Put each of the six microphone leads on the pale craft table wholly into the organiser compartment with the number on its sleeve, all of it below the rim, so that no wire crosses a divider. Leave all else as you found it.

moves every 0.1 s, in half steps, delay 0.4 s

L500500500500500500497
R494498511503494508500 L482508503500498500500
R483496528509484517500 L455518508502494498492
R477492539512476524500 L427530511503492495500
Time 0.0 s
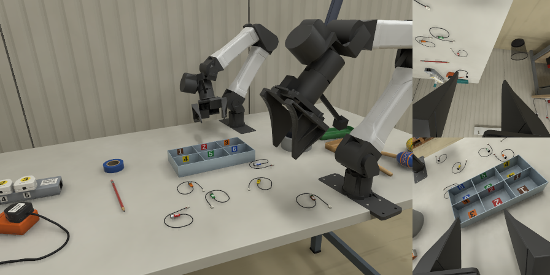C521 R497579500516560421401513490075 L532563397439576478530496405075

R475492541513472528500 L409538514505488495494
R479492540514472530500 L398542518505486495500
R478494538516472530500 L392540521504486497495
R477492539516470530500 L390540524504486497500
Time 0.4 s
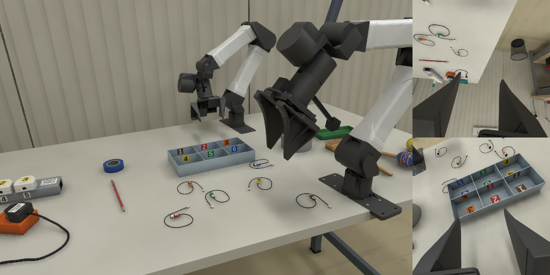C521 R494578504517565426402505482075 L524566398440577477533497406067

R477492539516470530500 L392542523504484497495
R477492539514472530500 L394544521505484495500
R477494539514472530500 L394544521505486495500
R476494537516472530500 L400548518505488495500
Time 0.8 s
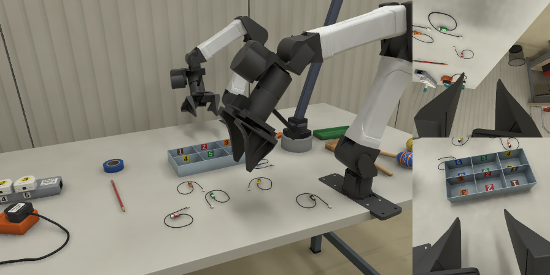C521 R490577512517574435407489464075 L505574402445579474541498409056

R478494536516472530500 L414554518503488495500
R478492536516472530500 L433554512503490495500
R478492536515472528500 L451546511502494498500
R478492536515472528500 L469532506
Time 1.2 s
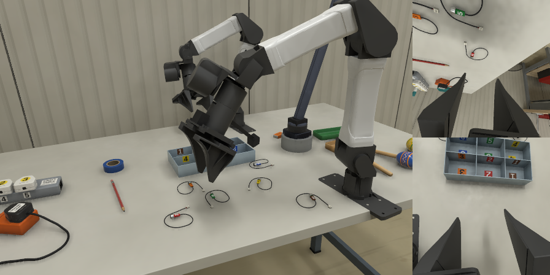C521 R486575519513583445419477446075 L486582406450582471549500413051

R480492538513472528500 L482516503
R478492538514472530500
R477490541516472530500
R477490541516472530500
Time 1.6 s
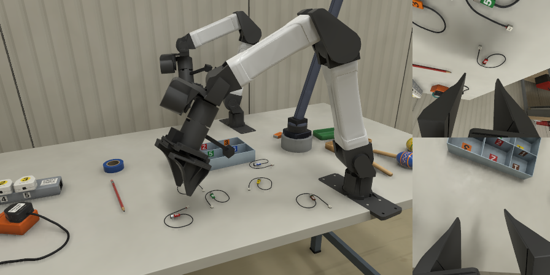C521 R482574525505589455436469430075 L476591408453583470553500415051

R477490541516470530500
R479492540516470530500
R478492538514472530500
R476490537514472532500
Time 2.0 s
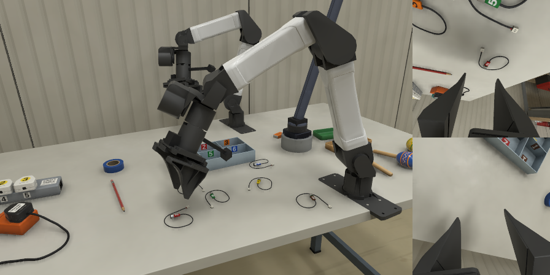C521 R478573533496593464456466417075 L476591408453583470553500415051

R476490537514472532500
R476488537516472532500
R476488537516472532500
R476490537514472532500
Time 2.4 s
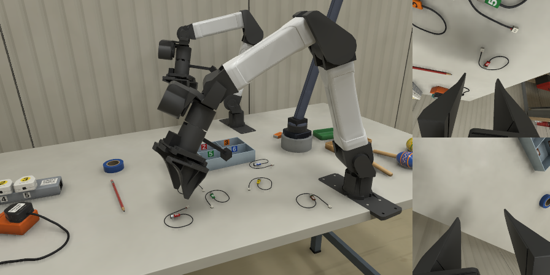C521 R475572540485594471479468408075 L476591408453583470553500415051

R476490537514472530500
R480492538516472530500
R482494536515470528500
R482494536514470530500
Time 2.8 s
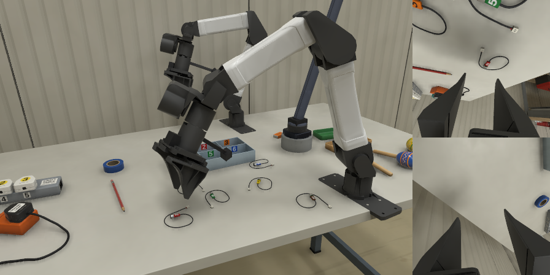C521 R471570546471592476503475403075 L476591408453583470553500415051

R480494536513472528500
R478494538513474526500
R475494543510478523500
R480496536507484515500
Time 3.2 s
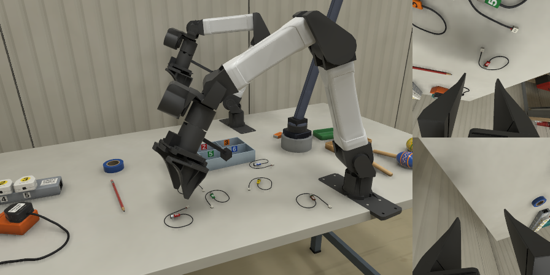C521 R467568553458588478525488404075 L476591408453583470553500415051

R488498523
R495500507
hold
hold
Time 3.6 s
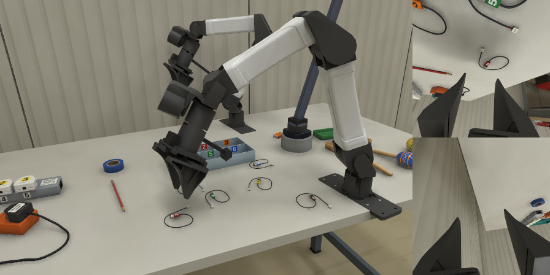C521 R463567561448583478539499408075 L476591408453583470553500415051

L495510497500498502500
L496526489502496500500
L499544484502494498500
L503554481502494498500
L505552485
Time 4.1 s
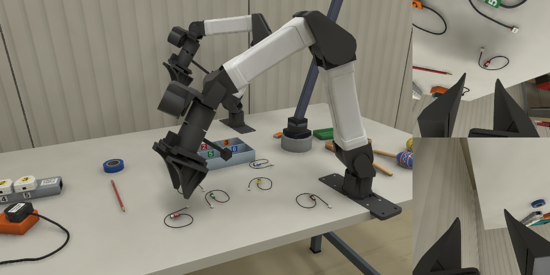C521 R463568562448583477540500408075 L476591407453583470553500415051

L503544491502498500496
L501534496
L504528499
L508518501
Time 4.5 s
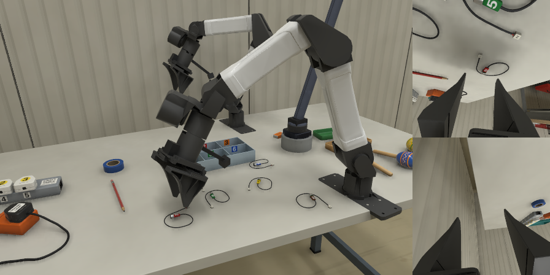C521 R463568562448583477540500408075 L475599405455584470556500417051

L508518501500500498460
L508520499499500496460
L509518496501498496482
L510518500
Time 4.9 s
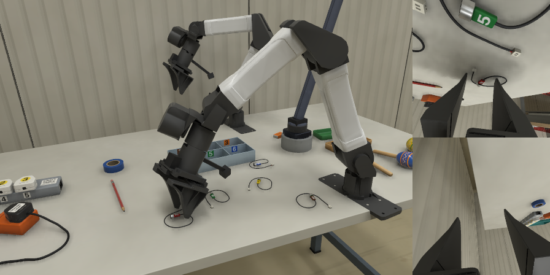C521 R463568562448583477540500408075 L475603404454584470556501417047

L511520502501500494497
hold
L510518498501500496506
hold
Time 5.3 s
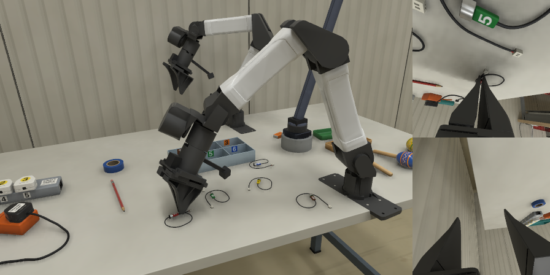C521 R463568562448583477540500408075 L475603404453583470556502417003

L513520502501500494500
hold
hold
L510502500
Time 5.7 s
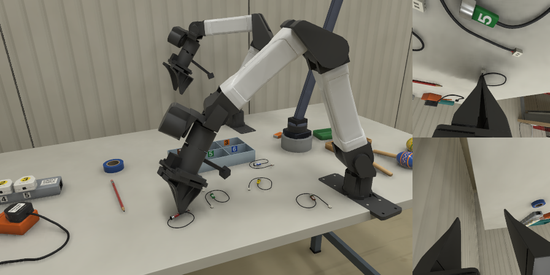C521 R463568562448583477540500408075 L475603404453583470556502417002

L510484500
L508456501
L501430504
L497418507
L496424511
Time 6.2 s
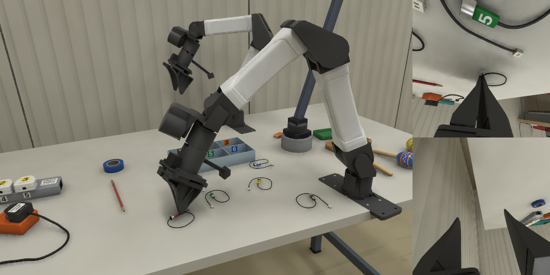C521 R463568562448583477540500408075 L475602404454583470556501417002

L498450511
L499476506
hold
hold
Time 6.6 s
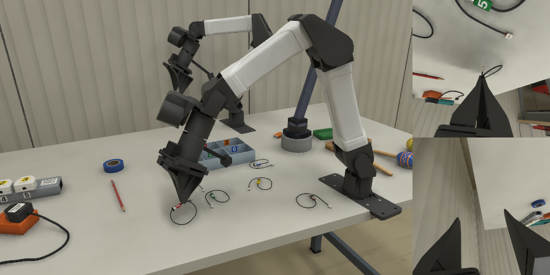C521 R463568562448583477540500408075 L476592405456584470556500417002

hold
hold
L500460510500502502500
L504432524500504500500
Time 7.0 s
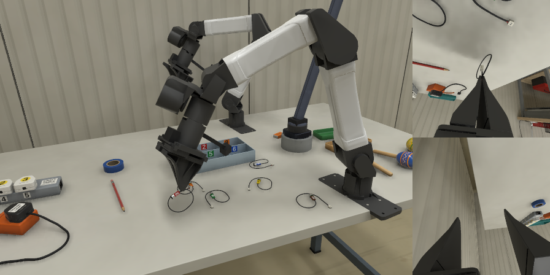C521 R463568562448583477540500408075 L476588406455584470556500417002

L511426559498508502500
L519448592498510502500
L527474615500512500500
L525488617500510500500
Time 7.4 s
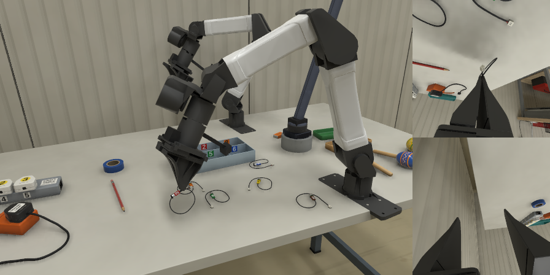C521 R463568562448583477540500408075 L477585407456585471555500417002

L523492616500510500500
L524490620498510502500
L524492620500510502500
L526498619500510500500
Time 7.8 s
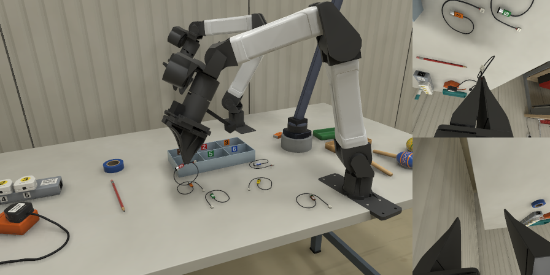C521 R463568562448583477540500408075 L480577425454585474549500413002

L527502617500510498500
L528502619498510498500
L526504613498510498500
L525506605498510498500
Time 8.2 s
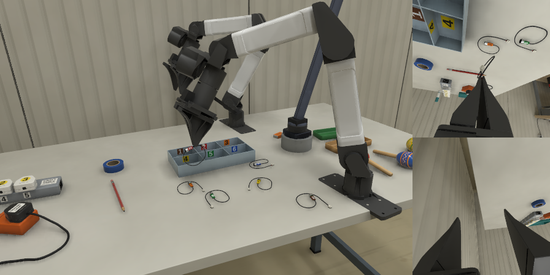C521 R463568562448583477540500408075 L485576447451584477543501410002

L522508586
L516510564500504500500
L511508537
hold
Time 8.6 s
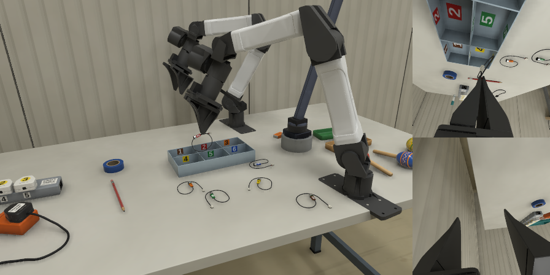C521 R463568562448583477540500408075 L490576469450584480537500407002

hold
hold
L500516510
L503532518
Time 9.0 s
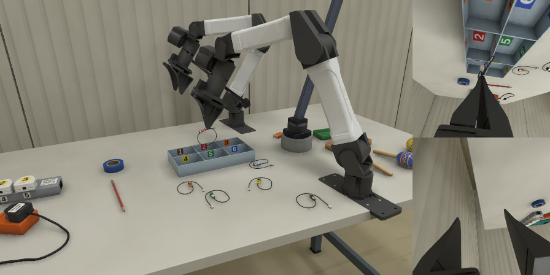C521 R463568562448583477540500408075 L492578480450584482534500406002

L503546518
L504552509500500500500
L497556505
L491556506
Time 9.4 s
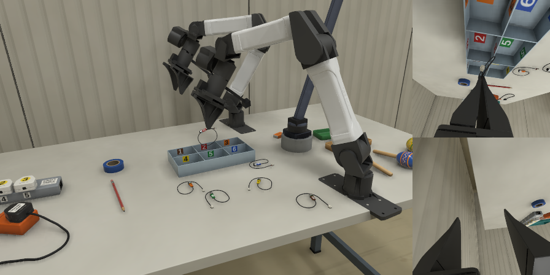C521 R463568562448583477540500408075 L493579481450584482534500406002

L490556512
L490554512
L491552506
L494548501500500498508
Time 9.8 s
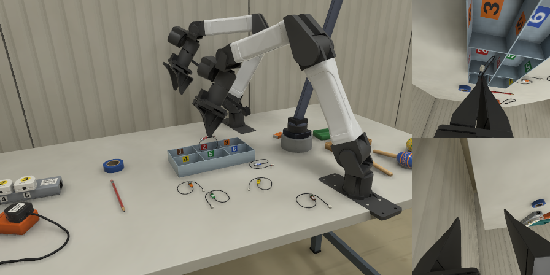C521 R463568562448583477540500408075 L492588482449584482534501406002

L498534500
hold
hold
hold
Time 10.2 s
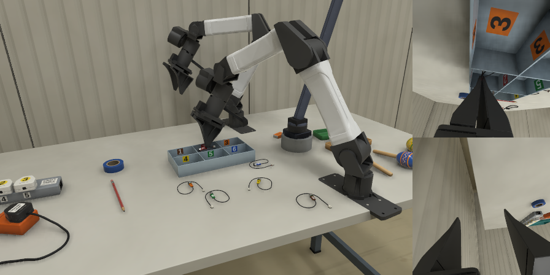C521 R463568562448583477540500408075 L490597484449584482534501406002

hold
hold
hold
hold
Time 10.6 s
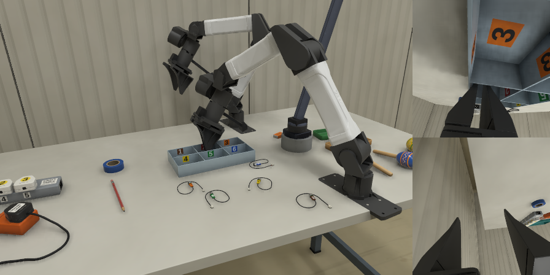C521 R463568562448583477540500408075 L490600484450585482534501406010

hold
hold
hold
hold
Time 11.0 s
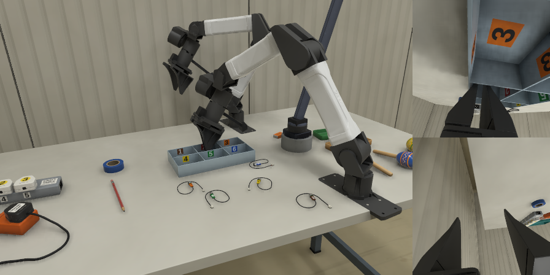C521 R463568562448583477540500408075 L490600485450585482534501406010

hold
hold
hold
L502474498
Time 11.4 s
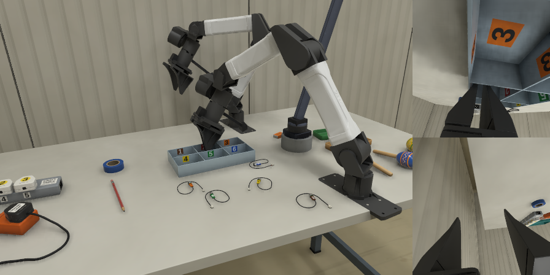C521 R463568562448583477540500408075 L490600484450585482534501406010

L504440497500502500510
L516412489500506500500
L535404481502512500517
L566426470502516500500
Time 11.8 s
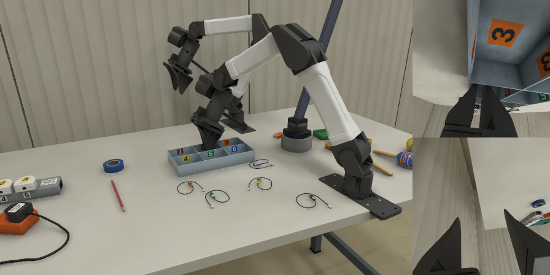C521 R463568562448583477540500408075 L490599485450585482534501406010

L591458461502518500510
L610492454499520496500
L613506451499520496510
L611512450499518496500
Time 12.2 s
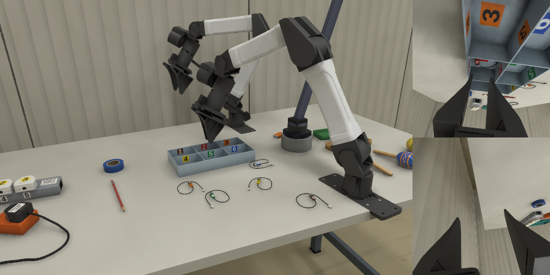C521 R463568562448583477540500408075 L495585482449585485529500404029

L608514448502518498500
L599528452502518498500
L584542460500516498500
L564552470500512498500
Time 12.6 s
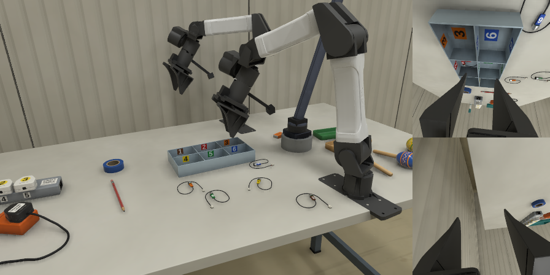C521 R463568562448583477540500408075 L514583474449586491517500401049

L543548478
L522530488
hold
hold
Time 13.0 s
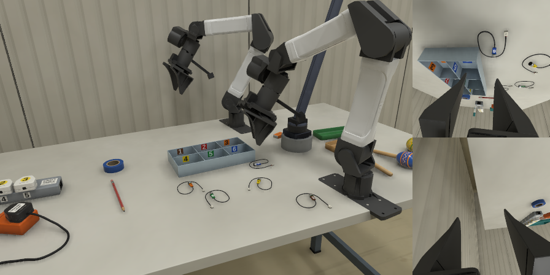C521 R463568562448583477540500408075 L532588465450586497507500400049

L502500500
L500504500
L492522501502502502500
L486540501
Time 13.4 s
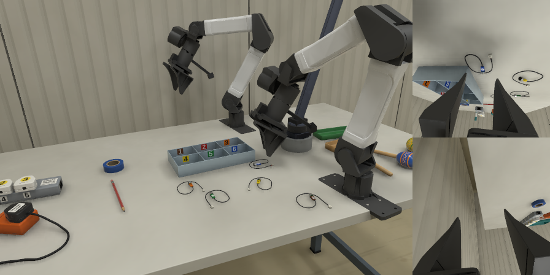C521 R463568562448583477540500408075 L536593463450587498505500400049

L487550498502502502500
L493548495500500500497
L501536496
L503524495
L505516495
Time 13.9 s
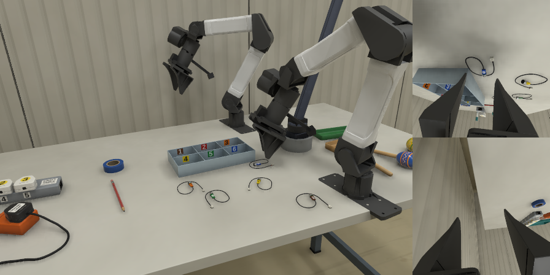C521 R463568562448583477540500408075 L534598463449586499504501400049

L505516495500502500460
L503516493500500498500
L504516497
hold
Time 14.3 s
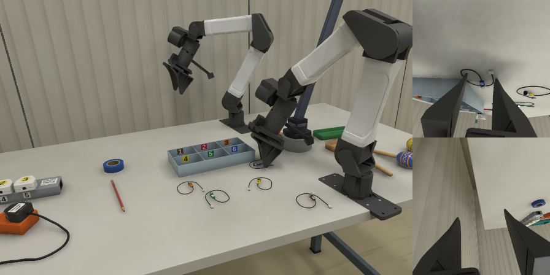C521 R463568562448583477540500408075 L534602463449586499504501400046

L506516499501500496497
hold
L506516499499500496506
hold
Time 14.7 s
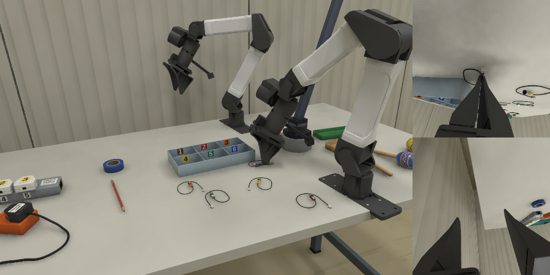C521 R463568562448583477540500408075 L533602462448585499504501400003

hold
R500500500500500500500 L500500500500500500500
hold
hold
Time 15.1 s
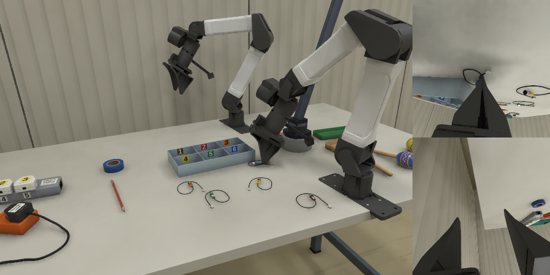C521 R463568562448583477540500408075 L533602462448585500504502400002

hold
hold
L500488500
L500472502
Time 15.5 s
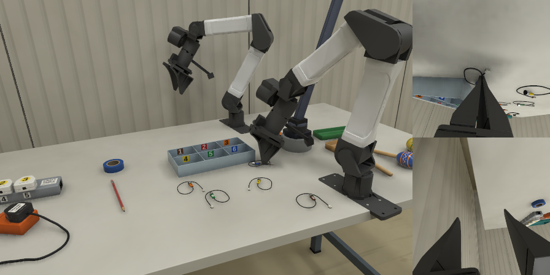C521 R463568562448583477540500408075 L533602462448585500503502400002

L501450504
L497434505
L491432508
L489440508
L493462507
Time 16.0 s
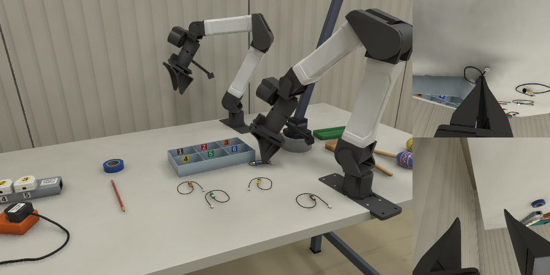C521 R463568562448583477540500408075 L534600462448585499503501400002

hold
hold
hold
hold
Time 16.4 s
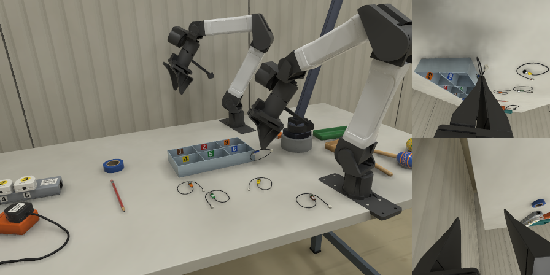C521 R463568562448583477540500408075 L532588463448585500503502400002

hold
L494472501500496500500
L489448506500492500500
L471438519500488502500
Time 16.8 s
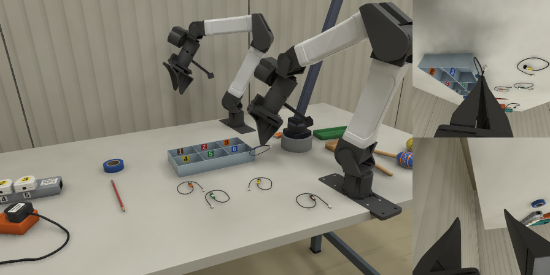C521 R463568562448583477540500408075 L532587464448585499504501400002

L457448532498486502500
L446474540498486500500
L445494542498486500500
L453506535498490500500
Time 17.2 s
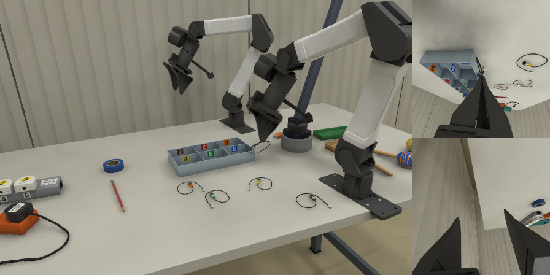C521 R463568562448583477540500408075 L531581465447585498506502400002

L463508529500492500500
L477504516500496500500
hold
hold
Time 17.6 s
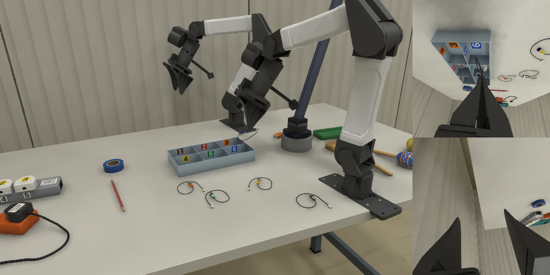C521 R463568562448583477540500408075 L521577472447585493515501401002

hold
hold
hold
hold
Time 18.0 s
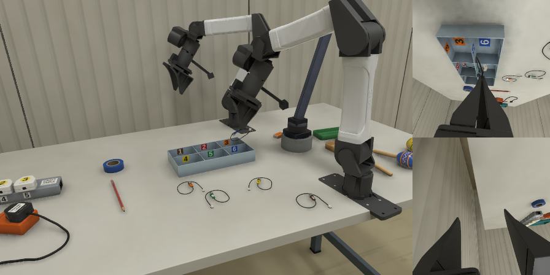C521 R463568562448583477540500408075 L518578475448585492516501401002

L496520501
L494538501
L493552497
L495552495
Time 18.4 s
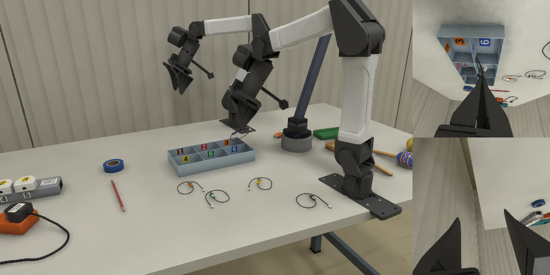C521 R463568562448583477540500408075 L518578475448585492516501401002

L496550491500498500500
L497548484
L498548480
L500550480
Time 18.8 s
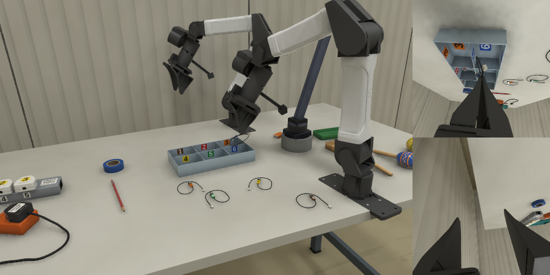C521 R463568562448583477540500408075 L517584475447585492517501401002

L499550486
L499546492498500500508
L500532498
hold
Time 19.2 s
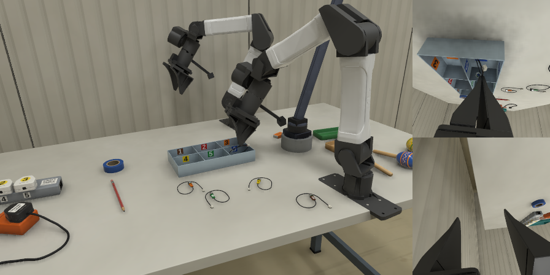C521 R463568562448583477540500408075 L517593473447585492518502402002

L499506496
L499504496500500498500
hold
hold
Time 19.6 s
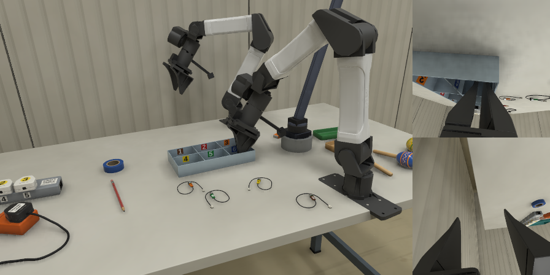C521 R463568562448583477540500408075 L517600472447584492518501402010

hold
hold
hold
hold
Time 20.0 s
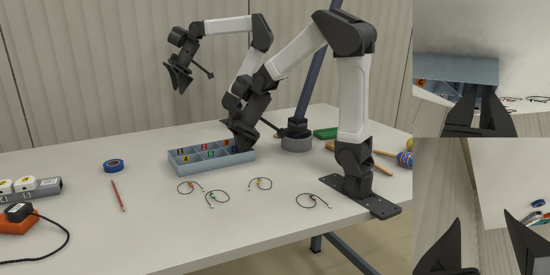C521 R463568562448583477540500408075 L516600471447585492518501402010

hold
hold
hold
hold
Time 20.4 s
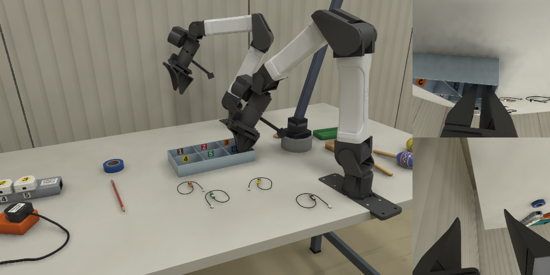C521 R463568562448583477540500408075 L516600471447585492518501402010

hold
hold
hold
hold
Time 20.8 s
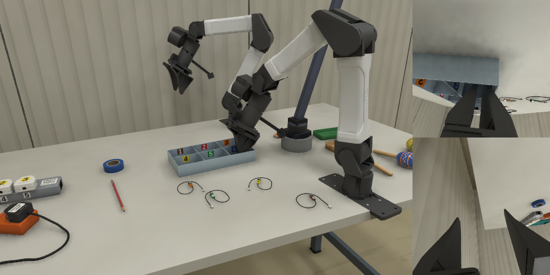C521 R463568562448583477540500408075 L516600471447585492518501402010

hold
hold
hold
hold
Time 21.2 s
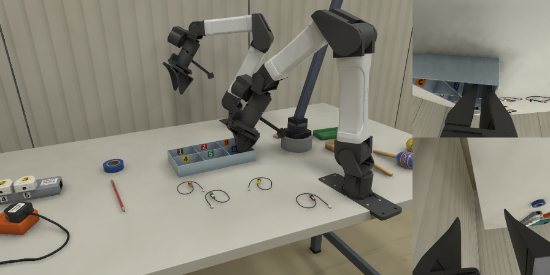C521 R463568562448583477540500408075 L516600471447585492518501402010

hold
R504504467500490500500 L502468498
R508510433502480500497 L503432495
R513514402502470500500 L507402481500500502500
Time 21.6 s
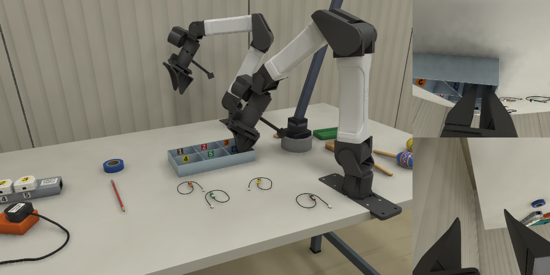C521 R463568562448583477540500408075 L516600471447585492518501402010

R513516394502464500497 L515398461
R514516386502460500500 L526418428
R516516385502460500500 L531446401498500502500
R518516385504460499500 L537468388
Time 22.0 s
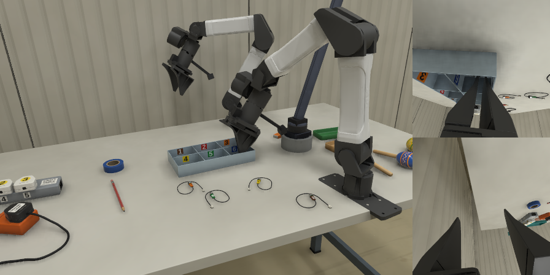C521 R464569554451583473548500412072 L517593471448585491518500402010

R520516387504460497496 L542480383
R520518385504460497500 L542484385
R518514383502460498500 L543488387500500500500
R513512382502460500500 L543488387
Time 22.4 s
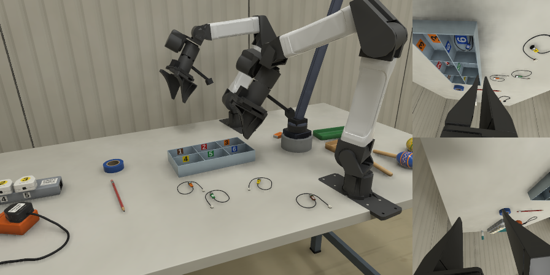C521 R466571533459583462569501428069 L521579457446584491518501402010

R511512382502460500495 L544488384498502500500
R511514382502460500500 L546488384498502500500
R511516382502460500500 L548488382
R511516382502458500500 L548488382500500500500
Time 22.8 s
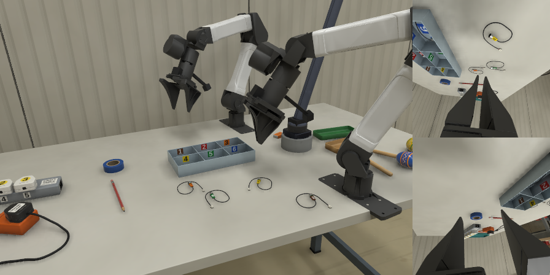C521 R470574511473585454586500450065 L528575435445583491518501402010

R513514382502458500496 L548488384
R517514381502458500500 L546484384
R519516383500456500500 L543478387
R520516385502456500500 L539478389499502504500
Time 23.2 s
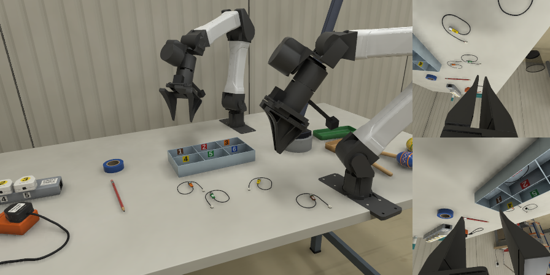C521 R472577489486585450597500474060 L535572412444582490518500402010

R521516382502456500500 L537484392
R521520382502458500500 L535490400
R522526386504458497497 L528490418
R518538397504462497500 L517492450
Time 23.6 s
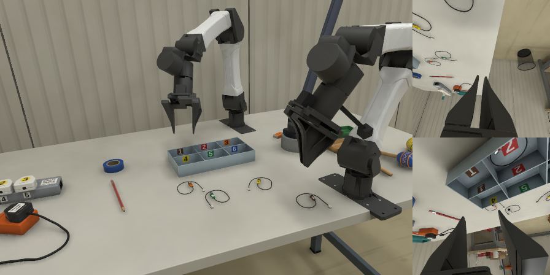C521 R475580467500586449600501502056 L544569390444582490518500402010

R516550410504468497500
R514554432504480497500
R512546451502490500500
R508528474
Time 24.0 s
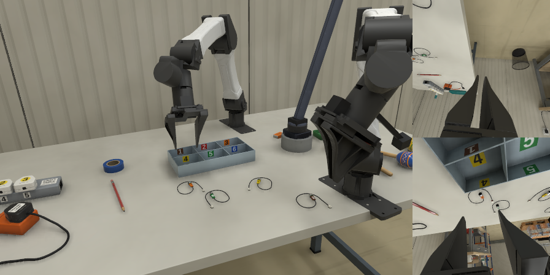C521 R478583445514586452596500528054 L549567373444582490518500402010

R504512487
R501504494
hold
R501506496500498498500
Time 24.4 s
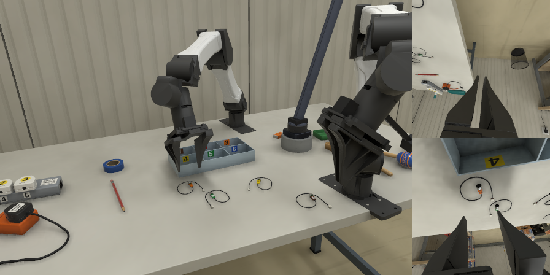C521 R480591434520587455592499539053 L550567371444582490518500402010

R509520492
R520532486501500496500
R518542489
R517548491503500495500
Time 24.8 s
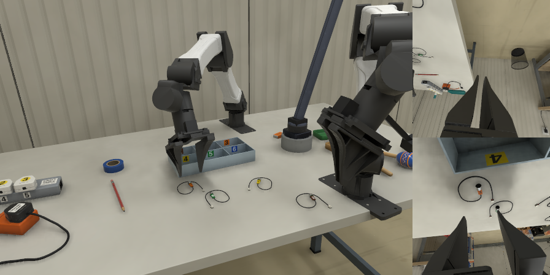C521 R480592433520587455592499539053 L550567371444582490518500402010

R512546498503500495500
R508542501501500496497
R507534505
R509528506
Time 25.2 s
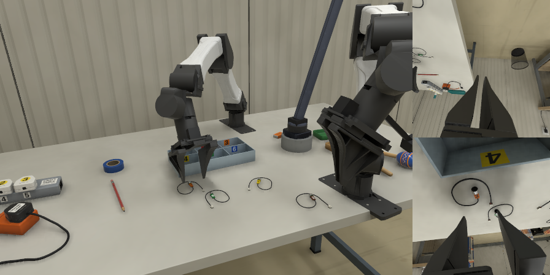C521 R483598431522587455592497539053 L550567371444582490518500402010

R509520504502500500460
R505522507504500499460
R501522506504500499478
hold
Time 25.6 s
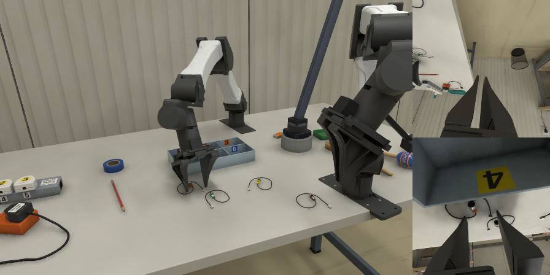C521 R484602431522586454592497539050 L550567371444582490518500402010

hold
R501520506504500499497
hold
R505520503504500499506
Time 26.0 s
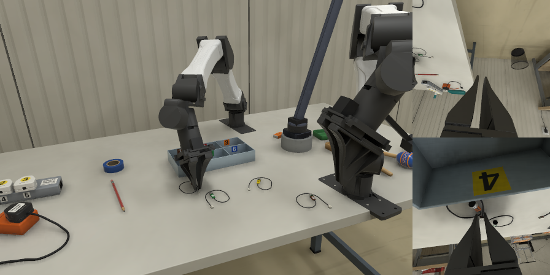C521 R484602431523586454592496539003 L550567371444582490518500402010

hold
hold
hold
hold
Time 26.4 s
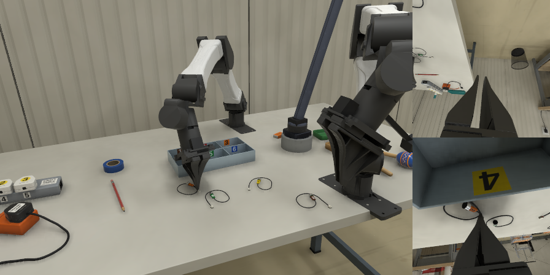C521 R484602431523586454592497539003 L550567371444582490518500402010

R501504504
R501484504
R504458501
R504436499
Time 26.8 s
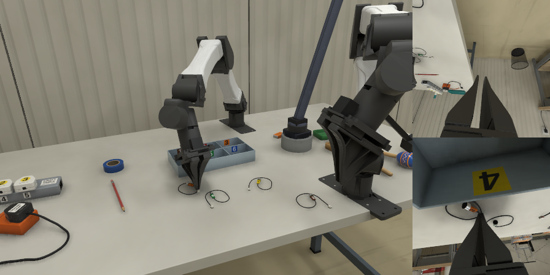C521 R484602431523586454592497539003 L550567371444582490518500402010

R505426503
R508432509
R506452509
hold
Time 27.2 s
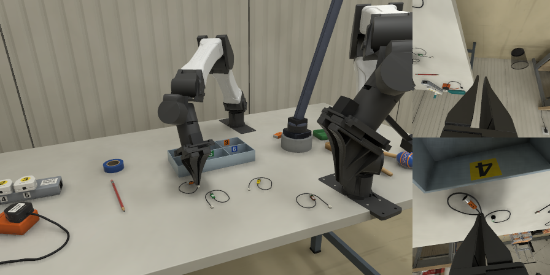C521 R484596431523587456592495539003 L550567371444582490518500402010

hold
hold
hold
hold
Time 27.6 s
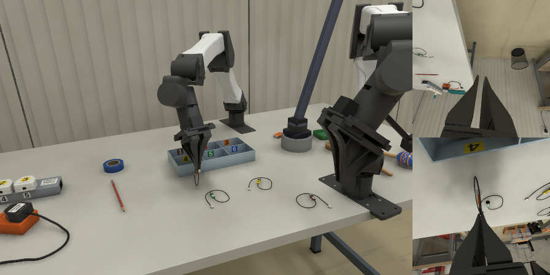C521 R485588433523587457592495539003 L550567371444582489518500402010

hold
hold
hold
hold
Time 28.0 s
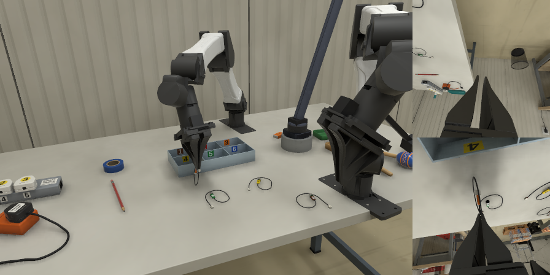C521 R485588433524587457592495539003 L550567371444582490518500402010

hold
hold
hold
hold
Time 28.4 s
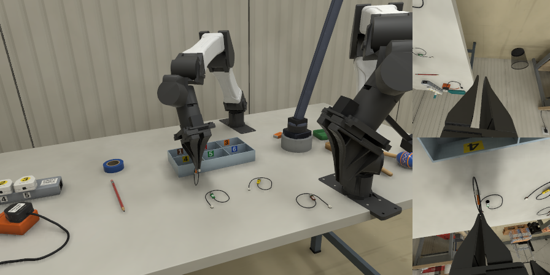C521 R485588433524587457592495539003 L550567371444582489518500402010

hold
hold
hold
hold
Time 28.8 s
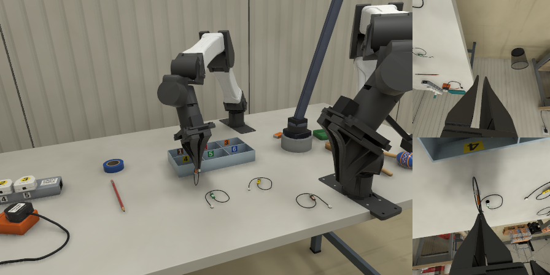C521 R485588433524587457592495539003 L550567371444582489518500402010

hold
hold
hold
hold
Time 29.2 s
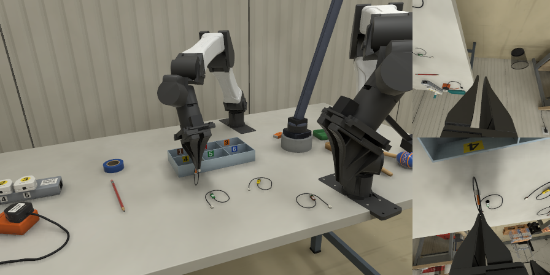C521 R485588433524587457592495539003 L550567371444582489518500402010

hold
hold
hold
hold
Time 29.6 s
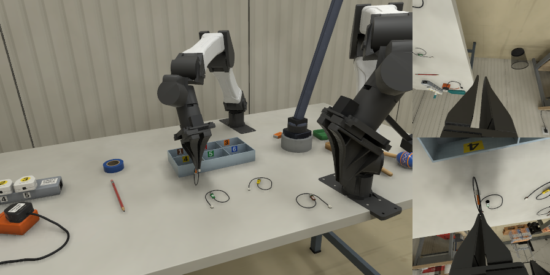C521 R485588433524587457592495539003 L550567371444582489518500402010

hold
hold
hold
hold
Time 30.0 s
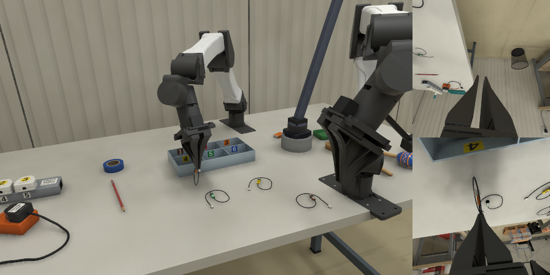C521 R485588433524587457592495539003 L550567371444582489518500402010

hold
hold
hold
R502464500498514502500
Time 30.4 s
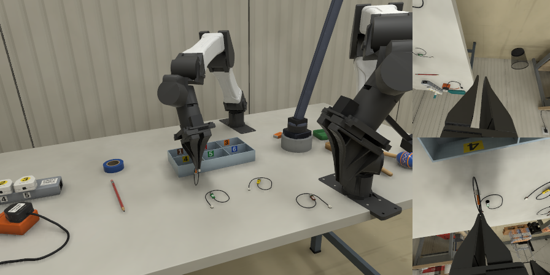C521 R485588433524587457592495539003 L550567371444582489518500402010

R503442506498528502500
R507434519496536503500
R513444536496540503500
R519464551500542502500
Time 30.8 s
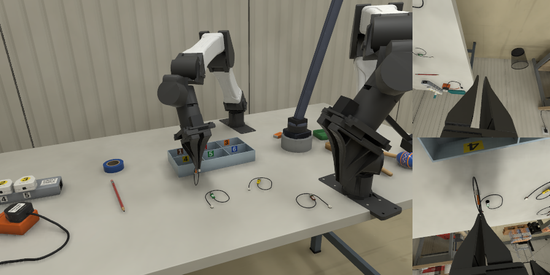C521 R485587433522587456593495537003 L550567371444582489518500402010

R522480557500542502500
R523492561502542500500
R524496565500542500500
R524498563500542502500
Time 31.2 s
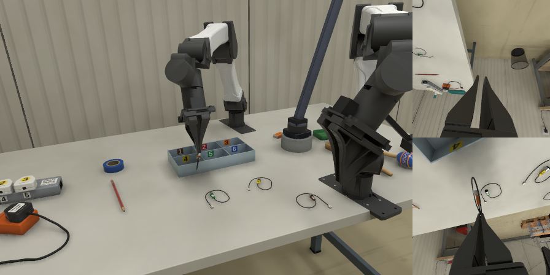C521 R487577438509586451599497512003 L550567371444582489518500402010

R525498562500542502500
R525498561500542502500
R524498563498542500500
R522498563498542500500
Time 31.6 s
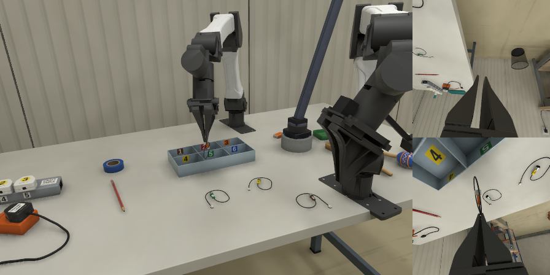C521 R492576450495587451599497485003 L550567371444582489518500402010

R520496564498542502500
R522498563500542502500
R522498567500542502500
R522500567500542500500
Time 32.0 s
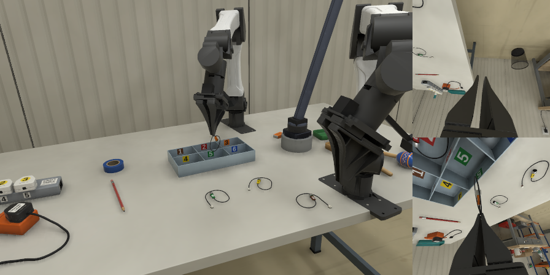C521 R496576462481587454591498459003 L550567371444582489518500402010

R522502567500542500500
R524506565500542502500
R524508567502542502500
R523510561502532500500
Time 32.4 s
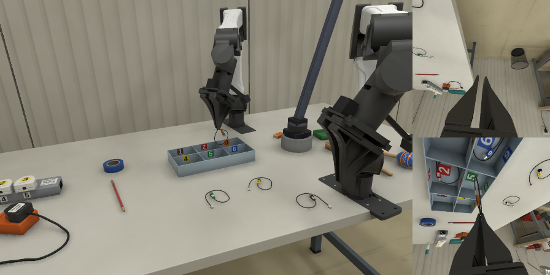C521 R500575473469586460577498436003 L550567371444582489518500402010

R520512553500520500500
R512510534500510500500
R505506517
hold
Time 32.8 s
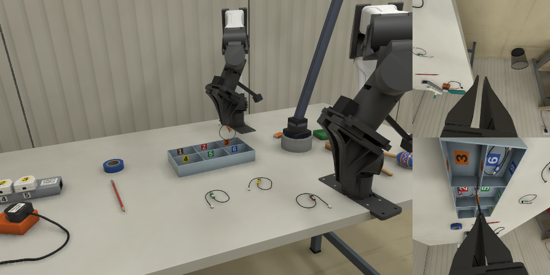C521 R504577485459586470558499419003 L550567371444582489518500402010

hold
hold
hold
R492514501
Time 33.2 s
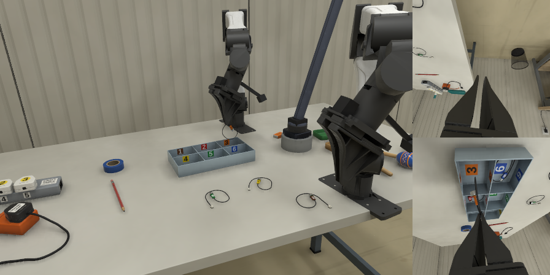C521 R506578489458586471555498416003 L550567371444582489518500402010

R486528501502500502500
R488540500
R494544501
R502546500
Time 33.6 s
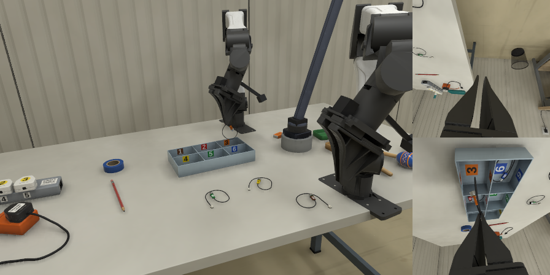C521 R505578489458586471554498416003 L550567371444582489518500402010

R505546495
R512544486502500502500
R516540479
R517538481
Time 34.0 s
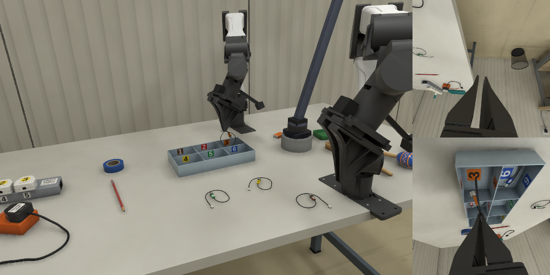C521 R504586489458586472555499416003 L550567371444582489518500402010

R510540486500500500500
R507540495
R504538497500500500508
R502528500
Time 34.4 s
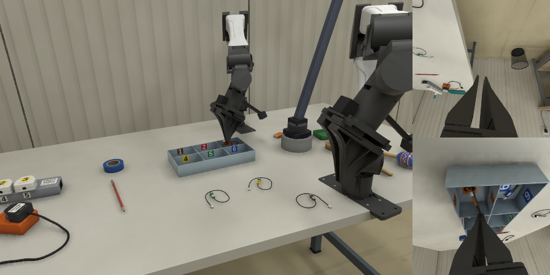C521 R507593485457586472555500417003 L550567371444582489518500402010

hold
hold
hold
hold
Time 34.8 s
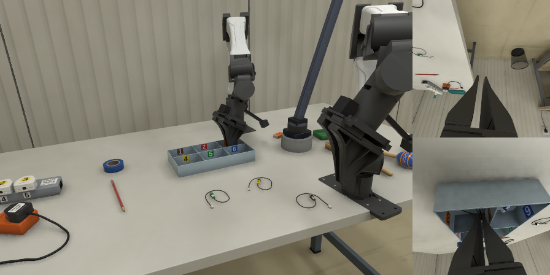C521 R507600484458586472555500417011 L550567371444582489518500402010

hold
hold
hold
hold
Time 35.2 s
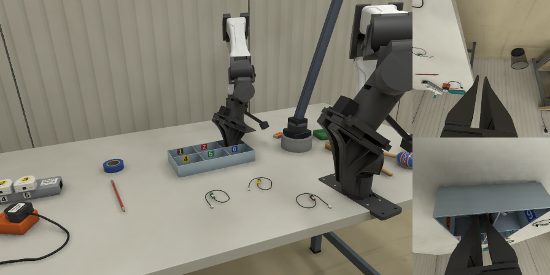C521 R508600484458586472555500417011 L550567371444582489518500402010

hold
hold
hold
hold
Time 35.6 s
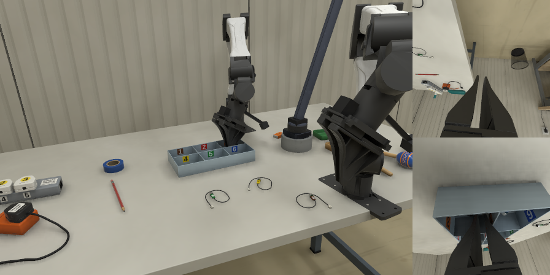C521 R508600484458586472555500417011 L550567371444582489518500402010

hold
hold
hold
hold
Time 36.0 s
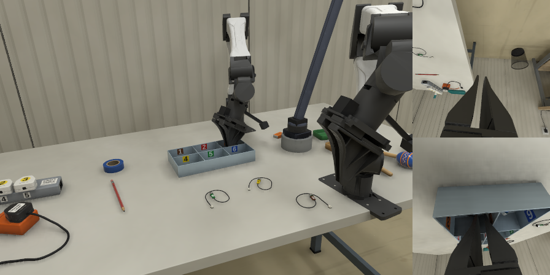C521 R508600484458586472555500417011 L550567371444582489518500402010

hold
hold
R500472502500498500500
R500440500500492500504
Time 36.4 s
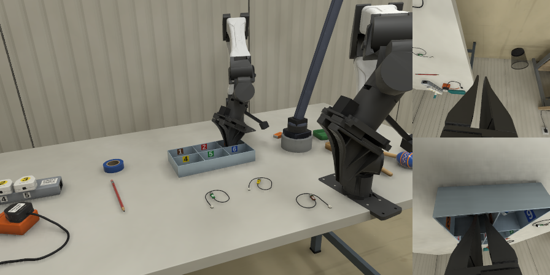C521 R508600484458586472555500417011 L550567371444582489518500402010

R500416488498480500500
R497412474496468499506
R490432455496460499500
R487456439496458499505
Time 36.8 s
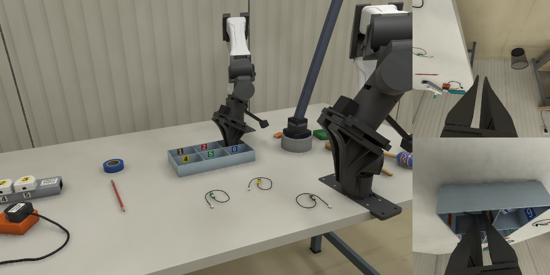C521 R507596485458586472556501417015 L550567371444582489518500402010

R485480426496458501500
R483494418496458501505
R485500415496458501500
R484500413496458499505
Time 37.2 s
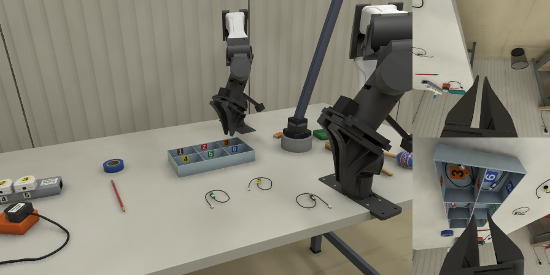C521 R506583477467586461574498433026 L550567371444582489518500402010

R486500413496458499500
R484502413496458501505
R485504415496458501500
R482504414496458501505
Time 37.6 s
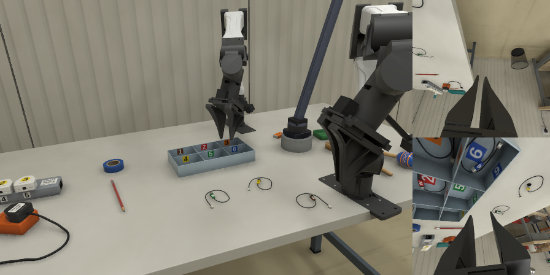C521 R504582462479585452590497455036 L550567371444582489518500402010

R480504412496458499500
R481504416498458498500
R483510416498458498500
R483518418498458500500
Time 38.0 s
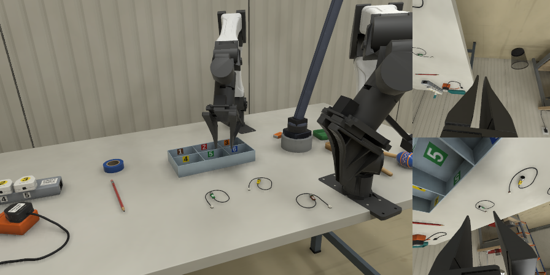C521 R501583446493584446598496482046 L550567371444582489518500402010

R484532424498460500500
R488546431498462498503
R490552447500472498500
R491548461500484500500
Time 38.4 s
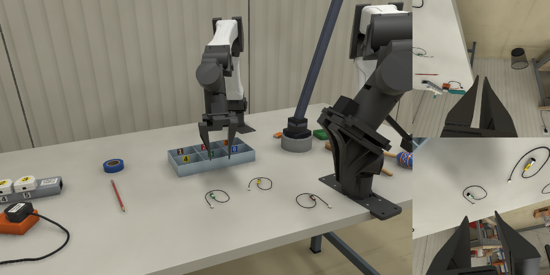C521 R498584430508583445599496509046 L550567371444582489518500402010

R494532479
hold
hold
hold
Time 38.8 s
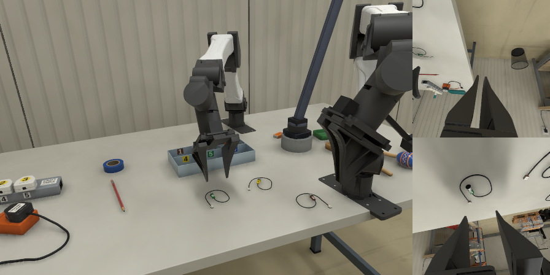C521 R496592419519582446596496528049 L550567371444582489518500402010

R496514489
R493528483498498500500
R493540483
R496542487498498500500
R496536491
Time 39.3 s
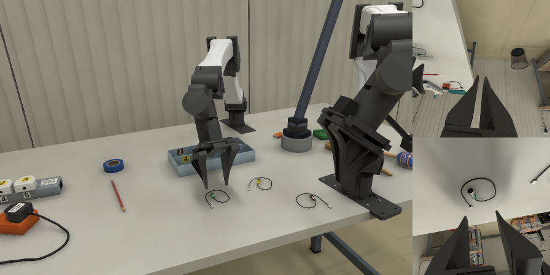C521 R496594418519583447596496528049 L550567371444582489518500402010

R495532497500498498495
R498530502
R499528508
R500524510
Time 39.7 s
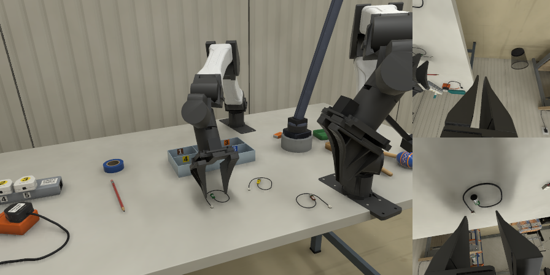C521 R495600416519582446596497529049 L550567371444582489518500402010

R502526510504500499463
hold
hold
R498524513506500499497
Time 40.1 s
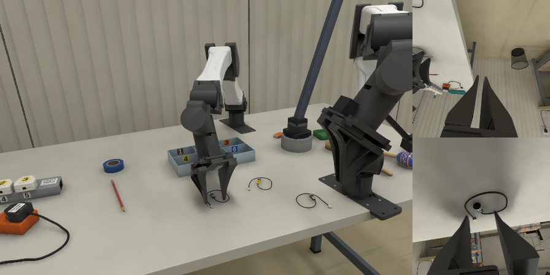C521 R495602415520581445595497530044 L550567371444582489518500402010

hold
R502526512506498501506
hold
R496524513
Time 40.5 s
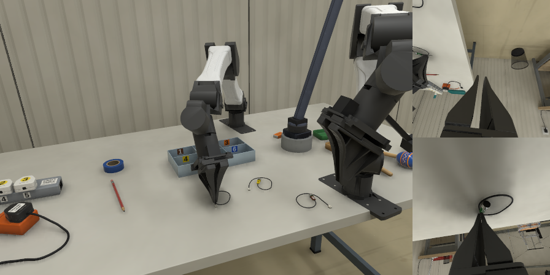C521 R495602415520580444596497529000 L550567371444582489518500402010

hold
R502524514508500499500
hold
hold
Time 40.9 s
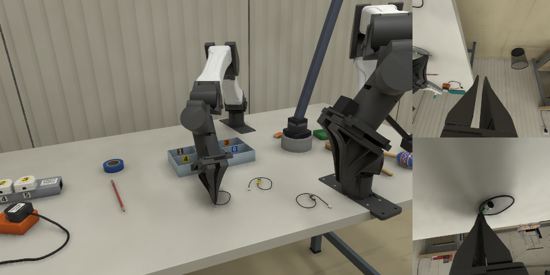C521 R495602415519580443595498530002 L550567371444582489518500402010

R504506511
R504488509
R499462508
R496442503
R497434507
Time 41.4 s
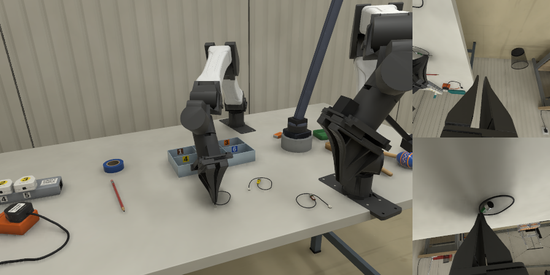C521 R495602415519580443595498530002 L550567371444582489518500402010

R502438510
R504458509
hold
hold
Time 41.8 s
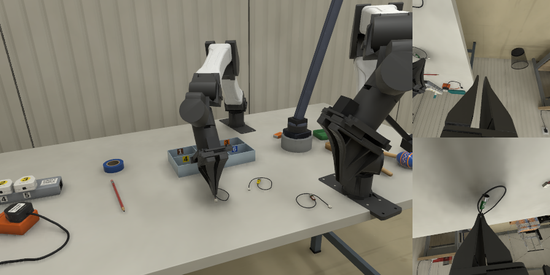C521 R495594416520582446595496530002 L550567371444582489518500402010

R496484499
hold
hold
hold
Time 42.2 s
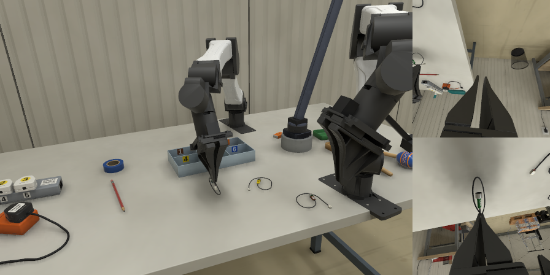C521 R495589417521582447595495530002 L550567371444582489518500402010

hold
hold
R498466500498514502500
R496446503498528502500
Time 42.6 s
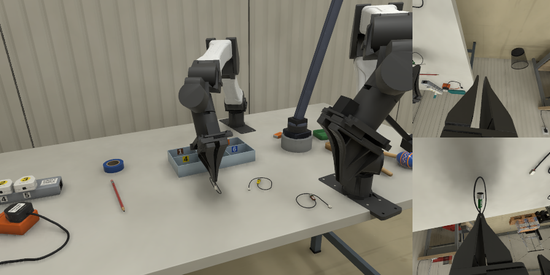C521 R495589418520582447595495530002 L550567371444582489518500402010

R494436511498538502500
R496442521500540500500
R500458536502540500500
R500472547504540499500
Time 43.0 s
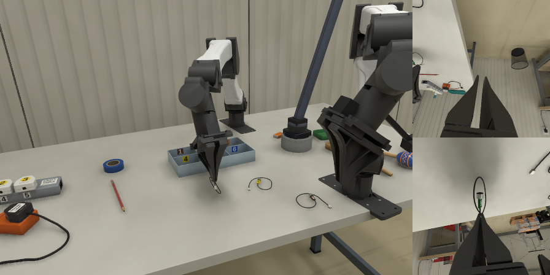C521 R495587418517583447597496525002 L550567371444582489518500402010

R499484553504540499500
R497490551502542502500
R497492553502542502500
R499492553502542500500
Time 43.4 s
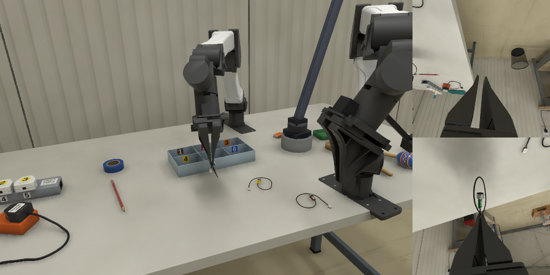C521 R494578422503583444600496499002 L550567371444582489518500402010

R499492553502540500500
R499494553502540500500
R497496553502542502500
R497496553502542502500
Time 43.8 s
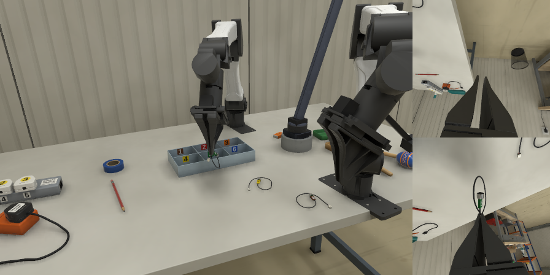C521 R494577432488584448596497472002 L550567371444582489518500402010

R497498553502542502500
R498498555502540500500
R498498555502540500500
R498498555502540500500
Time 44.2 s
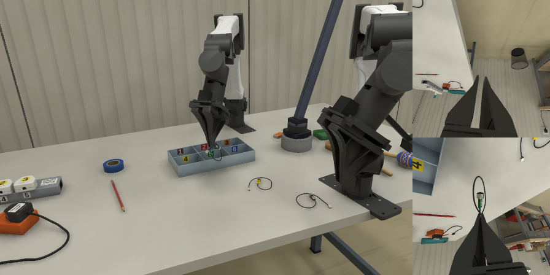C521 R493576442474585454585498448002 L550567371444582489518500402010

R500502557504542499500
R500506559504540501500
R502508555502532502500
R501508549502524500500
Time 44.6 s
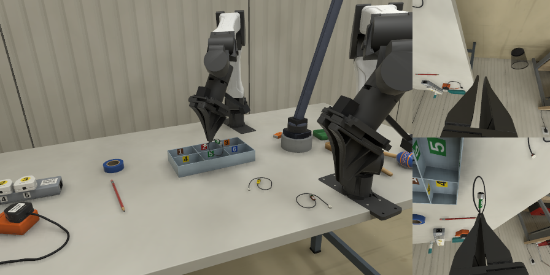C521 R492576452463586463569498427002 L550567371444582489518500402010

R500506535
R503502516500506500500
hold
hold
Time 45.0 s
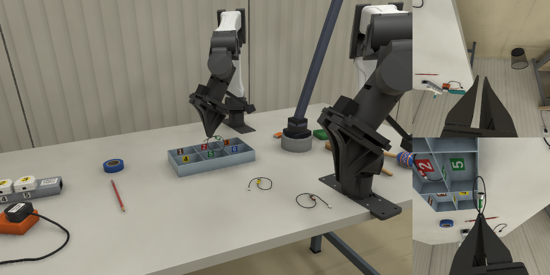C521 R492577462456586475550500413002 L550567371444582489518500402010

hold
R499498504
hold
R500502502
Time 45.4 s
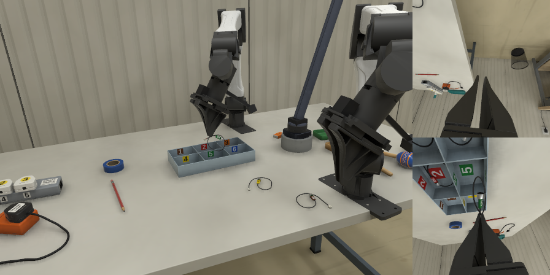C521 R492578464455586477546500411002 L550567371444582489518500402010

R496516503
R494532503
R495540505
R495542505
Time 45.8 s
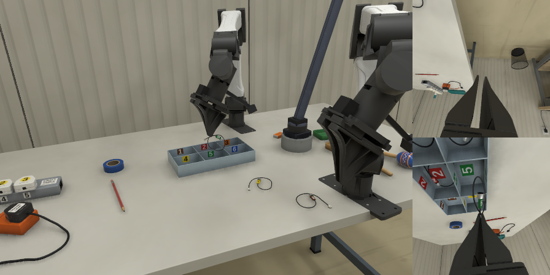C521 R492578464455586477546500411002 L550567371444582489518500402010

R495542505
R497542509
R499542516
R500542522
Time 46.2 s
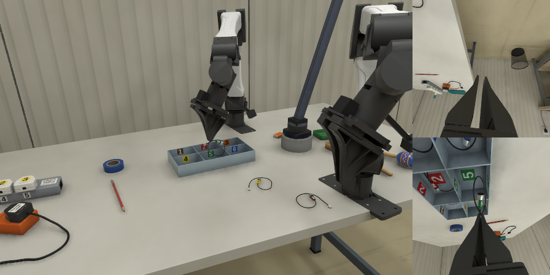C521 R492584465455586477546500411002 L550567371444582489518500402010

R500540520
R501536514500500500500
R501534508
R501532504500500500508
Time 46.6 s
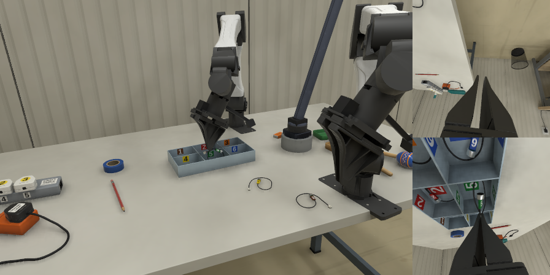C521 R491592467455586477546500411002 L550567371444582489518500402010

R498524502
hold
hold
R498506502
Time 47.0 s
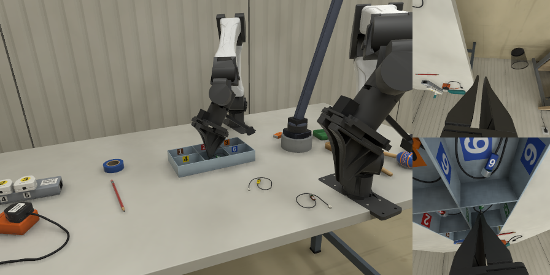C521 R492599469455586477546500411002 L550567371444582489518500402010

hold
hold
R500504502500500500500
hold
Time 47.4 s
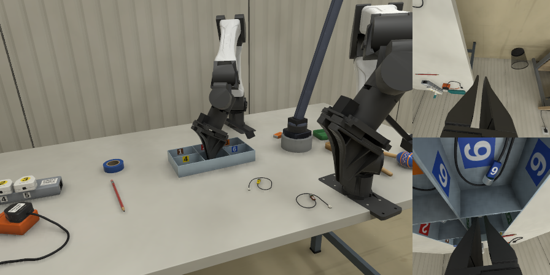C521 R492600469455586477545500411010 L550567371444582489518500402010

hold
hold
hold
hold
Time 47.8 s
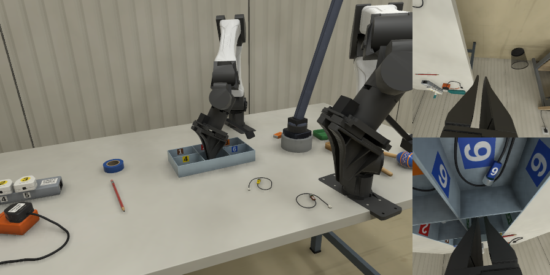C521 R492601469455586477546500411010 L550567371444582489518500402010

hold
hold
hold
hold
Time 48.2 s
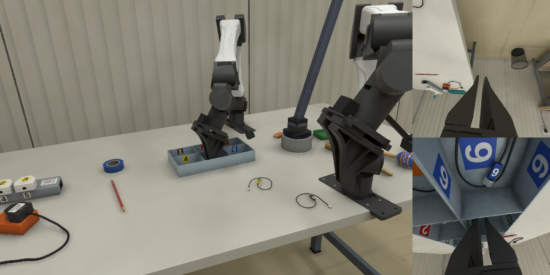C521 R492601470455586477546500411010 L550567371444582489518500402010

hold
hold
hold
hold
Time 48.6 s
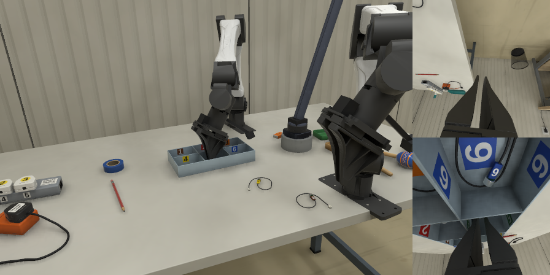C521 R492601470455586477546500411010 L550567371444582489518500402010

hold
R498498500
R500468500500498500500
R504436497500492500509
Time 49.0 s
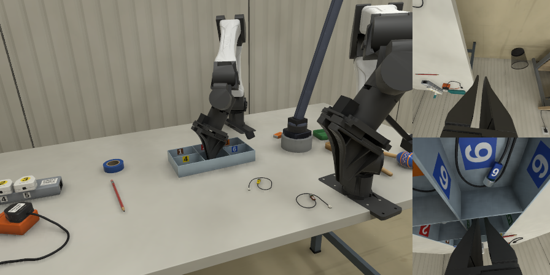C521 R492601470455586477546500411010 L550567371444582489518500402010

R510408486498480500500
R521406470496468501515
R542430450496458501500
R561462430498456500509
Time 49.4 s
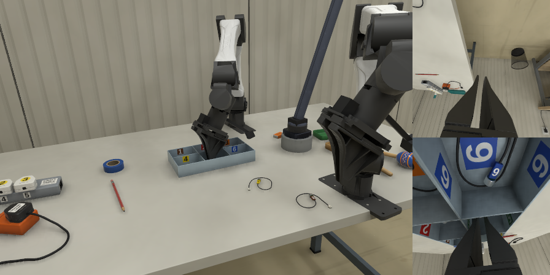C521 R492598470455586477546501411010 L550567371444582489518500402010

R571486420498454500500
R571500418498456500508
R571510418498456500500
R570516414498456500500
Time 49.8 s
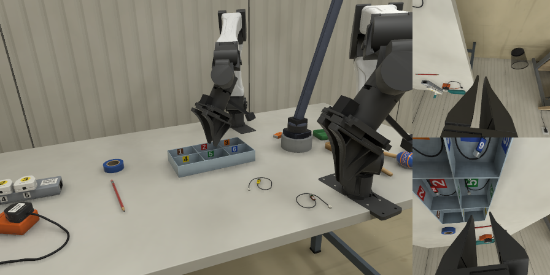C521 R497584463461586467564499423036 L550567371444582489518500402010

R567532419498456500500
R560544426498458500500
R547552443498468500500
R533546459498480500500
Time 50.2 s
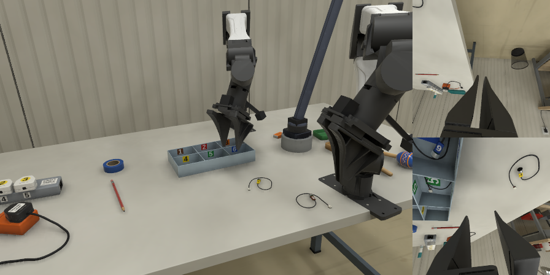C521 R510584448472585456583499444044 L550567371444582489518500402010

R520530478
R510512488
hold
hold
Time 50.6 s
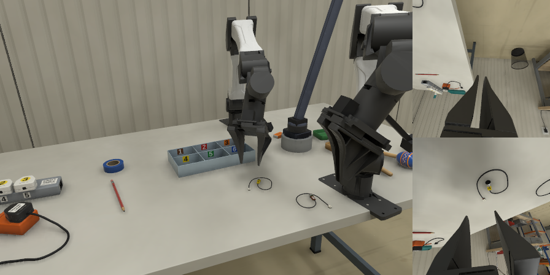C521 R520592436483585450594499465044 L550567371444582489518500402010

R500514488498496500500
R496526480
R498536480
R498538486500496500500
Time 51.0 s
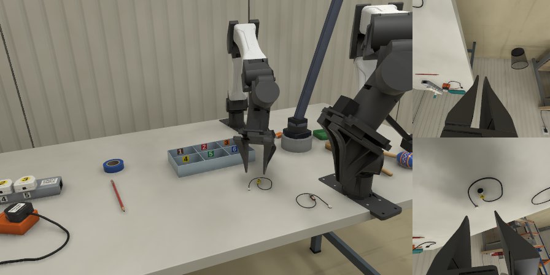C521 R522594434483585449594499467044 L550567371444582489518500402010

R496534491
R498530498500500500497
R499528504502500500497
R497526509
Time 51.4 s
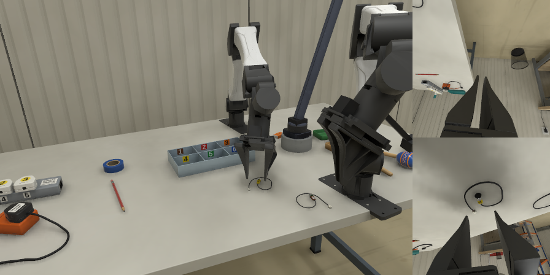C521 R521599431484584448595498469044 L550567371444582489518500402010

R499522508
R497522509502500500465
hold
hold
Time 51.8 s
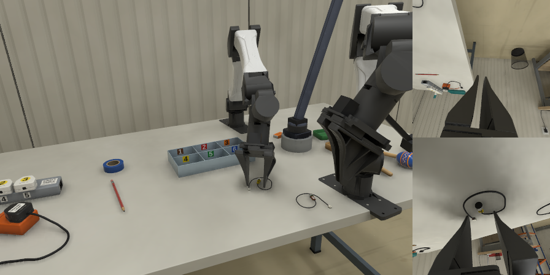C521 R521602431485584447595498469041 L550567371444582489518500402010

R506522509506498497497
R505522507
R506522509506500499506
hold
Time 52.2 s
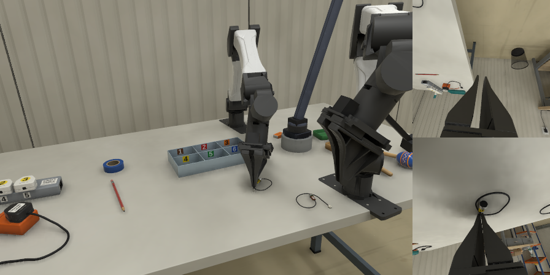C521 R520602431483583447595499469003 L550567371444582489518500402010

hold
hold
hold
R501508508
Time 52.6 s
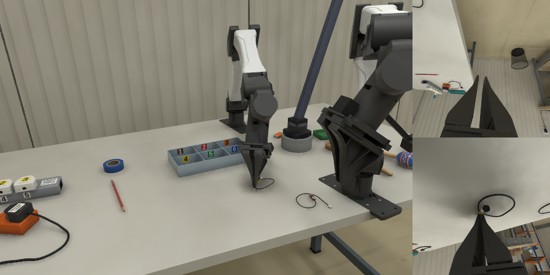C521 R521602431484583446595498469003 L550567371444582489518500402010

R501488506
R501462506
R500436502
R496422503500498498500
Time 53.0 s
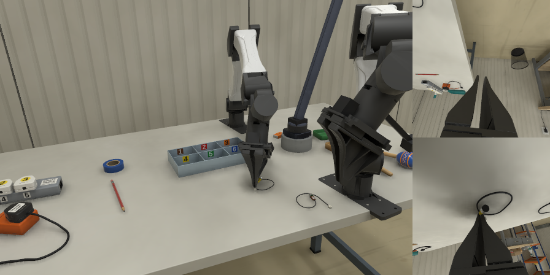C521 R521602431484583446595498469003 L550567371444582489518500402010

R492422503
R492444501
R496470499
hold
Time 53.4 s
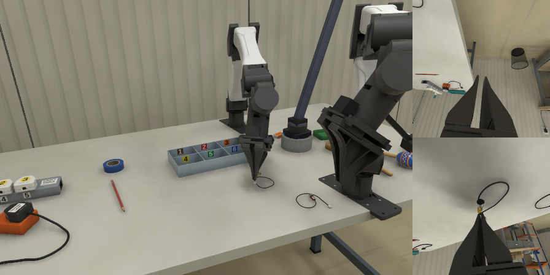C521 R520594432484585450595499469003 L550567371444582489518500402010

hold
hold
hold
R492464503498510500500
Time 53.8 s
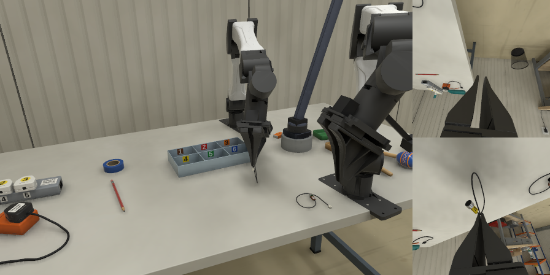C521 R519588432485585449595499469003 L550567371444582489518500402010

R481438507500522500500
R459430520500534500500
R437442534500538498500
R420466543500540500500
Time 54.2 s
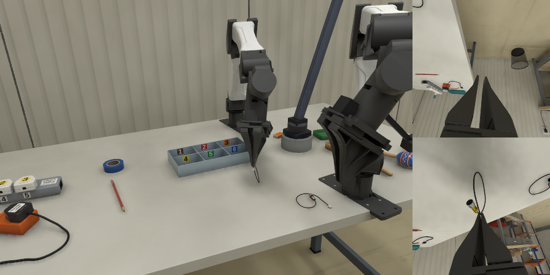C521 R519587433484585449595499468003 L550567371444582489518500402010

R410482543500542500500
R411494547502542500500
R414498550502540500500
R414498550502540500500
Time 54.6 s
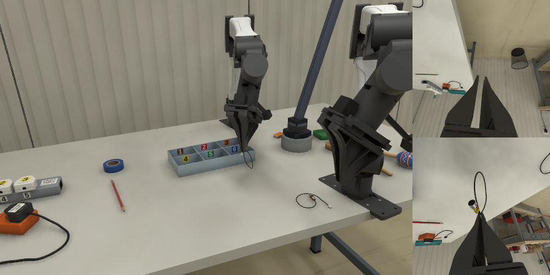C521 R509577438473585455585498447003 L550567371444582489518500402010

R412498550502540500500
R415500550502540498500
R421504549502536500500
R434508542502528500500
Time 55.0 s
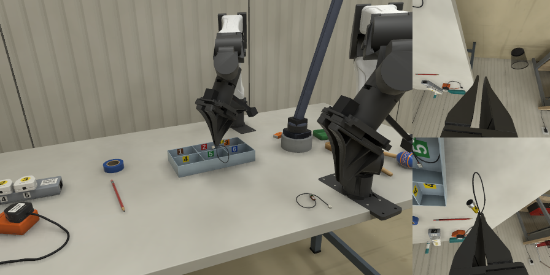C521 R492576446462585464568499427003 L550567371444582489518500402010

R449510534502518500500
R471506521
hold
hold
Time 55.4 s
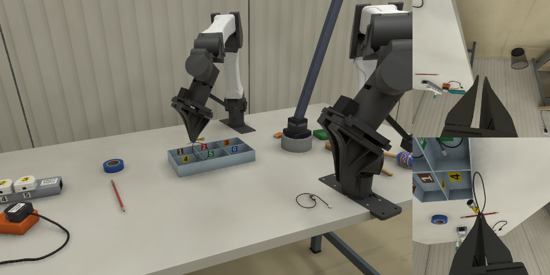C521 R477578454456586475549500413003 L550567371444582489518500402010

hold
hold
hold
R494510503
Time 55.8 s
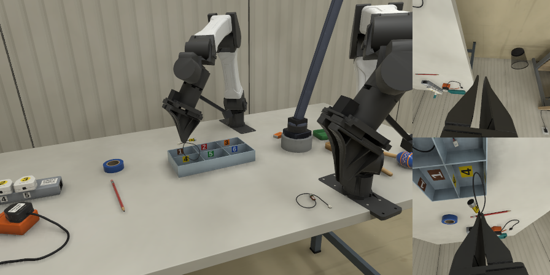C521 R474579457455587477546500411003 L550567371444582489518500402010

R491524508
R493536507
R495538505
R499540504
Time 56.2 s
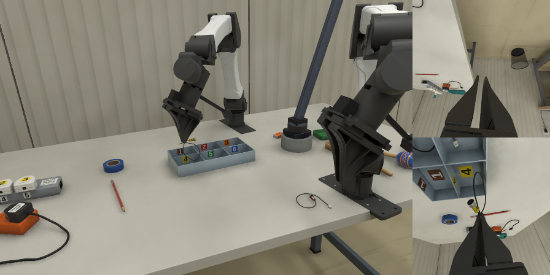C521 R473579457455586477546500411003 L550567371444582489518500402010

R499540508
R499540516500502500500
R498536523
R500536520
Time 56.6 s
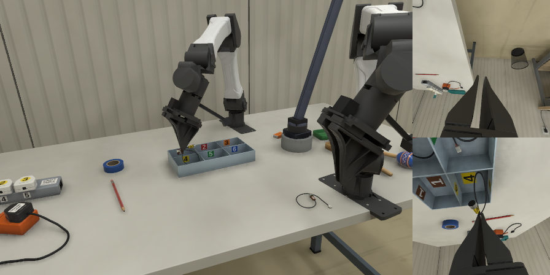C521 R473587458455586477546500411003 L550567371444582489518500402010

R499536514
R499536508
R499534504498498500508
R498524502
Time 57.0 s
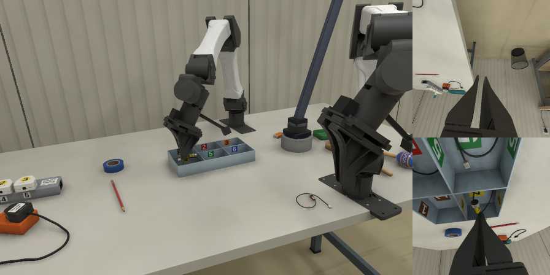C521 R472595462455587478545501411003 L550567371444582489518500402010

hold
hold
hold
hold
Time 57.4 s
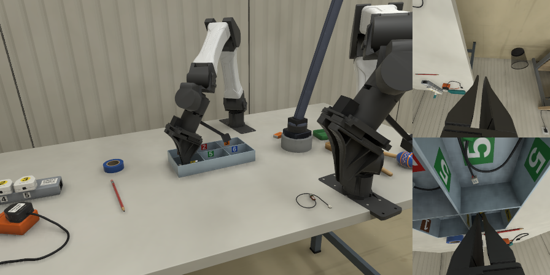C521 R472600462455586477546500411011 L550567371444582489518500402010

hold
hold
hold
hold
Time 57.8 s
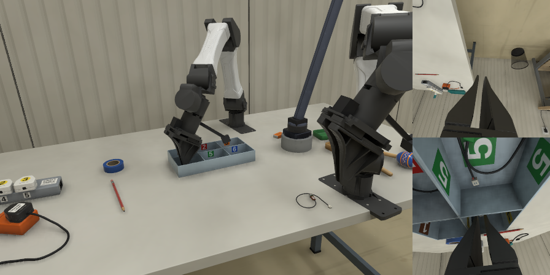C521 R472600462454586476546500411011 L550567371444582489518500402010

hold
hold
R502474502
R506440499502494498505
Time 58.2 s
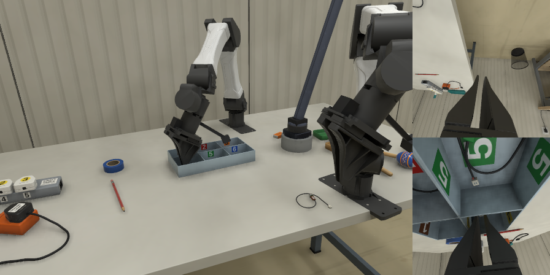C521 R472600462454586476546500411011 L550567371444582489518500402010

R514408487498482500500
R530400472494468501506
R559422457492460501500
R585456444494458501506
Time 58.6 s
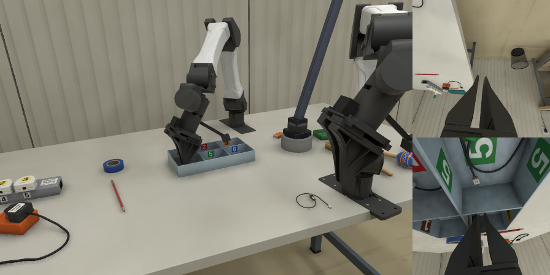C521 R473597463456587477547501412015 L550567371444582489518500402010

R601486439496456501500
R600496437496456503506
R600502437496456503500
R602504435496456501506
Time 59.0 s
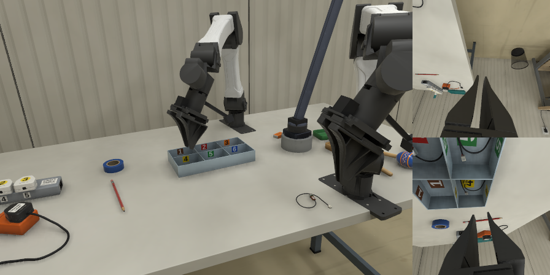C521 R483583455462585465565498424027 L550567371444582489518500402010

R604506435496456501500
R604506435496456501506
R604504435496456501500
R604504433494456501506
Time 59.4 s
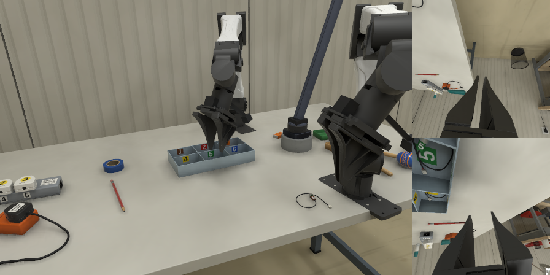C521 R501583444473584453584497446039 L550567371444582489518500402010

R603502431494456501500
R604504433496456501500
R602508435496456501500
R603516439496458503500
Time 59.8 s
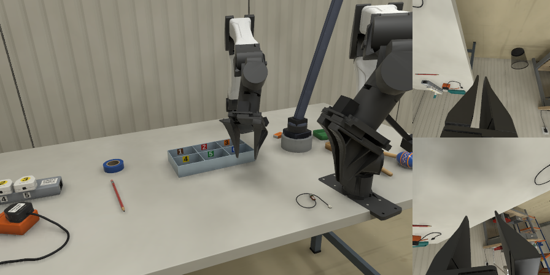C521 R521583432487583445596497472051 L550567371444582489518500402010

R596532444496460503500
R586544450498466502503
R565552466500476500500
R545546478
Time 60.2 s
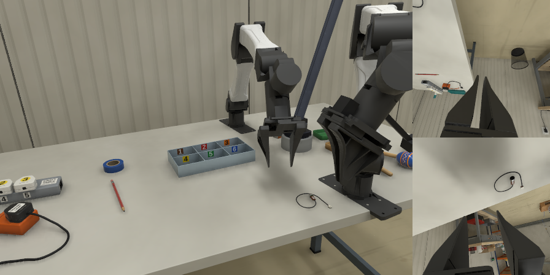C521 R540584419502580441600497499051 L550567371444582489518500402010

R526530489500494500500
R513514492
hold
hold
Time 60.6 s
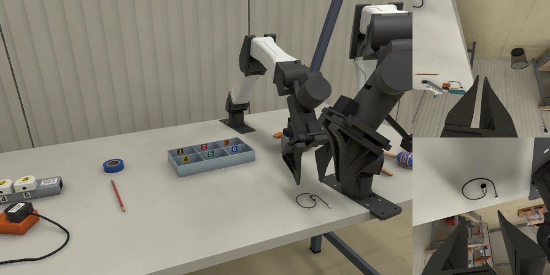C521 R552592412511580441599498515054 L550567371444582489518500402010

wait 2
R508520486
R512538476
R510550478500500498500
R506548489500500498496
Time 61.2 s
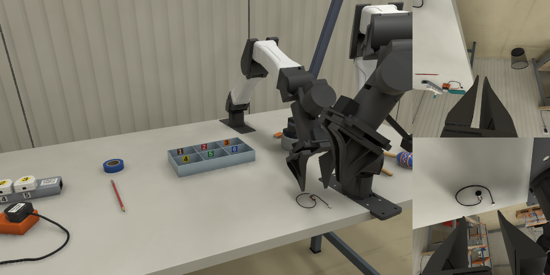C521 R553594412511580441599498516054 L550567371444582489518500402010

R506536499
R505526503
R501526506
R501526506504498499460
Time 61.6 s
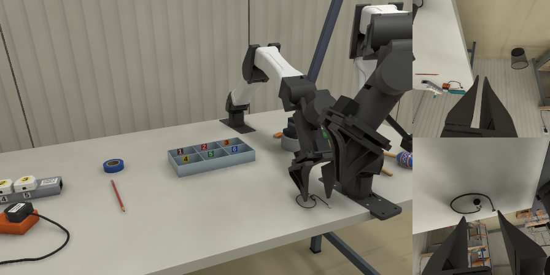C521 R554601409512580441599497515051 L550567371444582489518500402010

R503526508504498499460
R510526508504498499478
R508526509
hold
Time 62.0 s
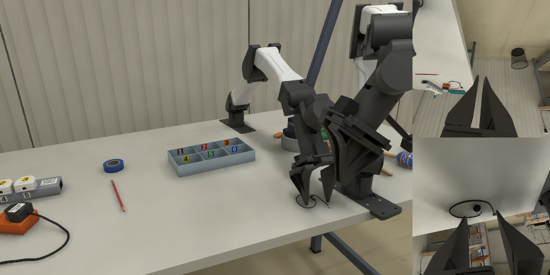C521 R554601408511578439599498515028 L550567371444582489518500402010

hold
hold
hold
R508508509
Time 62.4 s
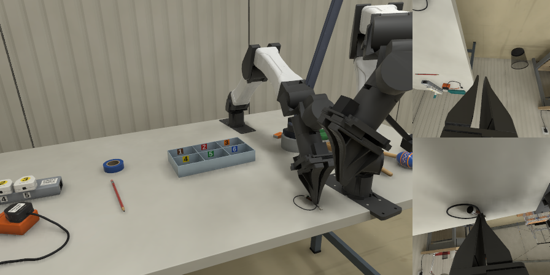C521 R554601408511578438599498515002 L550567371444582489518500402010

R507490507
R507464507
R507442503
R503434504
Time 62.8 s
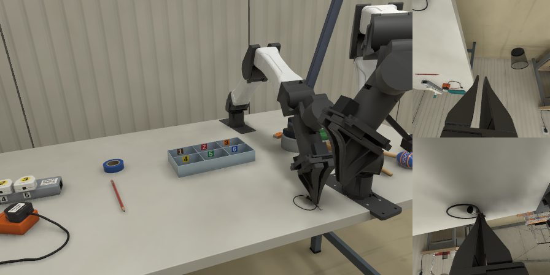C521 R554601408511578438599498515002 L550567371444582489518500402010

R499438508
R499456508
hold
hold
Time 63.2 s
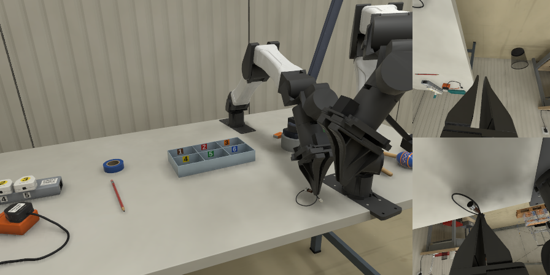C521 R553592409511579440599498515002 L550567371444582489518500402010

hold
hold
hold
R492450503498508498500
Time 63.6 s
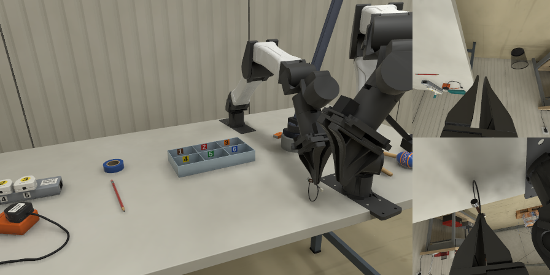C521 R553589410511580441599497516002 L550567371444582489518500402010

R482422511500520498500
R457420530500532498500
R430440551500538498500
R409466569502542500500
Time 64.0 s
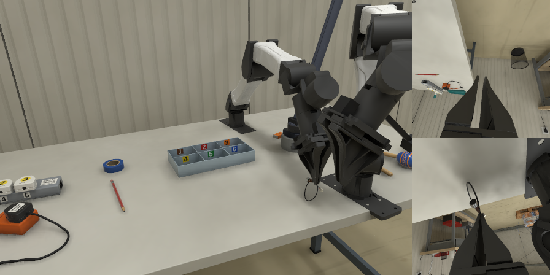C521 R552587410511580442599497514002 L550567371444582489518500402010

R404486574504544499500
R404498576506544499500
R403500581506542497500
R403496582504542497500
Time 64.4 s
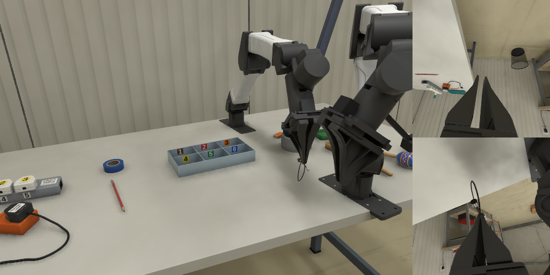C521 R541576418498581441600496492002 L550567371444582489518500402010

R403492581504542499500
R402492579502544500500
R402496577502544500500
R400500579504544499500
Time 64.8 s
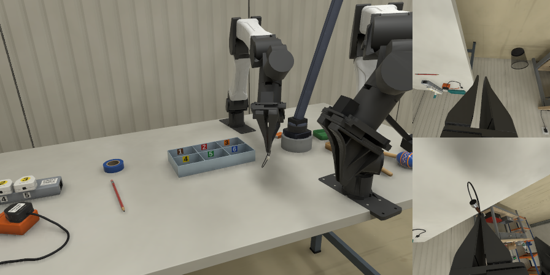C521 R523576433483583447593496465002 L550567371444582489518500402010

R400500577504542499500
R400500577506544499500
R402498577506544497500
R402498577504542497500
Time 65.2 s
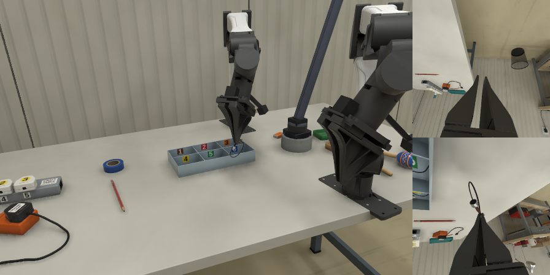C521 R504576447469584455580497440002 L550567371444582489518500402010

R402500579504542499500
R406504578504538499500
R417508570504532499500
R435512558502522500500
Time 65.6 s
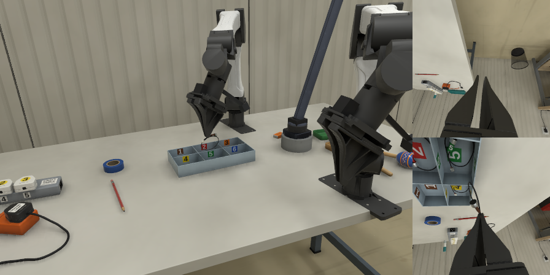C521 R485576460460585467560498420002 L550567371444582489518500402010

R453512541502512500500
R470508524500506500500
hold
hold
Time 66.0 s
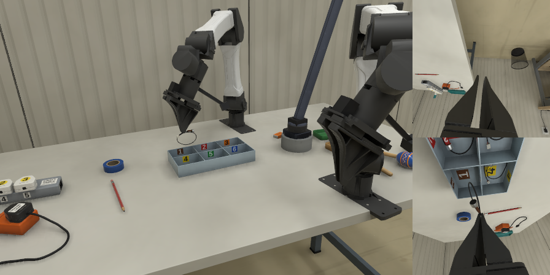C521 R470577473454586478542500409002 L550567371444582489518500402010

R500498502
hold
hold
hold
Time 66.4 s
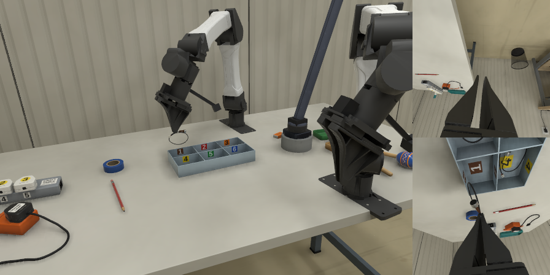C521 R466579476454586480539500408002 L550567371444582489518500402010

hold
hold
hold
R500516498
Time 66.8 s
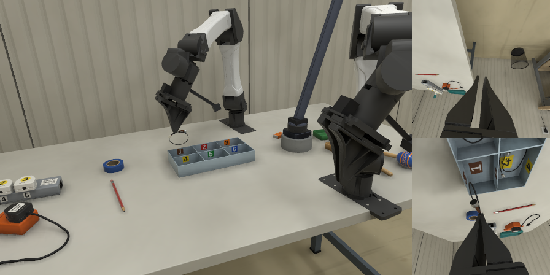C521 R466579476453586480539500408002 L550567371444582489518500402010

R499532494
R497544496500498498500
R497548496
R503548495
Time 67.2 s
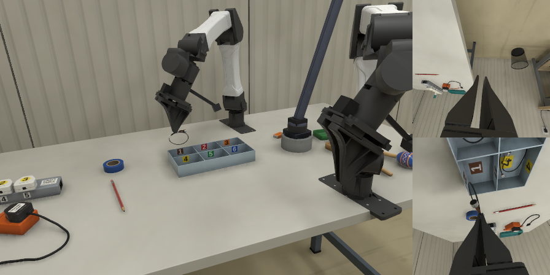C521 R466579476453586480539500408002 L550567371444582489518500402010

R505546495502500498500
R510542490
R517540483
R519542482
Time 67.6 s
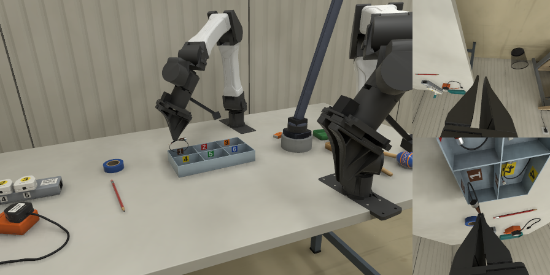C521 R466587475454586479540499408002 L550567371444582489518500402010

R514544487
R507546493
R504542497500500500508
R502530500
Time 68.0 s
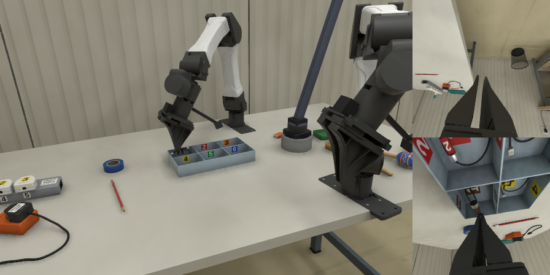C521 R468594472455587479540499408002 L550567371444582489518500402010

hold
R500506500
hold
hold
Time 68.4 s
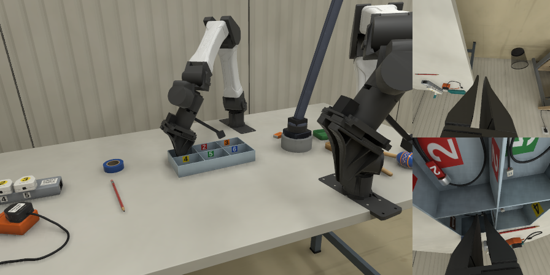C521 R469601472455587479540499408010 L550567371444582489518500402010

R502472502
R501438506500500502511
R493402507
R478386514497502507522
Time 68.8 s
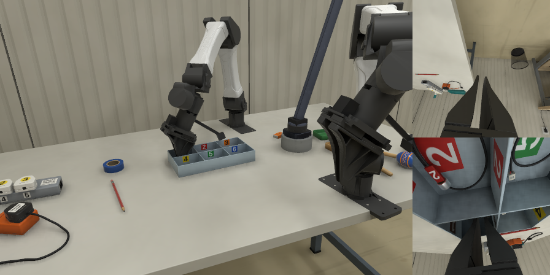C521 R469601471455587479540499408010 L550567371444582489518500402010

R458392528495500507500
R439408547497500507508
R425426558497500507500
R423438559497500507500
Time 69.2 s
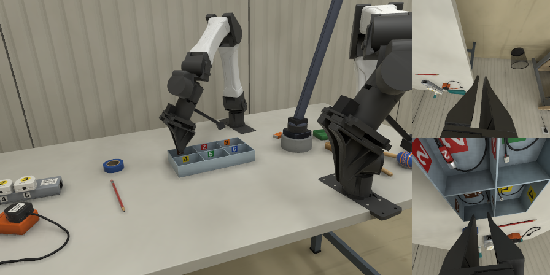C521 R467587473454586480540500408032 L550567371444582489518500402010

R428448554
R441456545499500504500
R465470529
hold
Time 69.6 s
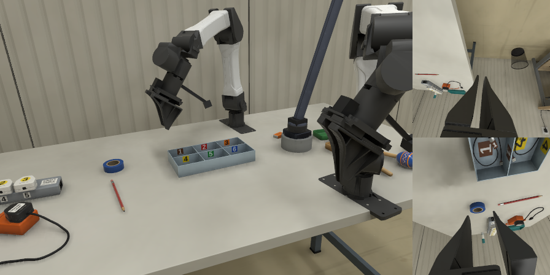C521 R455573483450584478539500408040 L550567371444582489518500402010

R497492505
hold
R502492500498498500500
hold
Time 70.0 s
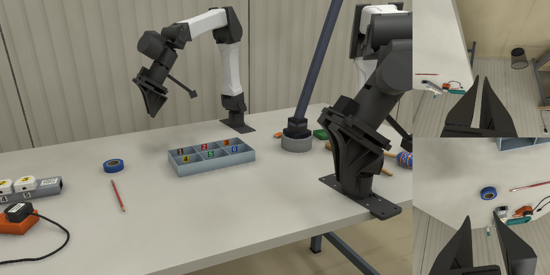C521 R447568489449583478539500408040 L550567371444582489518500402010

hold
hold
hold
R500494500
hold
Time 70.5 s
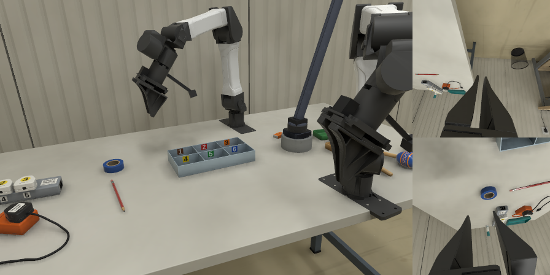C521 R447568489449583478539500408040 L550567371444582489518500402010

hold
hold
hold
hold
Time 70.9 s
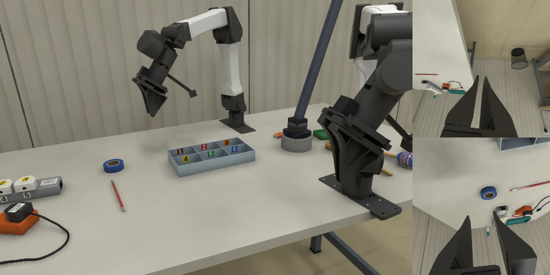C521 R447568489449583478539500408040 L550567371444582489518500402010

hold
hold
hold
hold
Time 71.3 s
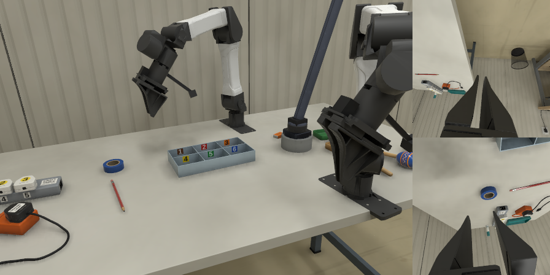C521 R447568489449583478539500408040 L550567371444582489518500402010

done
